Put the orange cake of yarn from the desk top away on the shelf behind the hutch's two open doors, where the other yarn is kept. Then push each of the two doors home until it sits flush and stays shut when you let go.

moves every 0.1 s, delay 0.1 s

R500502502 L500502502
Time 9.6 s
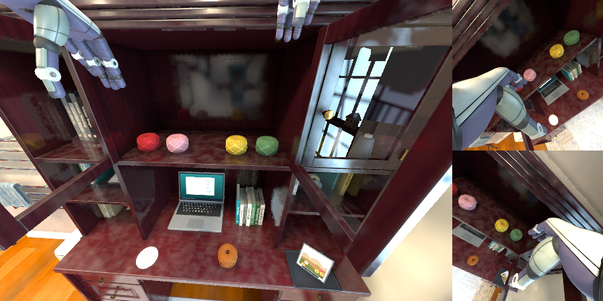C527 R529484335500600500513500599093t515490622i521603619m504605623r487605619l472601598e588478273 L446507324500600500487500401093t515510622i521397619m504395623r487394619l472399598e384490250

L500501502t500502500i500498499m500499500
Lt500509498i500490495m500494497r500497499
Lt498518493i500480488m500485491r500491495l499494496
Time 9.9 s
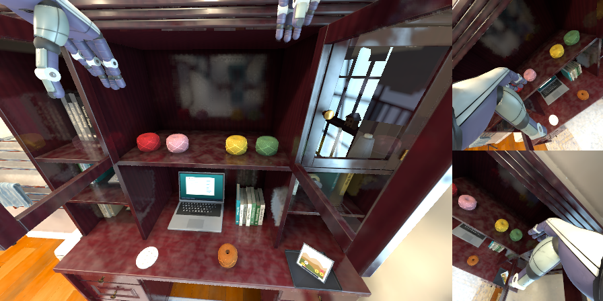C527 R529485335500600500513500599093t515490622i521603619m504605623r487605619l472601598e588478273 L446507324500600500487500401093t515513622i521393618m504393622r487394619l472399598e384490250

Lt500522487i500476482m500479485r500480487l499489492
R501501501 Lt502518486i500485486m500481485r500481485l498483485
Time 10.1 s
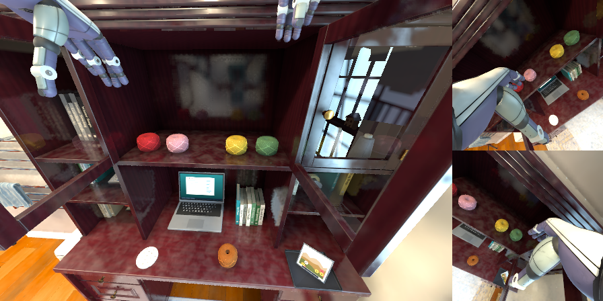C527 R529485335500600500513500599093t515490622i521603619m504605623r487605619l472601598e588478273 L446507324500600500487500401093t514527616i521377608m504381614r487384614l471393595e384490250

Lt500510490m500490491r500486488l498485485
Lt500504495i500497496m500494494r500495494
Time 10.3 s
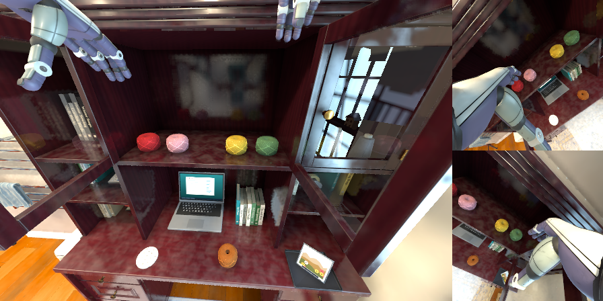C527 R529484335500600500513500599093t515490622i521603619m504605623r487605619l472601598e588478273 L446507324500600500487500401093t515536607i521371601m504371606r487373604l470382584e384490250

Lt499501498i500498498r500495495l499496494
Ll499497495
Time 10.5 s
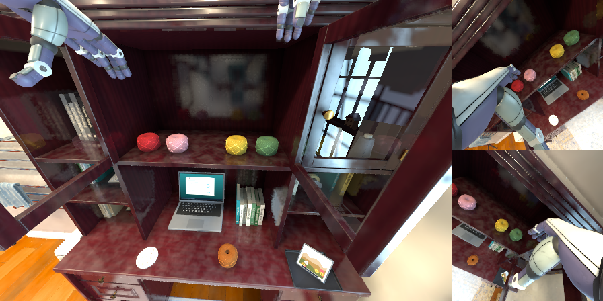C527 R529484335500600500513500599093t515490622i521603619m504605623r487605619l472601598e588478273 L446507324500600500487500401093t515537606i521370599m504369604r487370602l469378580e384490250

R506497501501499501500 L501507501500503499500t500500499
R514489499502498501500 L502514500501509497500
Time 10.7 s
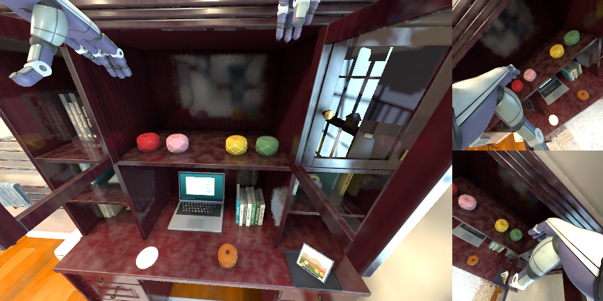C527 R530484335499600501513499599093t515490622i521603619m504605623r487605619l472601598e589478273 L446507324501600500485500401093t515537605i521369599m504368603r487368600l468376577e384491250

R522481496503498502500 L503526500502513495500
R527477494503497502500 L503537500503515493500
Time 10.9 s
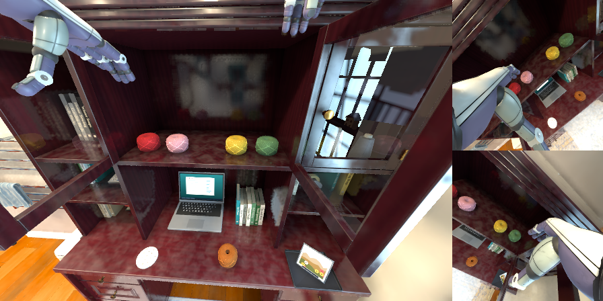C527 R535480334498600503511497599093t515490622i521603619m504605623r487605619l472601598e591479271 L446512323504600502476503403093t515537605i521369599m504368603r487368599l468376576e380497251

R530475494503497502500 L503547503504515492500
R531476494503497502500 L502553506505513491500
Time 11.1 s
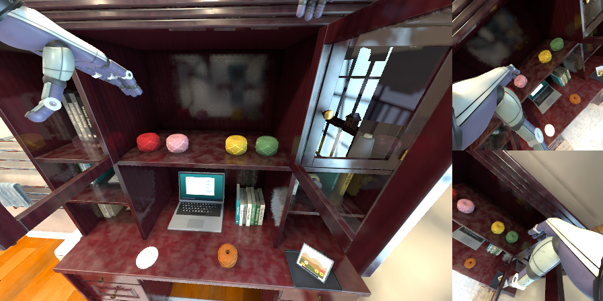C527 R541474332497600505509495599093t515490622i521603619m504605623r487605619l472601598e594479268 L447522324510599504465508407093t515537605i521369599m504368603r487368599l468376576e374509253

R534479494503497502500 L502557508504511491500
R536482493503497501500 L503557508504508491500
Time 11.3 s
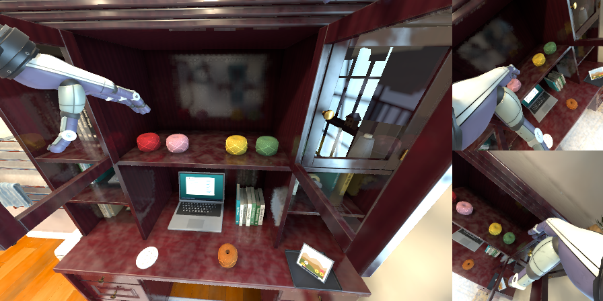C527 R548469330495600508507493600093t515490622i521603619m504605623r487605619l472601598e598479265 L448534325518598506458513410093t515537605i521369599m504368603r487368599l468376576e370526255

R538487493503497501500 L504556509504506492500
R540492493503497501500 L503556510504504492500e505583498
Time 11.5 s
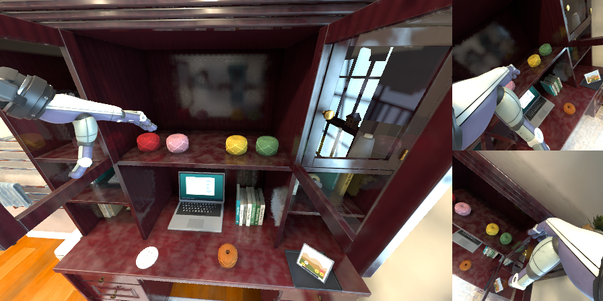C527 R556465328494599510504490599093t515490622i521603619m504605623r487605619l472601598e602481263 L449546326525597508454519413093t515537605i521369599m504368603r487368599l468376576e370544256

R541500494504496501500 L502556511504503492500e512577491
R540509494505496502500 L503556511504503493500e515568484
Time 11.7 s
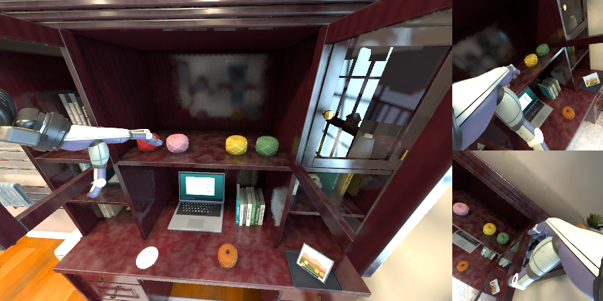C527 R565464327493599513501487599093t515490622i521603619m504605623r487605619l472601598e607484260 L449558328531594511454525415093t515537605i521369599m504368603r487368599l468376576e372561254

R534518495505496502500 L505556511504503494500
R527524496505497501500 L507555512503502495500
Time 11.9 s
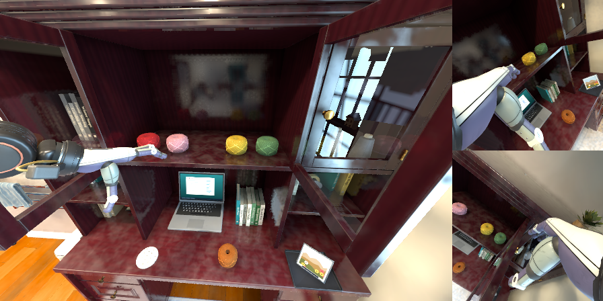C527 R573468325491598517499483599093t515490622i521603619m504605623r487605619l472601598e614489256 L450570331536593513453530417093t515537605i521369599m504368603r487368599l468376576e376574251

R519526498504498501500e523520481 L509554513502502496500
R511523499504498501500 L511554514502502498500
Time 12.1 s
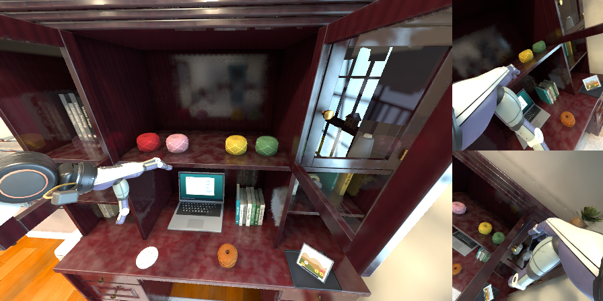C527 R577473325490597520497480598093t515490622i521603619m504605623r487605619l472601598e619495253 L452582333539591514453533418093t515537605i521369599m504368603r487368599l468376576e379582248

R505516500 L514553514502502500500
L518552514501502501500
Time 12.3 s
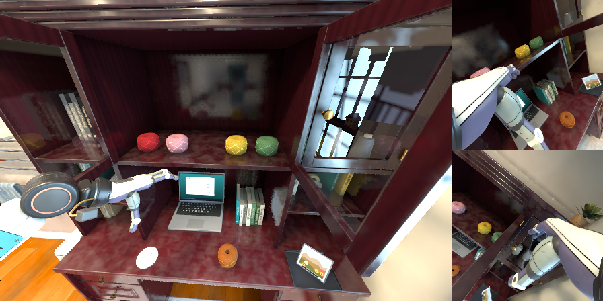C527 R578477324489597522496477597093t515490622i521603619m504605623r487605619l472601598e622498251 L455593336539591514451534420093t515537605i521369599m504368603r487368599l468376576e382587247

L521551516501502503500
R500501503 L524549517501502506500e519522511
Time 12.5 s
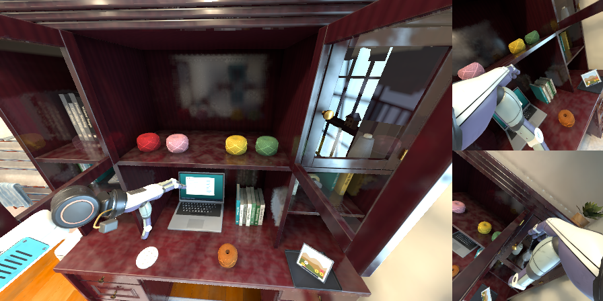C527 R578477324489597522496478597093t515490622i521603619m504605623r487605619l472601598e622498250 L460604339538591514449533421093t515537605i521369599m504368603r487368599l468376576e386591249

L528546516500501508500e524524516
L531544516499501509500e527524519
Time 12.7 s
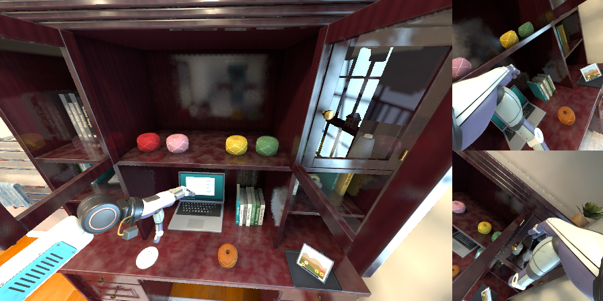C527 R578477324489597522496478597093t515490622i521603619m504605623r487605619l472601598e622498250 L466614342533594514446530421093t515537605i521369599m504368603r487368599l468376576e392597253

L533544516499502511500
L534543517499502512500
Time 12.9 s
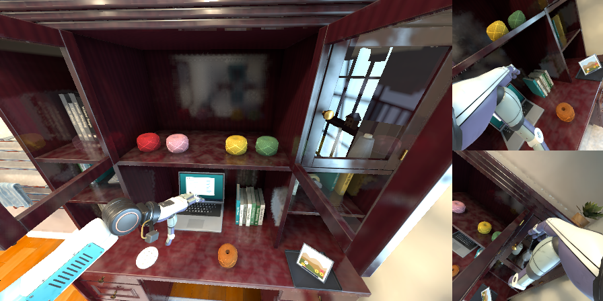C527 R578477324489597522496478597093t515490622i521603619m504605623r487605619l472601598e622498251 L473624345525596512443525422093t515537605i521369599m504368603r487368599l468376576e399603258

L534543517500502512500
L533544516500503511500
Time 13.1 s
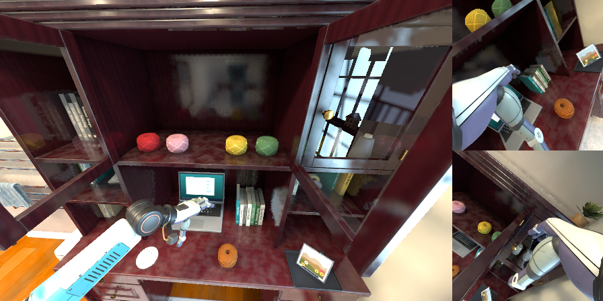C527 R578477324489597522496478597093t515490622i521603619m504605623r487605619l472601598e622498250 L480633348517598511439519423093t515537605i521369599m504368603r487368599l468376576e407607263

L531545515501504510500
L528547515501505509500
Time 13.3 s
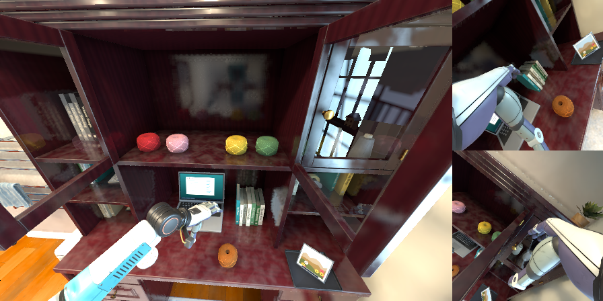C527 R578477324489597522496478597093t515490622i521603619m504605623r487605619l472601598e622498250 L487643352509599511436515425093t515537605i521369599m504368603r487368599l468376576e415610268

L527548514502505508500
L525549514502506507500
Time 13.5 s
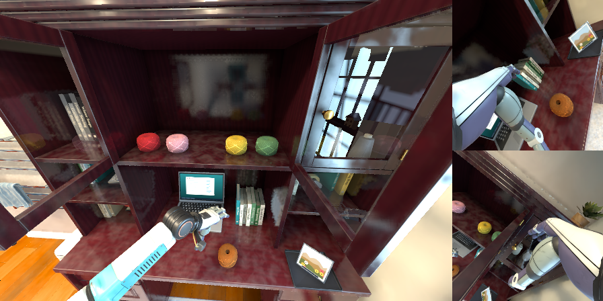C527 R578477324489597522496478597093t515490622i521603619m504605623r487605619l472601598e622498250 L492653354503599512432511428093t515537605i521369599m504368603r487368599l468376576e422612271

L523551513502507506500
L521551513503507505500
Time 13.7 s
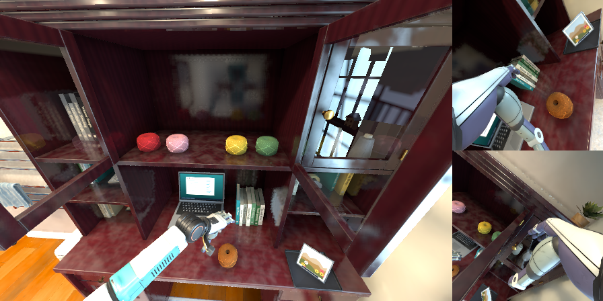C527 R578477324489597522496478597093t515490622i521603619m504605623r487605619l472601598e622498250 L497663357499599513428508432093t515537605i521369599m504368603r487368599l468376576e428613274

L517548512503507504500
L513542510503506503500
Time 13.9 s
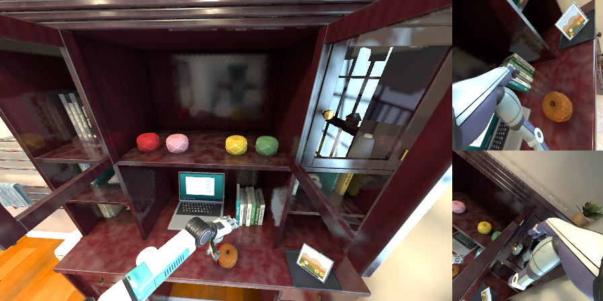C527 R578477324489597522496478597093t515490622i521603619m504605623r487605619l472601598e622498250 L501674359496599515424507436093t515537605i521369599m504368603r487368599l468376576e434614277

L508528507502504501500
L504513503
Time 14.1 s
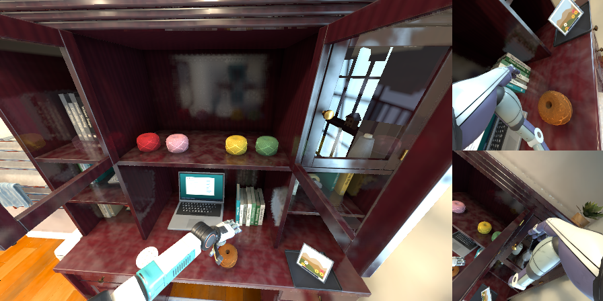C527 R578477324489597522496478597093t515490622i521603619m504605623r487605619l472601598e622498250 L503680361496598517421507439093t515537605i521369599m504368603r487368599l468376576e438613279

L500504502
hold
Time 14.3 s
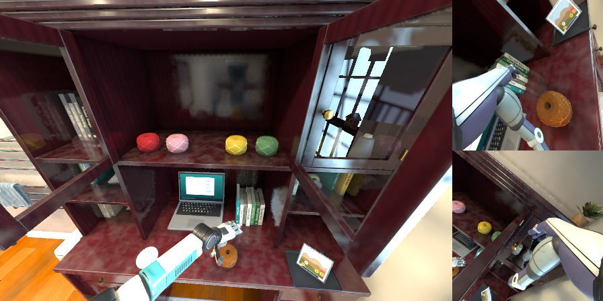C527 R578477324489597522496478597093t515490622i521603619m504605623r487605619l472601598e622498250 L504681361496598517421507439093t515537605i521369599m504368603r487368599l468376576e439613279

hold
hold
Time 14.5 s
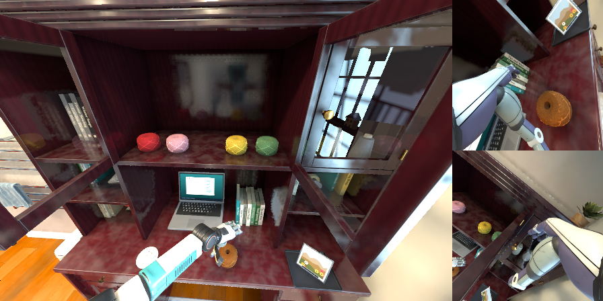C527 R578477324489597522496478597093t515490622i521603619m504605623r487605619l472601598e622498250 L504681361496598517421508439093t515537605i521369599m504368603r487368599l468376576e438613279

R501502502
R501503503 L500504503
R501503504
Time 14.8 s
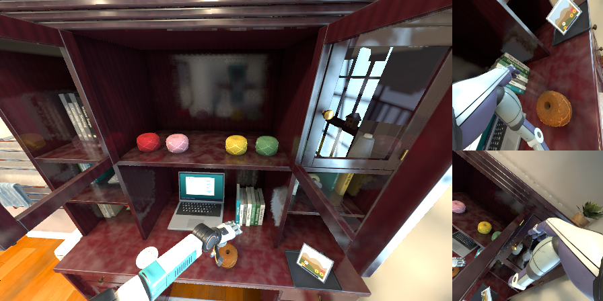C527 R579477324489597522496478597093t515490622i521603619m504605623r487605619l472601598e622498251 L503681361496598517421508439093t515537605i521369599m504368603r487368599l468376576e439613279

L501503503
hold
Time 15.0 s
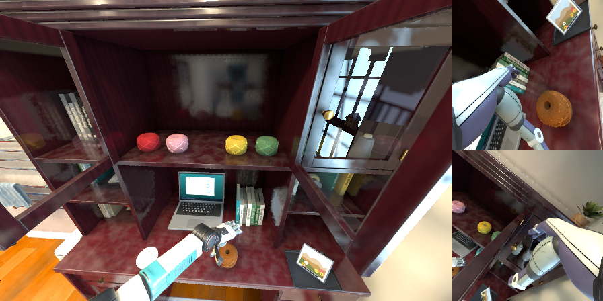C527 R579477325489597522496478597093t515490622i521603619m504605623r487605619l472601598e622499251 L504681361496598517421508439093t515537605i521369599m504368603r487368599l468376576e439613279

hold
hold
R499504502e499504505 L500505501e496505495
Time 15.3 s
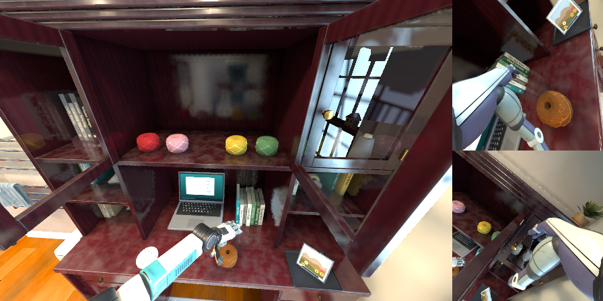C527 R579477325489597522496478597093t515490622i521603619m504605623r487605619l472601598e622499251 L504681361496598517421508439093t515537605i521369599m504368603r487368599l468376576e439613279

R500511502e498518517 L500513501e496512495
R500520503e497529522 L500520502e495519496
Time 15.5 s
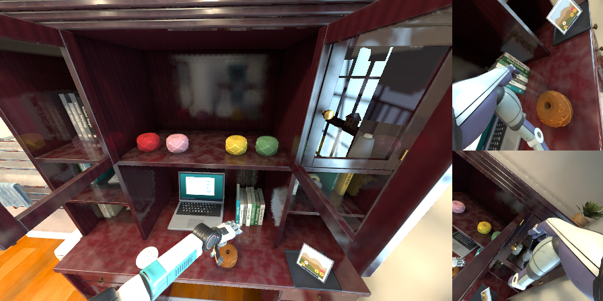C527 R578477325489597522496477597093t515490622i521603619m504605623r487605619l472601598e622502254 L504681361496598517421508439093t515537605i521369599m504368603r487368599l468376576e439614279

R500523503e495531521 L500523502e495522497
R500520502e494526518 L500521502e494521497
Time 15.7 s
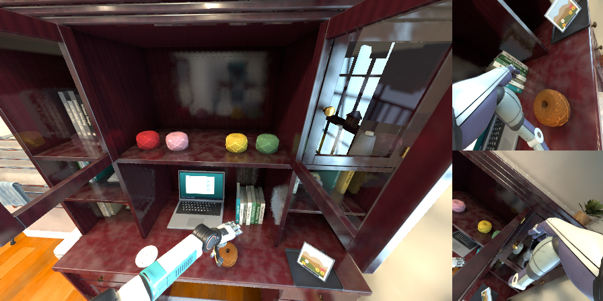C527 R579477325489597522496478597093t515490622i521603619m504605623r487605619l472601598e622505259 L503681361496598517421508439093t515537605i521369599m504368603r487368599l468376576e439615279

R500513501e494517515 L500515501e495514497
R500506501e496507509
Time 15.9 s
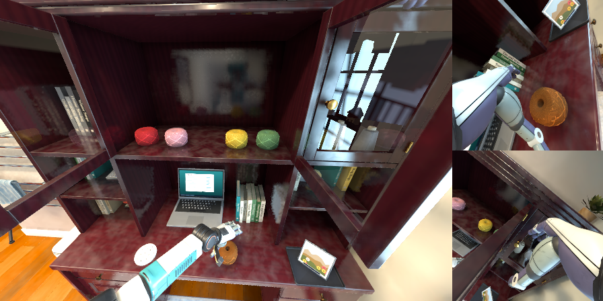C527 R579477325489597522496478597093t515490622i521603619m504605623r487605619l472601598e621506263 L503681361496598517421507439093t515537605i521369599m504368603r487368599l468376576e439614279

Re498499503
L500502502
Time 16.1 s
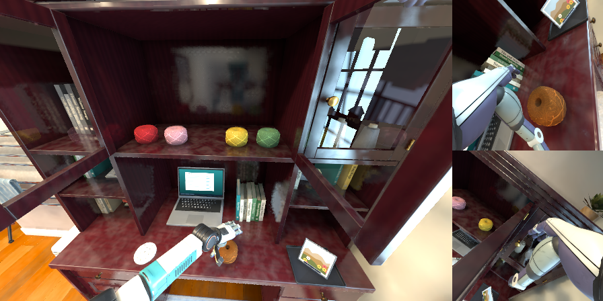C527 R579477325489597522496478597093t515490622i521603619m504605623r487605619l472601598e620506264 L504681361496598517421508439093t515537605i521369599m504368603r487368599l468376576e439613279

hold
hold
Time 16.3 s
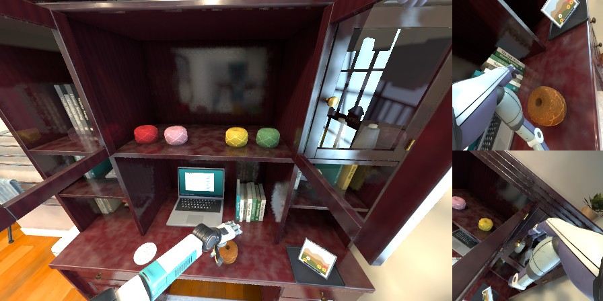C527 R579477325489597522496478597093t515490622i521603619m504605623r487605619l472601598e620507264 L503681361496598517421508439093t515537605i521369599m504368603r487368599l468376576e439613279

L501517503t500498501i500503503m500503503r500502503l501502503
L501531505t500494504i500507506m500507506r500506506l502505507
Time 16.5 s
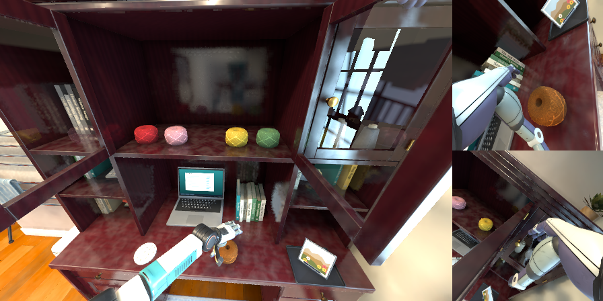C527 R579477325489597522496478597093t515490622i521603619m504605623r487605619l472601598e620507264 L504682361496598517421508439093t515537605i521369599m504368603r487368599l468376576e440613280

L502536505t500492507i500510508m500509508r500509508l503507509
L501533504t500491509i500511509m500510509r500511508l503508509
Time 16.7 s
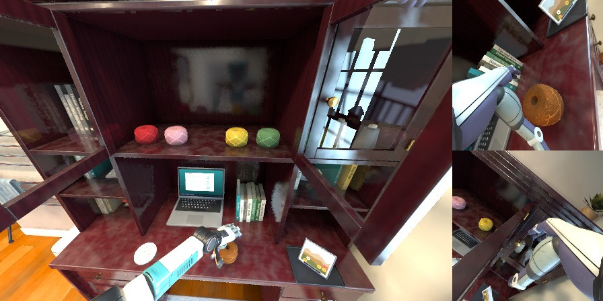C527 R579477325489597522496478597093t515490622i521603619m504605623r487605619l472601598e620507264 L504689362496598517421507439093t515533607i521374603m504373607r487372604l469379581e444613282

L501530502t500488508i500511509m500511509r500511508l502509509
L501524503t500490505i500511508m500511508r500511508l501509509
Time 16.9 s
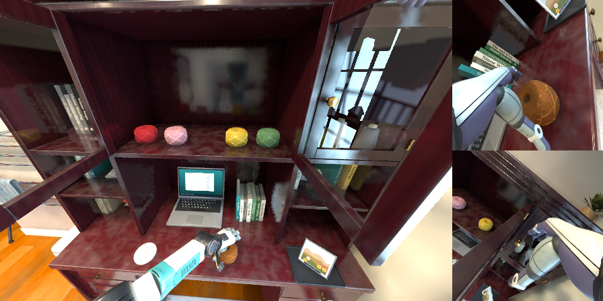C527 R579477325489597522496478597093t515490622i521603619m504605623r487605619l472601598e620507264 L504695362496598517421507439093t515528614i521381609m504379613r487379609l471384587e448612283

L501515502t500490504i500511507m500511507r500511507l500510508
Li500511506m500511506r500511507l500510507
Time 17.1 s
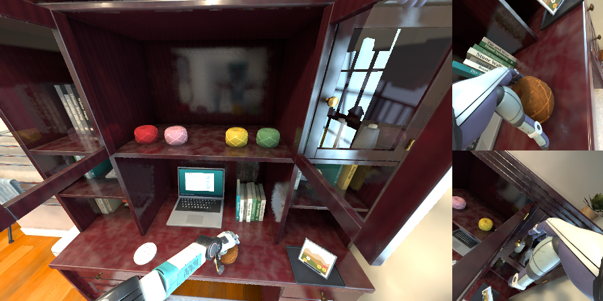C527 R579477325489597522496478597093t515490622i521603619m504605623r487605619l472601598e620507264 L504699362496598517421508439093t515521616i521388614m504386618r487386614l472391593e450611285

Lt500495502i500511505m500511504r500511504l500509506
Lt500496501i500511504m500511501r500511502l501508505
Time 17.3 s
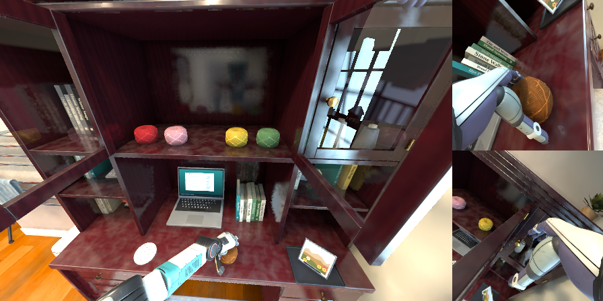C527 R579477325489597522496478597093t515490622i521603619m504605623r487605619l472601598e620507264 L504699362496598517421508439093t515516619i521394618m504393622r487392618l471397597e450612285

L499505503t500494503i500510503m500511500r500511500l501507504
Lt500491502m500511500r500510500l500506503
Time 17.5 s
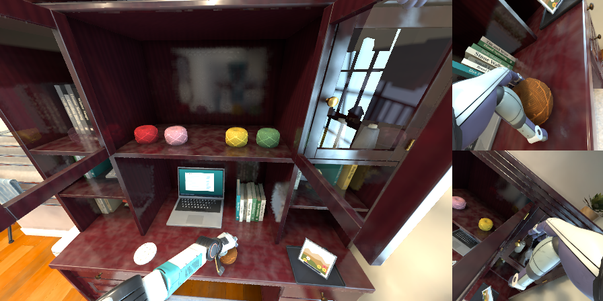C527 R579477325489597522496478597093t515490622i521603619m504605623r487605619l472601598e620507264 L504699362496598517421508439093t515514620i521401620m504400623r488400620l472402600e450612285

Lt500490501m500505500r500504500
Lt501490500i500503501m500505500r500505500l500504502
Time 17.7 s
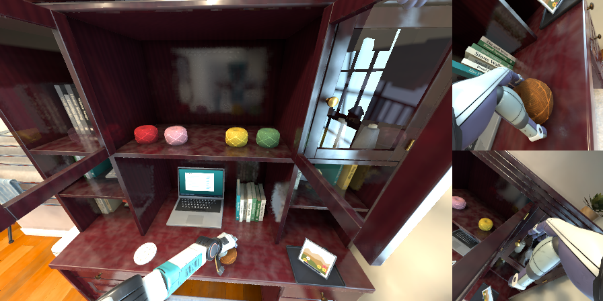C527 R579477325489597522496478597093t515490622i521603619m504605623r487605619l472601598e620507264 L504699362496598517421508439088t514508622i521404621m504407623r488406620l472406602e450611285

Lt501491500m500504500r500504500l500504502
Li500503501
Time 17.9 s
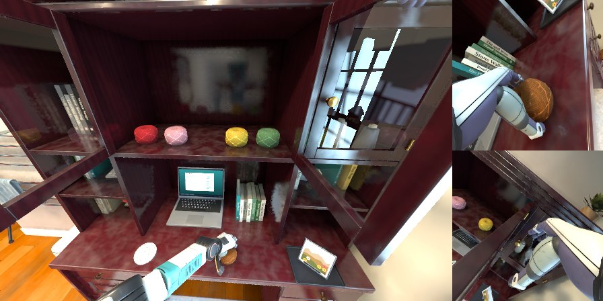C527 R579477325489597522496478597093t515490622i521603619m504605623r487605619l472601598e620507264 L504699362496598517421508439081t515502622i521404621m504408623r488408620l472408603e450611285

Lt500495500i500504501
Lt500495500i500505501
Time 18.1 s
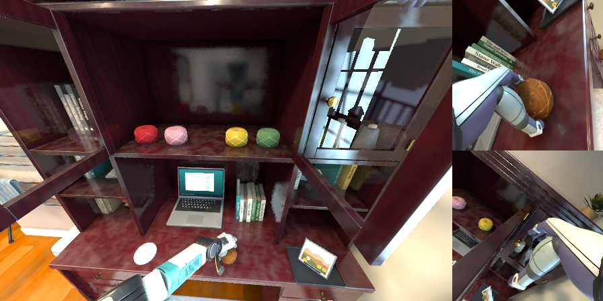C527 R579477325489597522496478597093t515490622i521603619m504605623r487605619l472601598e620507264 L504699362496598517421508439075t515498622i521406622m504410623r488410620l472410604e450611285

L501503502i500505501
L501492502t500496500
L500480501i500501500r500503500l501502501
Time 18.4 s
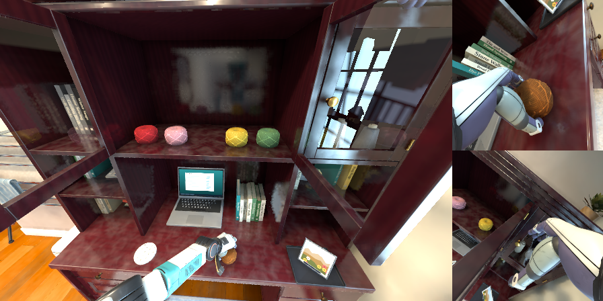C527 R579477325489597522496478597093t515490622i521603619m504605623r487605619l472601598e620507264 L504699362496598517421507439073t515497622i521408622m504410623r488410620l472410604e448612283

L500470498t500491500i500504501m500503500r500504500l501503501
L499465495t500485500i499507501m500505500
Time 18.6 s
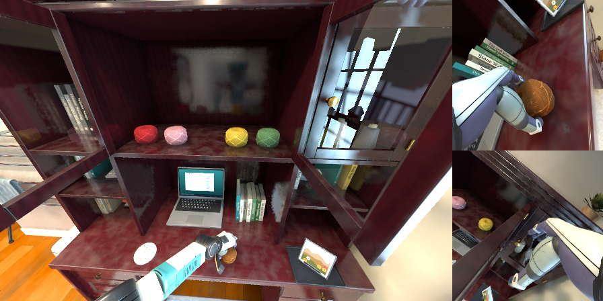C527 R579477325489597522496478597093t515490622i521603619m504605623r487605619l472601598e620507264 L504693362496598517421507439072t515496622i521408622m504410623r488412620l472411604e444613281

L499464493i499508501m500506499r500504500l500503501
L499469491500500500500t500491500i500506501m500505500l500503501
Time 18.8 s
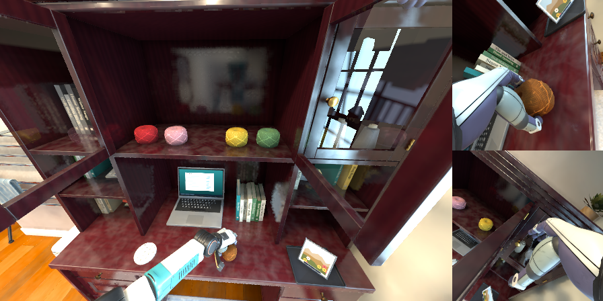C527 R579477325489597522496478597093t515490622i521603619m504605623r487605619l472601598e620507264 L504684360496598517421508439064t515491622i521410623m504413623r488414620l473413605e439614278

L500482494t500496500i500504501m500503500r500503500l500503501
Lt500498499i500503500r500503500
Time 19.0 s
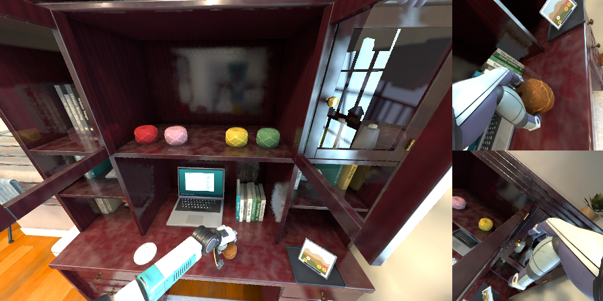C527 R579477325489597522496478597093t515490622i521603619m504605623r487605619l472601598e620507264 L503678358496598518421508439061t515489623i521412623m504415623r488416620l472415606e436615276

Lt500498499i500502500l500502500
Lm500502500r500502500
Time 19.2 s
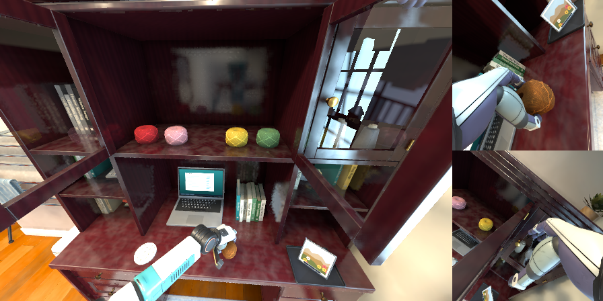C527 R579477325489597522496478597093t515490622i521603619m504605623r487605619l472601598e620507264 L503677358496598518421508439062t515491622i521412623m504415623r488418620l473417606e436615276

Lt500498500r500502500l500501500
hold
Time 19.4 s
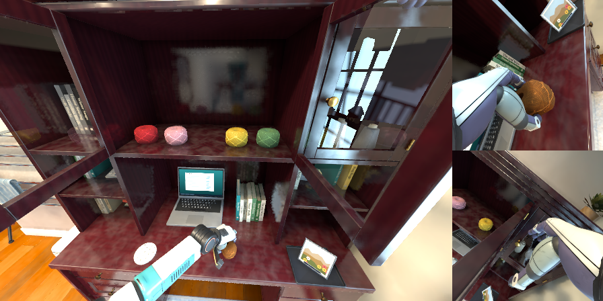C527 R579477325489597522496478597093t515490622i521603619m504605623r487605619l472601598e620507264 L503677358496598517421508439062t515491622i521412623m504415623r488419620l473418606e436615276

L499491502l500501501
L496471503500501500500
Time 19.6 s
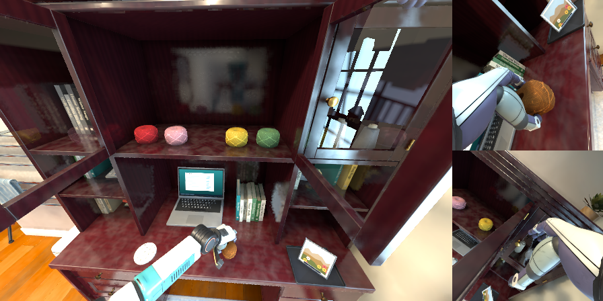C527 R579477325489597522496478597093t515490622i521603619m504605623r487605619l472601598e620507264 L503677357496598517421507439062t515491622i521412623m504416623r488419620l472418606e435614276

L492455504500502500500r500501500
L491450503499502500500
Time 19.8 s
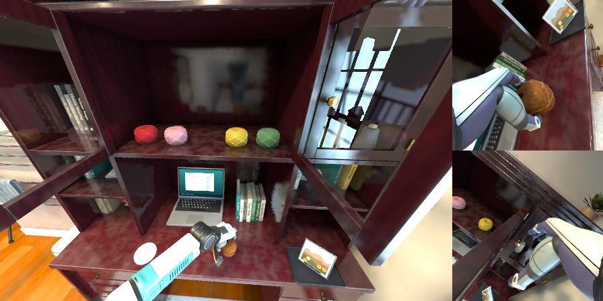C527 R579477325489597522496478597093t515490622i521603619m504605623r487605619l472601598e620507264 L502669358496598518421508439062t515491622i521412623m504416623r488419620l472419606e431613276

L491449501499502500500
L492449500499502500500m500502500
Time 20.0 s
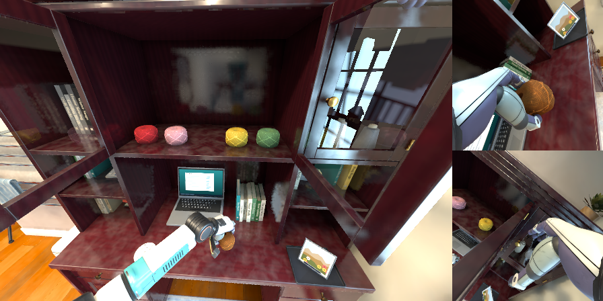C527 R579477325489597522496478597093t515490622i521603619m504605623r487605619l472601598e620507264 L500657358496598517420507441062t515491622i521412623m504416623r488420620l472419607e427610278

L492449500
L492449499500501500500r500501500
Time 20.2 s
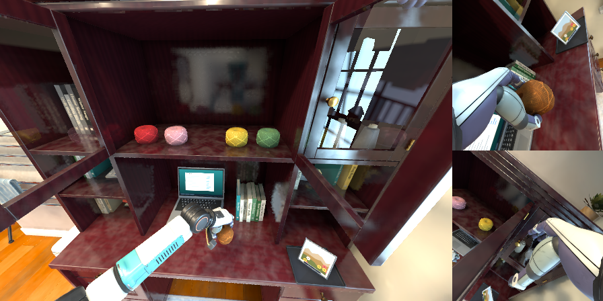C527 R579477325489597522496478597093t515490622i521603619m504605623r487605619l472601598e620507264 L498645358496598517419507442062t515491622i521412623m504416623r488420620l472419607e423608280

L492449497500502500500
L492449497
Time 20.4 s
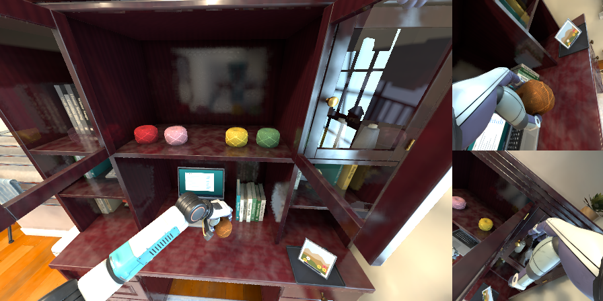C527 R579477325489597522496478597093t515490622i521603619m504605623r487605619l472601598e620507264 L497634357497598518419508442061t515491622i521412623m504416623r488420620l472419607e420605282

L492450496499502499500
L493450495
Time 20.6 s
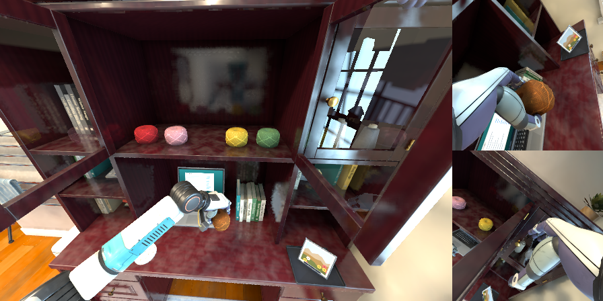C527 R579477325489597522496478597093t515490622i521603619m504605623r487605619l472601598e620507264 L495622356497598518418508443061t515491622i521412623m504417623r488420620l472419607e417602285

L493449494500501500500
L493449493501501500500
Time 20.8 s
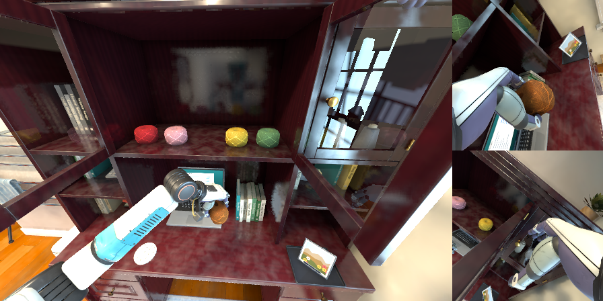C527 R579477325489597522496478597093t515490622i521603619m504605623r487605619l472601598e620507264 L493611354498598518417508444061t515491622i521412623m504417623r488420620l472419607e416598288

L493449494
L492449497500501500500
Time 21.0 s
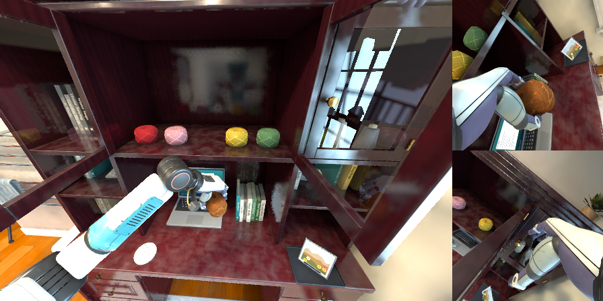C527 R579477325489597522496478597093t515490622i521603619m504605623r487605619l472601598e620507264 L492600353498598519417509445061t515491622i521412623m504417623r488420620l472419607e414594291

L492449502
L492450507500501500500
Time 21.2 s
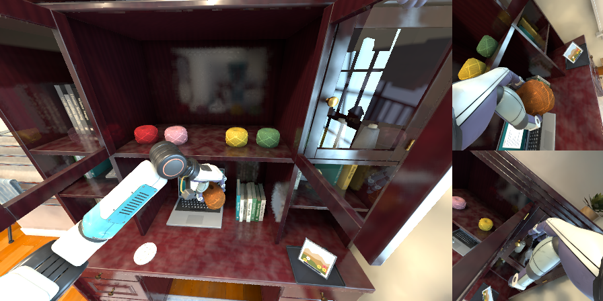C527 R579477325489597522496478597093t515490622i521603619m504605623r487605619l472601598e620507264 L490588352498598519417509446061t515491622i521412623m504417623r488420620l472419607e414589296

L492452515
L492455524500499500500
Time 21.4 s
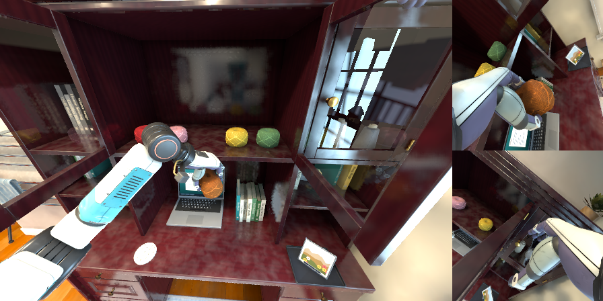C527 R579477325489597522496478597093t515490622i521603619m504605623r487605619l472601598e620507264 L488577353498598519416509446061t515491622i521412623m504417623r488420620l472419607e415583301

L492462534
L492470543500498500500
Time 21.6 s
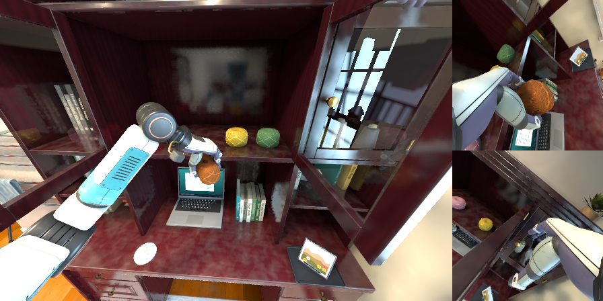C527 R579477325489597522496478597093t515490622i521603619m504605623r487605619l472601598e620507264 L486567359498598519417509445061t515491622i521412623m504417623r488420620l472419607e417577307

L493479549500497500500
L494488552500497500500
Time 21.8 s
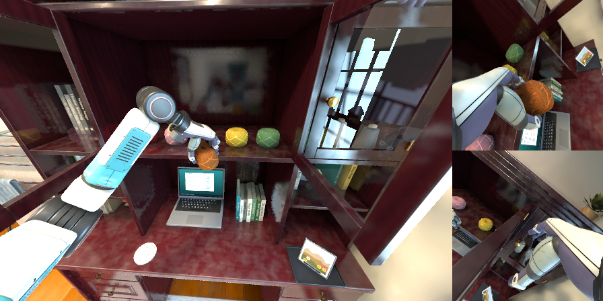C527 R579477325489597522496478597093t515490622i521603619m504605623r487605619l472601598e620507264 L484561369498598519418509444061t515491622i521412623m504417623r488420620l472419607e421571311

L495494554500497500500
L495498555500497500500
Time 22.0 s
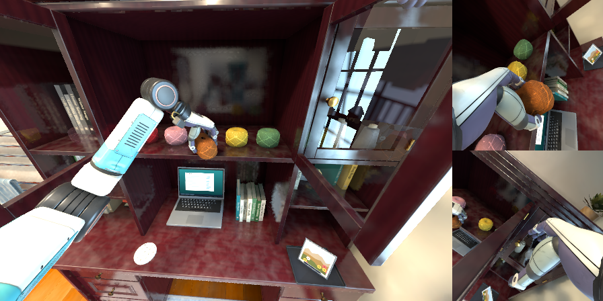C527 R579477325489597522496478597093t515490622i521603619m504605623r487605619l472601598e620507264 L483559380497598518419508442061t515491622i521412623m504417623r488420620l472419607e425566314

L496503555500497501500
L496508553501497501500
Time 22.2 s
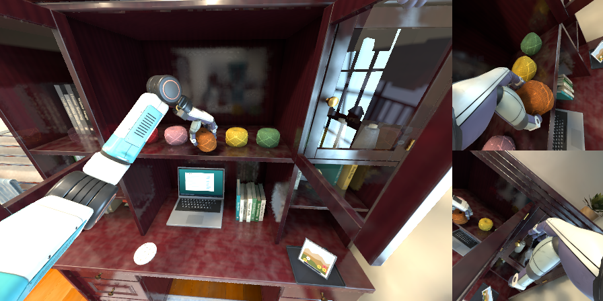C527 R579477325489597522496478597093t515490622i521603619m504605623r487605619l472601598e620507264 L482558391497598517420508441061t515491622i521412623m504417623r488420620l472419607e430561318

L497513546501497500500
L497517536
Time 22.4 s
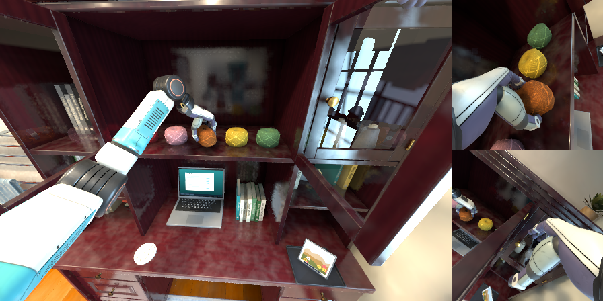C527 R579477325489597522496478597093t515490622i521603619m504605623r487605619l472601598e620507264 L481560402496598517421507439061t515491622i521412623m504417623r488420620l472419607e435556320

L498519525
L499519515501499501500
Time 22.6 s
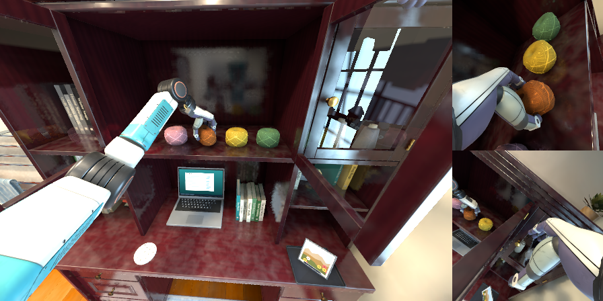C527 R579477325489597522496478597093t515490622i521603619m504605623r487605619l472601598e620507264 L480563408496599517422508438061t515491622i521412623m504417623r488420620l472419607e438555321

L500515509
L501509505l500501500
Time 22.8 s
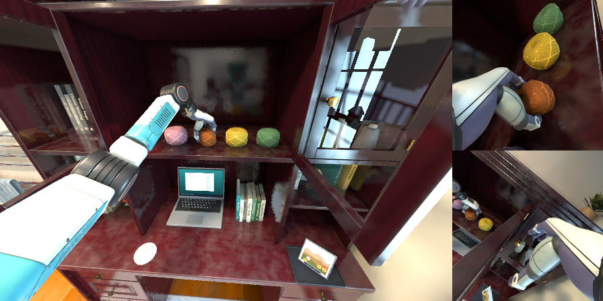C527 R579477325489597522496478597093t515490622i521603619m504605623r487605619l472601598e620507264 L480566410496598517422507438061t515491622i521412623m504417623r488420620l472419607e439555321

hold
hold
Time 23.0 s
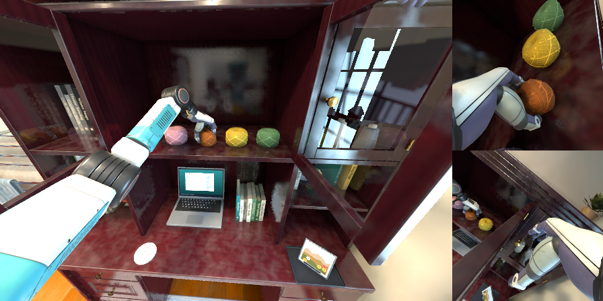C527 R579477324489597522496478597093t515490622i521603619m504605623r487605619l472601598e620507264 L480567411495598518422508438061t515491622i521412623m504417623r488420620l472420607e439555321

hold
Lt500501500i500499500m500498500r500498500l500498500
Lt500511500i500491498m500488500r500486501l500488497
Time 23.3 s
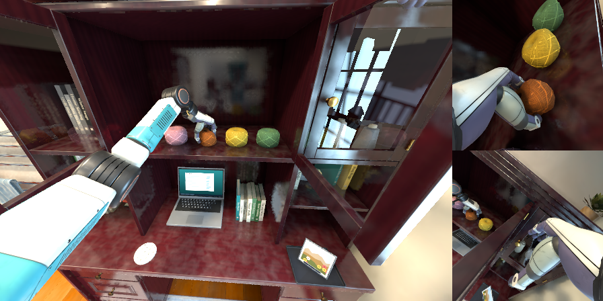C527 R579477325489597522496478597093t515490622i521603619m504605623r487605619l472601598e620507264 L481567411495598518422508438061t515491622i521412623m504417623r488420620l472420607e439555321

Lt500519498i500484495m500477498r500477499l500480492
Lt500520497i500485495m500476497r500476497l500479490
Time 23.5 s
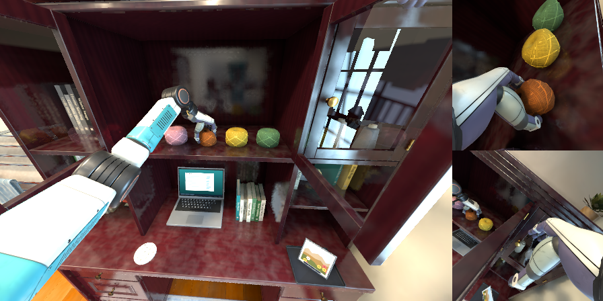C527 R579477325489597522496478597093t515490622i521603619m504605623r487605619l472601598e620507264 L480567411495598518422507438074t515497623i521407622m504409623r488412621l472413605e439556321

Lt500516496i500486494
Lt500508498i500493496r500490497
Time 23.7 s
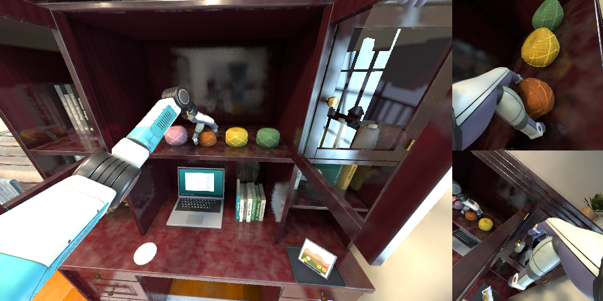C527 R579477325489597522496478597093t515490622i521603619m504605623r487605619l472601598e620507264 L480568411495598518422507438093t515511620i521396619m504393621r488396618l472398598e439556321

Lt500503499l499497498
hold
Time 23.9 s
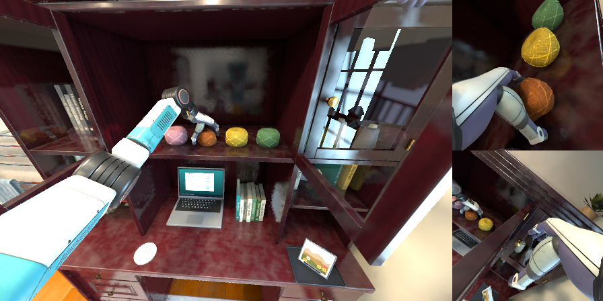C527 R579477325489597522496478597093t515490622i521603619m504605623r487605619l472601598e620507264 L480567411495598518422507438093t515516619i521391616m504390620r488391617l472395596e439556321

Lt500499500
Ll500499499
hold
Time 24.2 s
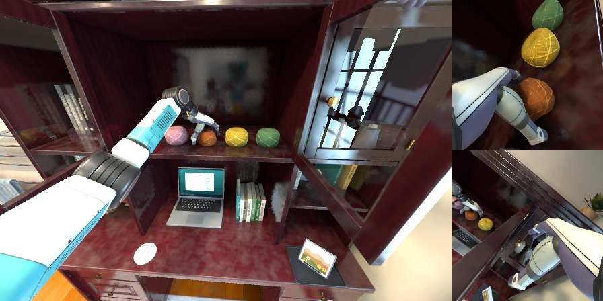C527 R579477325489597522496478597093t515490622i521603619m504605623r487605619l472601598e620507264 L480567411495598518422507438093t515515619i521391615m504389620r488389616l472393595e439556321

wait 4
L500501503
hold
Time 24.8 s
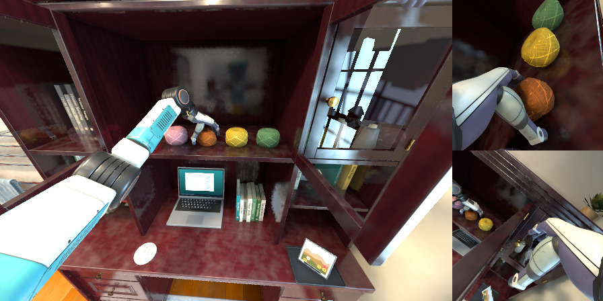C527 R579477325489597522496478597093t515490622i521603619m504605623r487605619l472601598e620507264 L480567411495598518422507438093t515515619i521391615m504389620r488389616l472393595e439556321

hold
hold
L500486500501499499500
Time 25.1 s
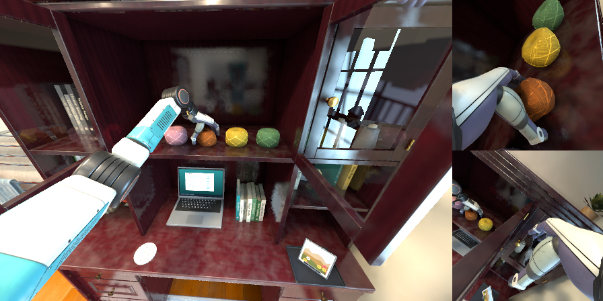C527 R579477325489597522496478597093t515490622i521603619m504605623r487605619l472601598e620507264 L480567411495598518422507438093t515515619i521391615m504389620r488389616l472393595e439556321

L499471496502498497500
L497466487505496494500
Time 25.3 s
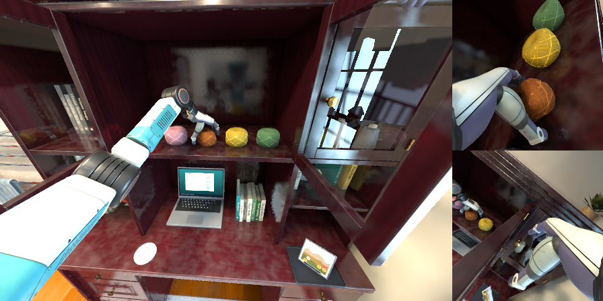C527 R579477325489597522496478597093t515490622i521603619m504605623r487605619l472601598e620507264 L480563410496598519423509437093t515515619i521391615m504389620r488389616l472393595e438554321

L495471479507493491500
L493483475509491488500
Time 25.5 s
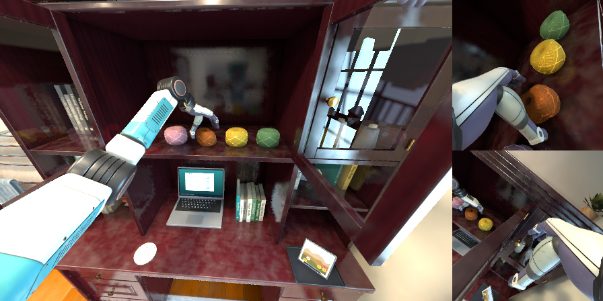C527 R579477325489597522496478597093t515490622i521603619m504605623r487605619l472601598e620507264 L480555407501597523426516435093t515515619i521391615m504389620r488389616l472393595e432558319

L493494473510491487500
L494502473510492488500
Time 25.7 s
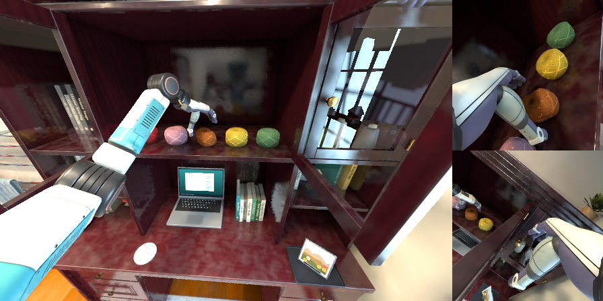C527 R579477325489597522496478597093t515490622i521603619m504605623r487605619l472601598e620507264 L479552401508595531433528431093t515515619i521391615m504389620r488389616l472393595e426566315

L495506473510492488500
L495509472510491488500
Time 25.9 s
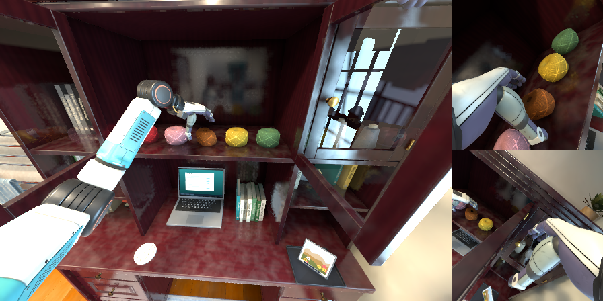C527 R579477325489597522496478597093t515490622i521603619m504605623r487605619l472601598e620507264 L477552395514591539440539430093t515515619i521391615m504389620r488389616l472393595e420575309

L495511472510492488500
L493513473510492488500
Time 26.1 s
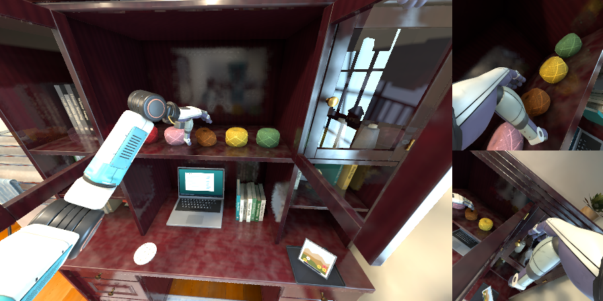C527 R579477325489597522496478597093t515490622i521603619m504605623r487605619l472601598e620507264 L476554389519586547450550429093t515515619i521391615m504389620r488389616l472393595e416583302

L490516473510492488500
L487519473511492488500e492540456
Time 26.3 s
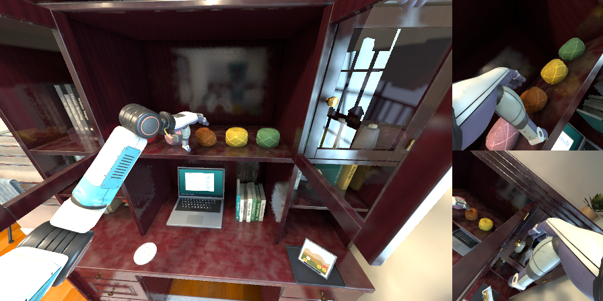C527 R579477325489597522496478597093t515490622i521603619m504605623r487605619l472601598e620507264 L475556383524580555459560431093t515515619i521391615m504389620r488389616l472393595e413591293

L482521474511492489500
L476525475511492489500
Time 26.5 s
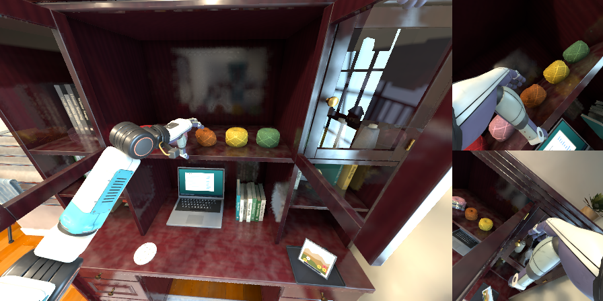C527 R579477325489597522496478597093t515490622i521603619m504605623r487605619l472601598e620507264 L471559377527573563469569434093t515515619i521391615m504389620r488389616l472393595e412600282

L470529476511492490500
L464533480509492492500
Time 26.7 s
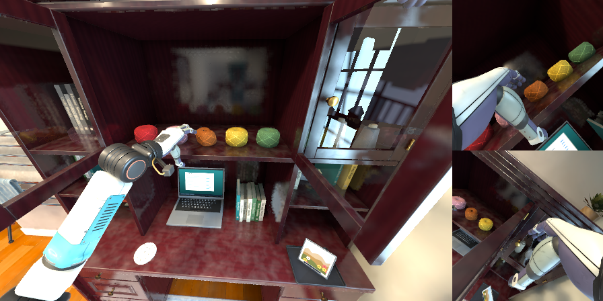C527 R579477325489597522496478597093t515490622i521603619m504605623r487605619l472601598e620506264 L466564371529564571479576439093t515515619i521391615m504389620r488389616l472393595e412608268

L460533485507493494500
L458533490505495496500
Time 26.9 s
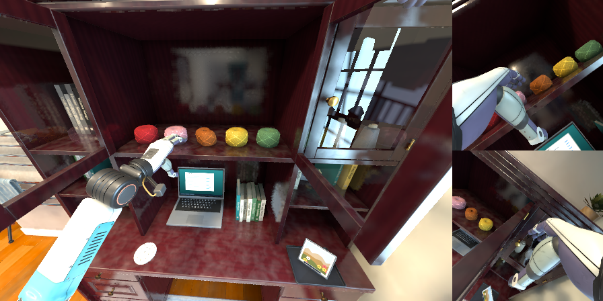C527 R579477325489597522496478597093t515490622i521603619m504605623r487605619l472601598e620506264 L458570367528558577487581443093t515515619i521391615m504389620r488389616l472393595e411612255

L456533494504496497500
L455532495504496497500
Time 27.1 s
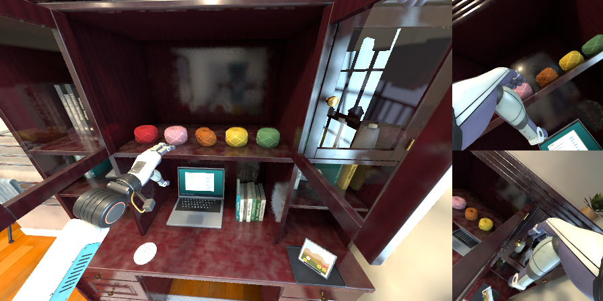C527 R579477325489597522496478597093t515490622i521603619m504605623r487605619l472601598e620506264 L448577364527554580491584446093t515515619i521391615m504389620r488389616l472393595e407611245

L455530493504496497500
L455528492504496497500
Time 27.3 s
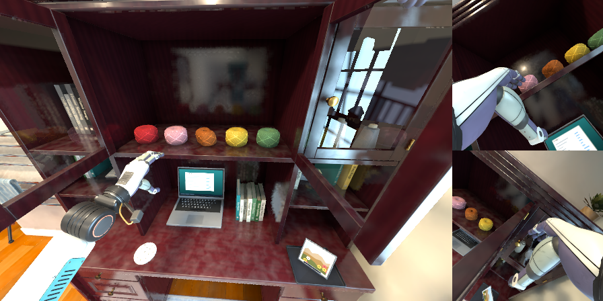C527 R579477325489597522496478597093t515490622i521603619m504605623r487605619l472601598e620507264 L438583363526551582494586449093t515515619i521391615m504389620r488389616l472393595e403609237

L454526492504496497500
L453524491504496496500
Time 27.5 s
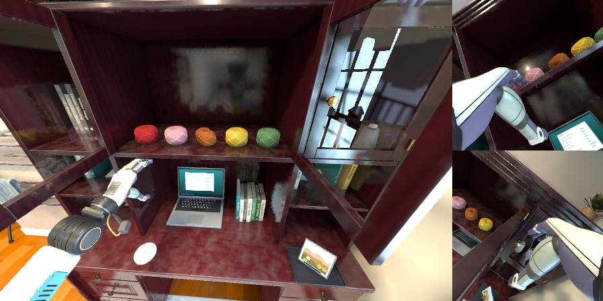C527 R579477325489597522496478597093t515490622i521603619m504605623r487605619l472601598e620507264 L428589361525548584498587451093t515515619i521391615m504389620r488389616l472393595e398605231

L452522489504496496500
L452520488504496495500
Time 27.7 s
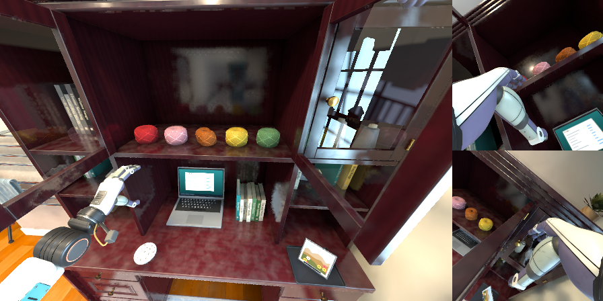C527 R579477325489597522496478597093t515490622i521603619m504605623r487605619l472601598e620507264 L418593358524544587502589454093t515515619i521391615m504389620r488389616l472393595e394600227

L452518487504497495500
L451514487505497495500
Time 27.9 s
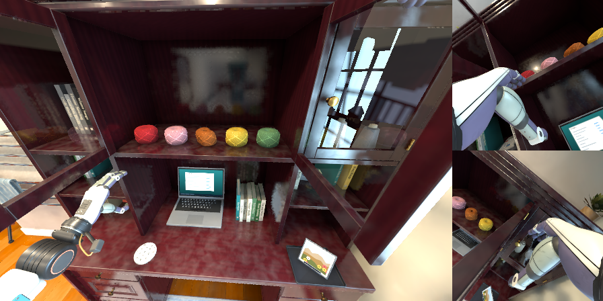C527 R579477325489597522496478597093t515490622i521603619m504605623r487605619l472601598e620507264 L407597355523540589507590457093t515515619i521391615m504389620r488389616l472393595e390595224

L451509486505497495500
L452500484506497495500
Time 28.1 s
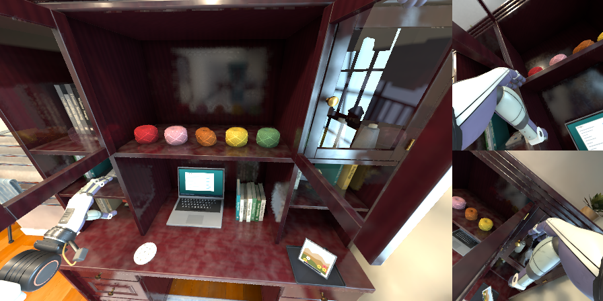C527 R579477325489597522496478597093t515490622i521603619m504605623r487605619l472601598e620507264 L396599352523536590511592461093t515515619i521391615m504389620r488389616l472393595e387591222

L456490483508498496500
L463478483508499498500
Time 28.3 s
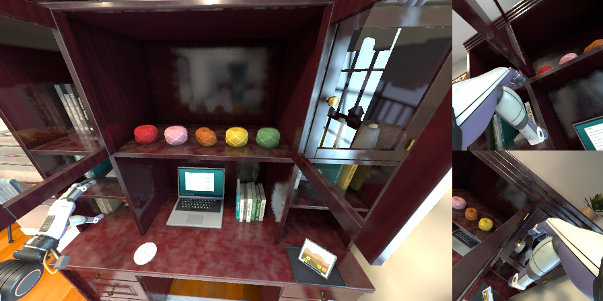C527 R579477325489597522496478597093t515490622i521603619m504605623r487605619l472601598e620507264 L386597348523530593515593466093t515515619i521391615m504389620r488389616l472393595e385588220

L471468485508499500500
L482465489508500501500
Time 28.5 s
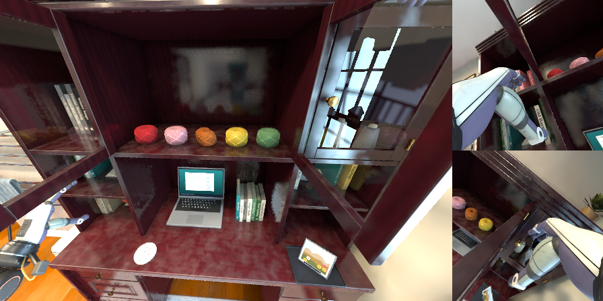C527 R579477325489597522496478597093t515490622i521603619m504605623r487605619l472601598e620507264 L378591344522524594515595472093t515515619i521391615m504389620r488389616l472393595e383584218

L491470493506501501500
L497483497
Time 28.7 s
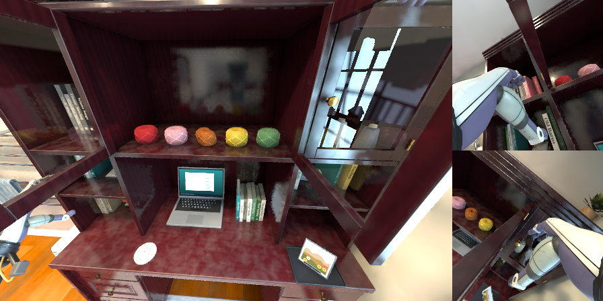C527 R579477325489597522496478597093t515490622i521603619m504605623r487605619l472601598e620507264 L375583341523519596515596477093t515515619i521391615m504389620r488389616l472393595e382582216

L500495501501500500500
L500501502
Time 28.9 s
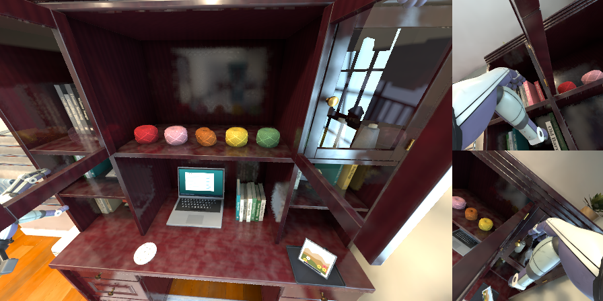C527 R579477325489597522496478597093t515490622i521603619m504605623r487605619l472601598e620507264 L375580340523518596514597478093t515515619i521391615m504389620r488389616l472393595e382581216

hold
hold
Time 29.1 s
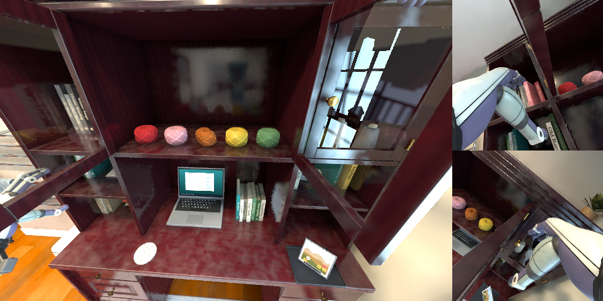C527 R579477325489597522496478597093t515490622i521603619m504605623r487605619l472601598e620507264 L375580341523518596514597479093t515515619i521391615m504389620r488389616l472393595e382581216

hold
hold
L500502501
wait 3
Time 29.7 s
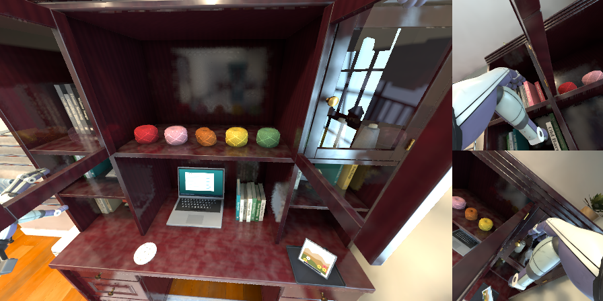C527 R579477325489597522496478597093t515490622i521603619m504605623r487605619l472601598e620506264 L375580340523518596514597479093t515515619i521391615m504389620r488389616l472393595e382581216

R491503495503497500500 L509502497501501502500
R481505488507495499500 L520503492502502503500
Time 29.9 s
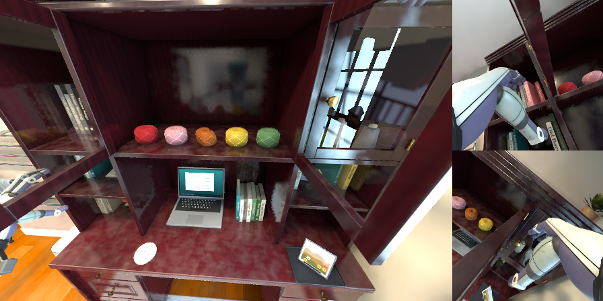C527 R577477324489597523495476597093t515490622i521603619m504605623r487605619l472602598e621507263 L376580340523517596513597479093t515515619i521391615m504389620r488389616l472393595e382582215

R470506484509493499500 L531503489503503504500
R461507484510492500500 L539502490503503505500e509504483
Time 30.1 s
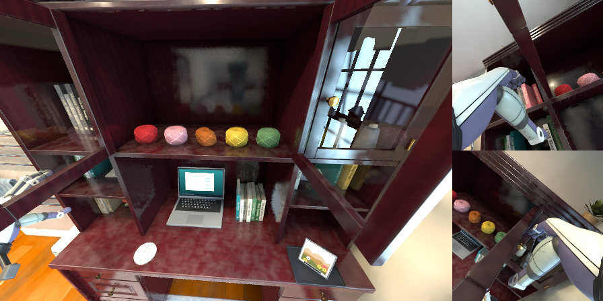C527 R571478320488595530490469595093t515490622i521603619m504605623r487605619l472602598e622509263 L382580337525516596510598481093t515515619i521391615m504389620r488389616l472393595e384583212

R452508490511492501500 L545502494503503505500e510505485
R444507496512492501500i503499501 L549503498503504505500i502500501
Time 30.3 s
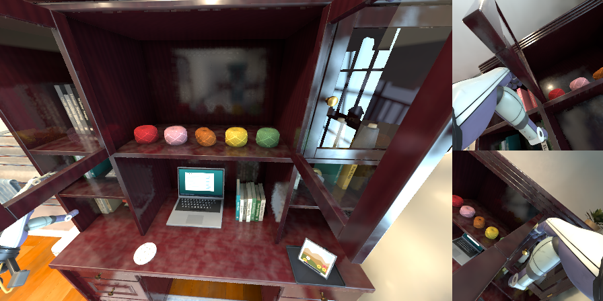C527 R561479318486592537485461591093t515490622i518604619m504605623r487605619l472602598e622510263 L392580335526515595506598483093t515515619i518391615m504389620r488389616l472393595e386585210

R445507503511493501500 L551503502502504505500
R449507510510495502500i502500500 L550502507501503504500i502501501
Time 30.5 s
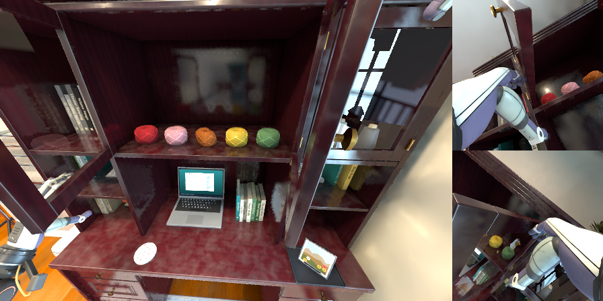C527 R549480318484588544481453586093t515490622i521604619m504605623r487605619l472602598e620509267 L403581335528514595502599485093t515515619i520390616m504389620r488389616l472393595e389589210

R451508518510496503500i501500500 L550502514500503504500
R452508524510497503500 L549502518499503504500i502501500
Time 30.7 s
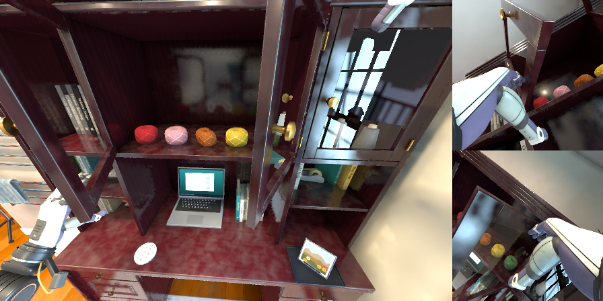C527 R538482321481584550479447582093t515490622i521603619m504605623r487605619l472602598e616509272 L414581338529515595499599485093t515515619i521391616m504389620r488389616l472393595e392593212

R453507528509497503500 L546501522499503503500
R456506532508498503500 L543501526499502503500
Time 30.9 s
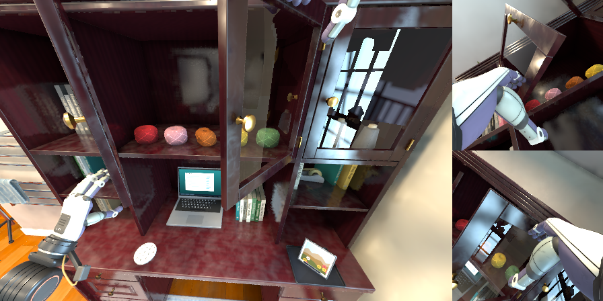C527 R527483327478580556479441578093t515490622i521603619m504605623r487605619l472602598e611508278 L425581342531516594497599484093t515515619i522391616m504389620r488389616l472393595e395598217

R460506536508499503500 L540501530498502503500
R465506539509499503500 L538501532497501502500i500499500
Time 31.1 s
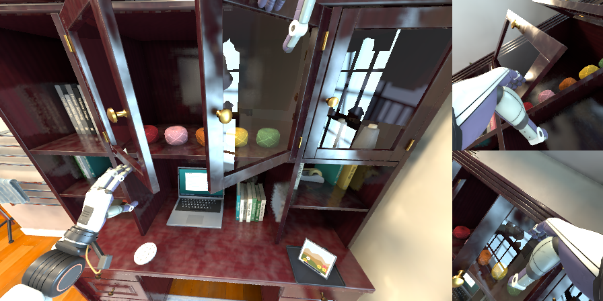C527 R518483334476576560480436574093t515490622i522603619m504605623r487605619l472602598e606509284 L434581348531517593494598483093t515515619i522391616m504389620r488389616l472393595e398604224

R470506538508500504500 L532501531497501502500i499500500
R475505536507500504500 L526502529498501502500i499500500
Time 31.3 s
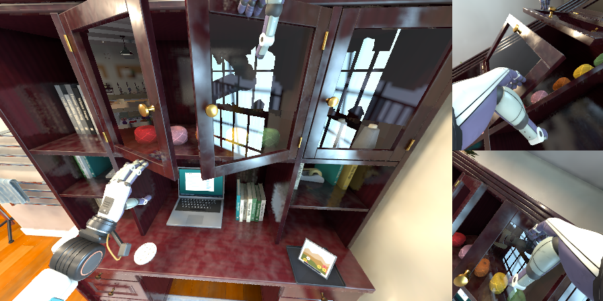C527 R511484342474572564481431570093t515490622i522603619m504605623r487605619l472602598e601510289 L441580354532520593493598482093t515515619i522391616m504389620r488389616l472393595e402608231

R479504532506500503500 L520502526498501501500
R483504529505501503500 L517501524497501501500
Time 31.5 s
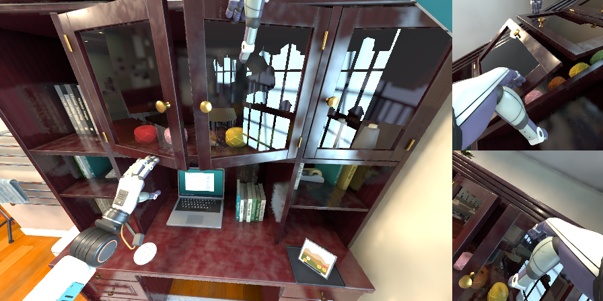C527 R506485349473568568482427566093t515490622i522603619m504605623r487605619l472602598e597512292 L446581360532521592492598480093t515515619i521391616m504389620r488389616l472393595e405610237

R488504526504501503500 L514501522
R490504524504500502500 L512501520498500501500
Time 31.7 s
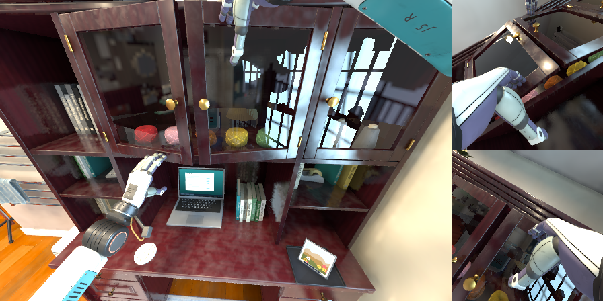C527 R503485355472566570485425564093t515490622i522603619m504605623r487605619l472602598e594513295 L449580365532523592491597479093t515515619i521391616m504389620r488389616l472393595e407611242

R492503521504500502500 L510501518
R494503519503501502500 L508501516498500500500
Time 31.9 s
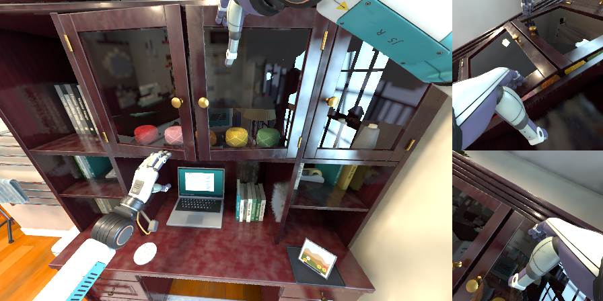C527 R501485359471563572486423562093t515490622i522603619m504605623r487605619l472602598e591515297 L451580368532524592491597478093t515515619i521391616m504389620r488389616l472393595e409612246

R495502516502501502500 L506502514
R495502514502500501500 L505502513499500501500
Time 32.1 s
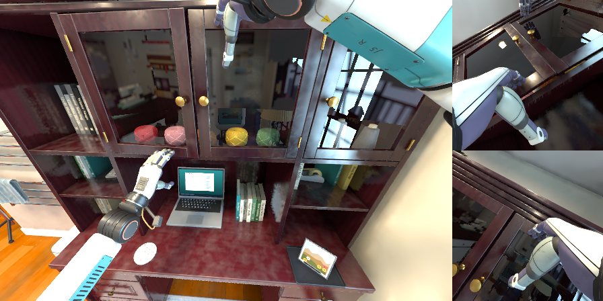C527 R500485363471562573487422561093t515490622i522603619m504605623r487605619l472602598e590515298 L453581371532525591491597476093t515515619i521391616m504389620r488389616l472393595e410613249

R497502512502500501500 L505501512499500501500
R498503511 L504501510
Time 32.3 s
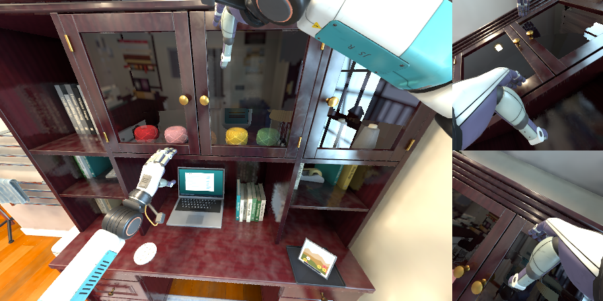C527 R499485365470561574488421560093t515490622i522603619m504605623r487605619l472602598e589516299 L454580374532526591490597476093t515515619i521391616m504389620r488389616l472393595e411613252

L502501506499500500500
R499503505
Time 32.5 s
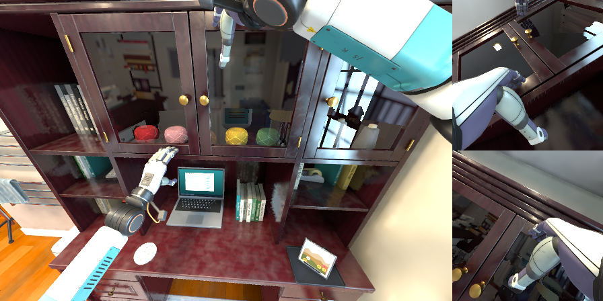C527 R499485366470560574488420559093t515490622i522603619m504605623r488604620l472602598e588517299 L454580375532527591490596475093t515515619i521391616m504389620r488389616l472393595e411613253

R499503505500500500500r499502499
Rr499503499
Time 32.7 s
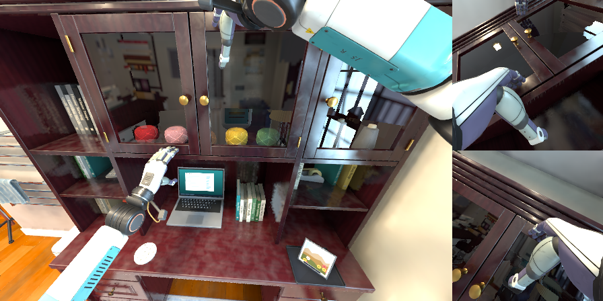C527 R499485366470559575488420559093t515490622i522603619m504605623r488603620l472602598e588517299 L454580375532527591490596475093t515515619i521391616m504389620r488389616l472393595e411613253

R500504505499500500500
Rr500504499
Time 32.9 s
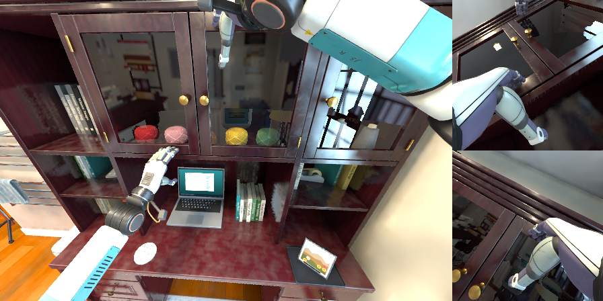C527 R499485366470559575489420558093t515490622i522603619m504605623r488603620l472602598e588517300 L454580375532527591490596475093t515515619i521391616m504389620r488389616l472393595e411613253

Rr500504498
Rr500505498 L500503504
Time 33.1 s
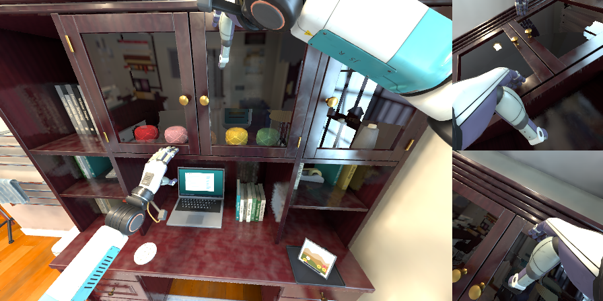C527 R499485366471559575489420558093t515490622i522603619m504605623r488604620l472602598e588517300 L454580375532527591490596475093t515515619i521391616m504389620r488389616l472393595e411613253

hold
L500503504
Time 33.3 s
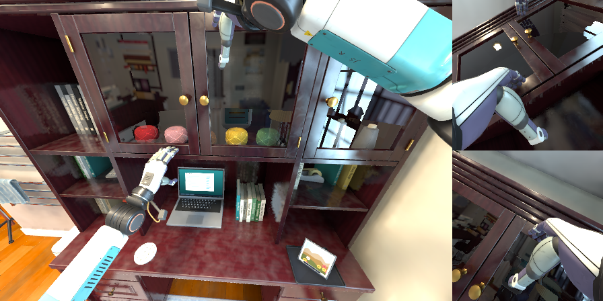C527 R499485366471559575489420559093t515490622i522603619m504605623r488604620l472602598e588517300 L454580375532526591490596476093t515515619i521391616m504389620r488389616l472393595e411613253

Rr499505498
hold
Rr499506498
R502502497 L498503496
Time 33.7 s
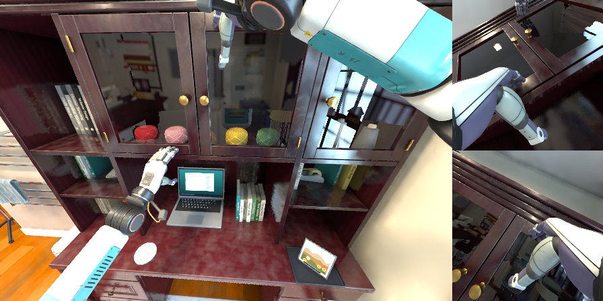C527 R499485366471559575489420559093t515490622i522603619m504605623r488604620l472602598e588517300 L454580375532526591490596476093t515515619i521391616m504389620r488389616l472393595e411613254

R504502484 L494503483
R505501469r500501500 L490502469
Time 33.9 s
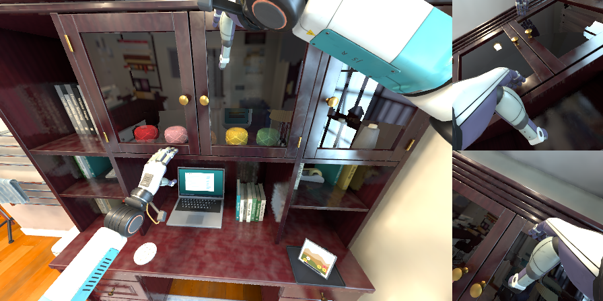C527 R499486363470560575489420559093t515490622i522603619m504605623r487610618l472602598e590516297 L453581371532527591490596475093t515515619i521391616m504389620r488389616l472393595e410613248

R506501458r500497501 L489501460
R507501460r501496501 L490500462
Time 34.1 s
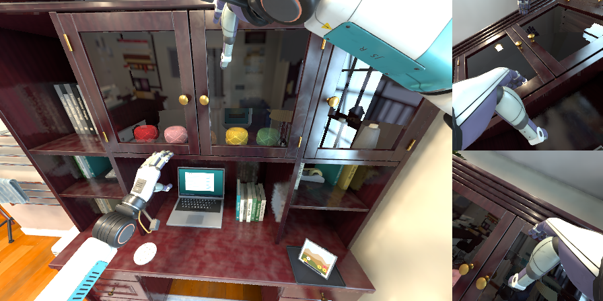C527 R500486354470559575489420559093t515490622i522603619m504605623r487609618l472602598e593515296 L450581362532527591490596475093t515515619i521391616m504389620r488389616l472393595e408612240

R506502470 L491501471
R504503482 L494502483
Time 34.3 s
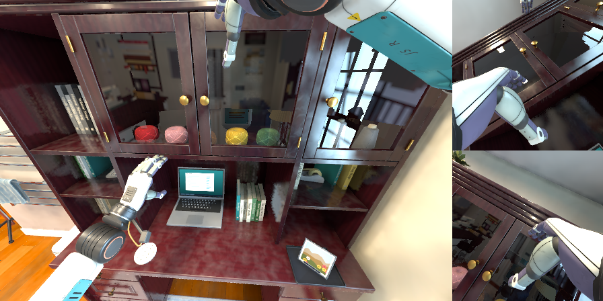C527 R502486346470559575489420559093t515490622i522603619m504605623r488606619l472602598e595514295 L448580355532527591490596475093t515515619i521391616m504389620r488389616l472393595e406611233

R502502493 L498503493
hold
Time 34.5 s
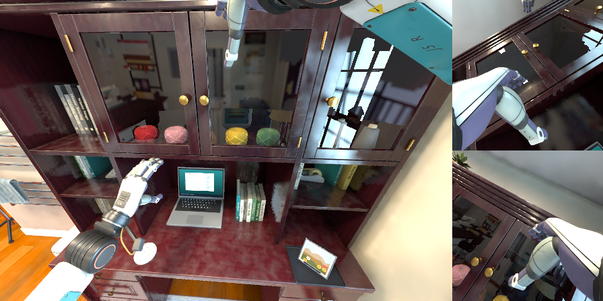C527 R502486344470559575488420559093t515490622i522603619m504605623r488606619l472602598e596514294 L448580353532527591490596475093t515515619i521391616m504389620r488389616l472393595e405610230

hold
L500502503
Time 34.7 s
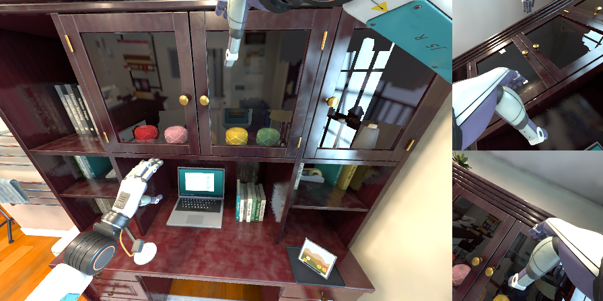C527 R502486344470560575488420559093t515490622i522603619m504605623r488606619l472602598e596513294 L448580353532527591490596475093t515515619i521391616m504389620r488389616l472393595e405610230

hold
hold
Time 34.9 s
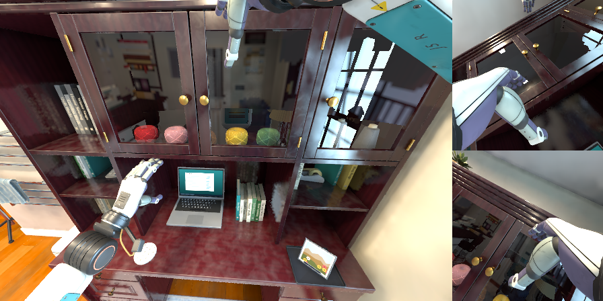C527 R502486344470560575488420559093t515490622i522603619m504605623r488606619l472602598e596513294 L448580353532527591490596475093t515515619i521391616m504389620r488389616l472393595e405610230

R500501501 L500501500
hold
hold
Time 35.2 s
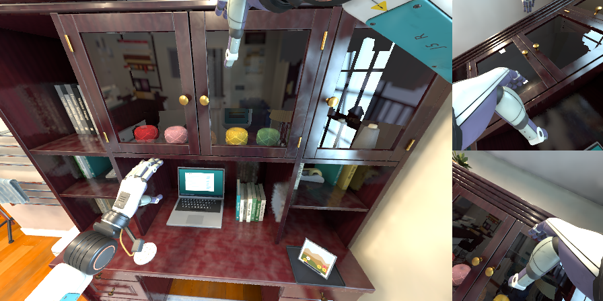C527 R502486344470560574488420559093t515490622i522603619m504605623r488606619l472602598e596513294 L448580353532527591490596475093t515515619i521391616m504389620r488389616l472393595e405610230

hold
R500501502
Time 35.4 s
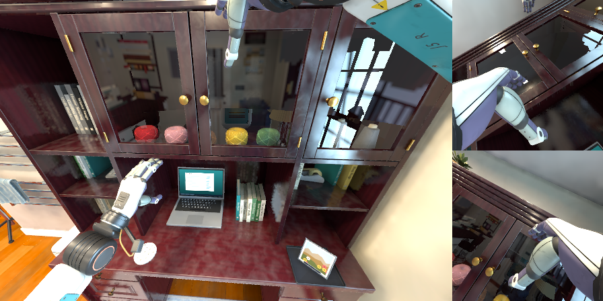C527 R502486344470560574488420559093t515490622i522603619m504605623r488606619l472602598e596513294 L448580353532527591490596475093t515515619i521391616m504389620r488389616l472393595e405610230

hold
hold
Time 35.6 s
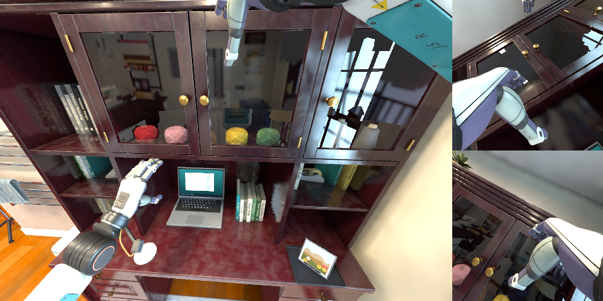C527 R502486344470560574488420559093t515490622i522603619m504605623r488606619l472602598e595513294 L448580353532527591490596475093t515515619i521391616m504389620r488389616l472393595e405610230

hold
hold
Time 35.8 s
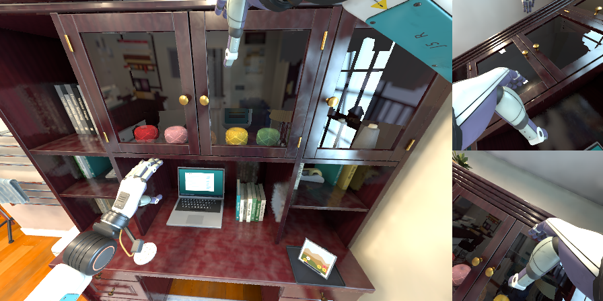C527 R502486344470560574488420559093t515490622i522603619m504605623r488606619l472602598e596513294 L448580353532527591490596475093t515515619i521391616m504389620r488389616l472393595e405610230

hold
hold
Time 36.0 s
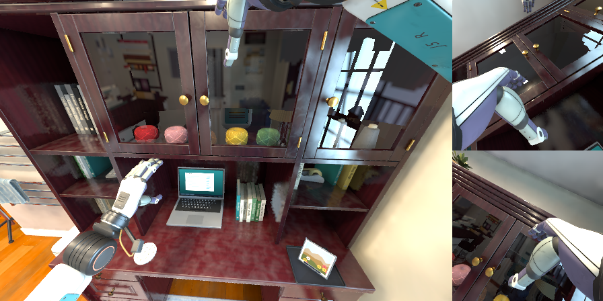C527 R502485344470560574488420559093t515490622i522603619m504605623r488606619l472602598e595513294 L448580353532527591490596475093t515515619i521391616m504389620r488389616l472393595e405610230

done
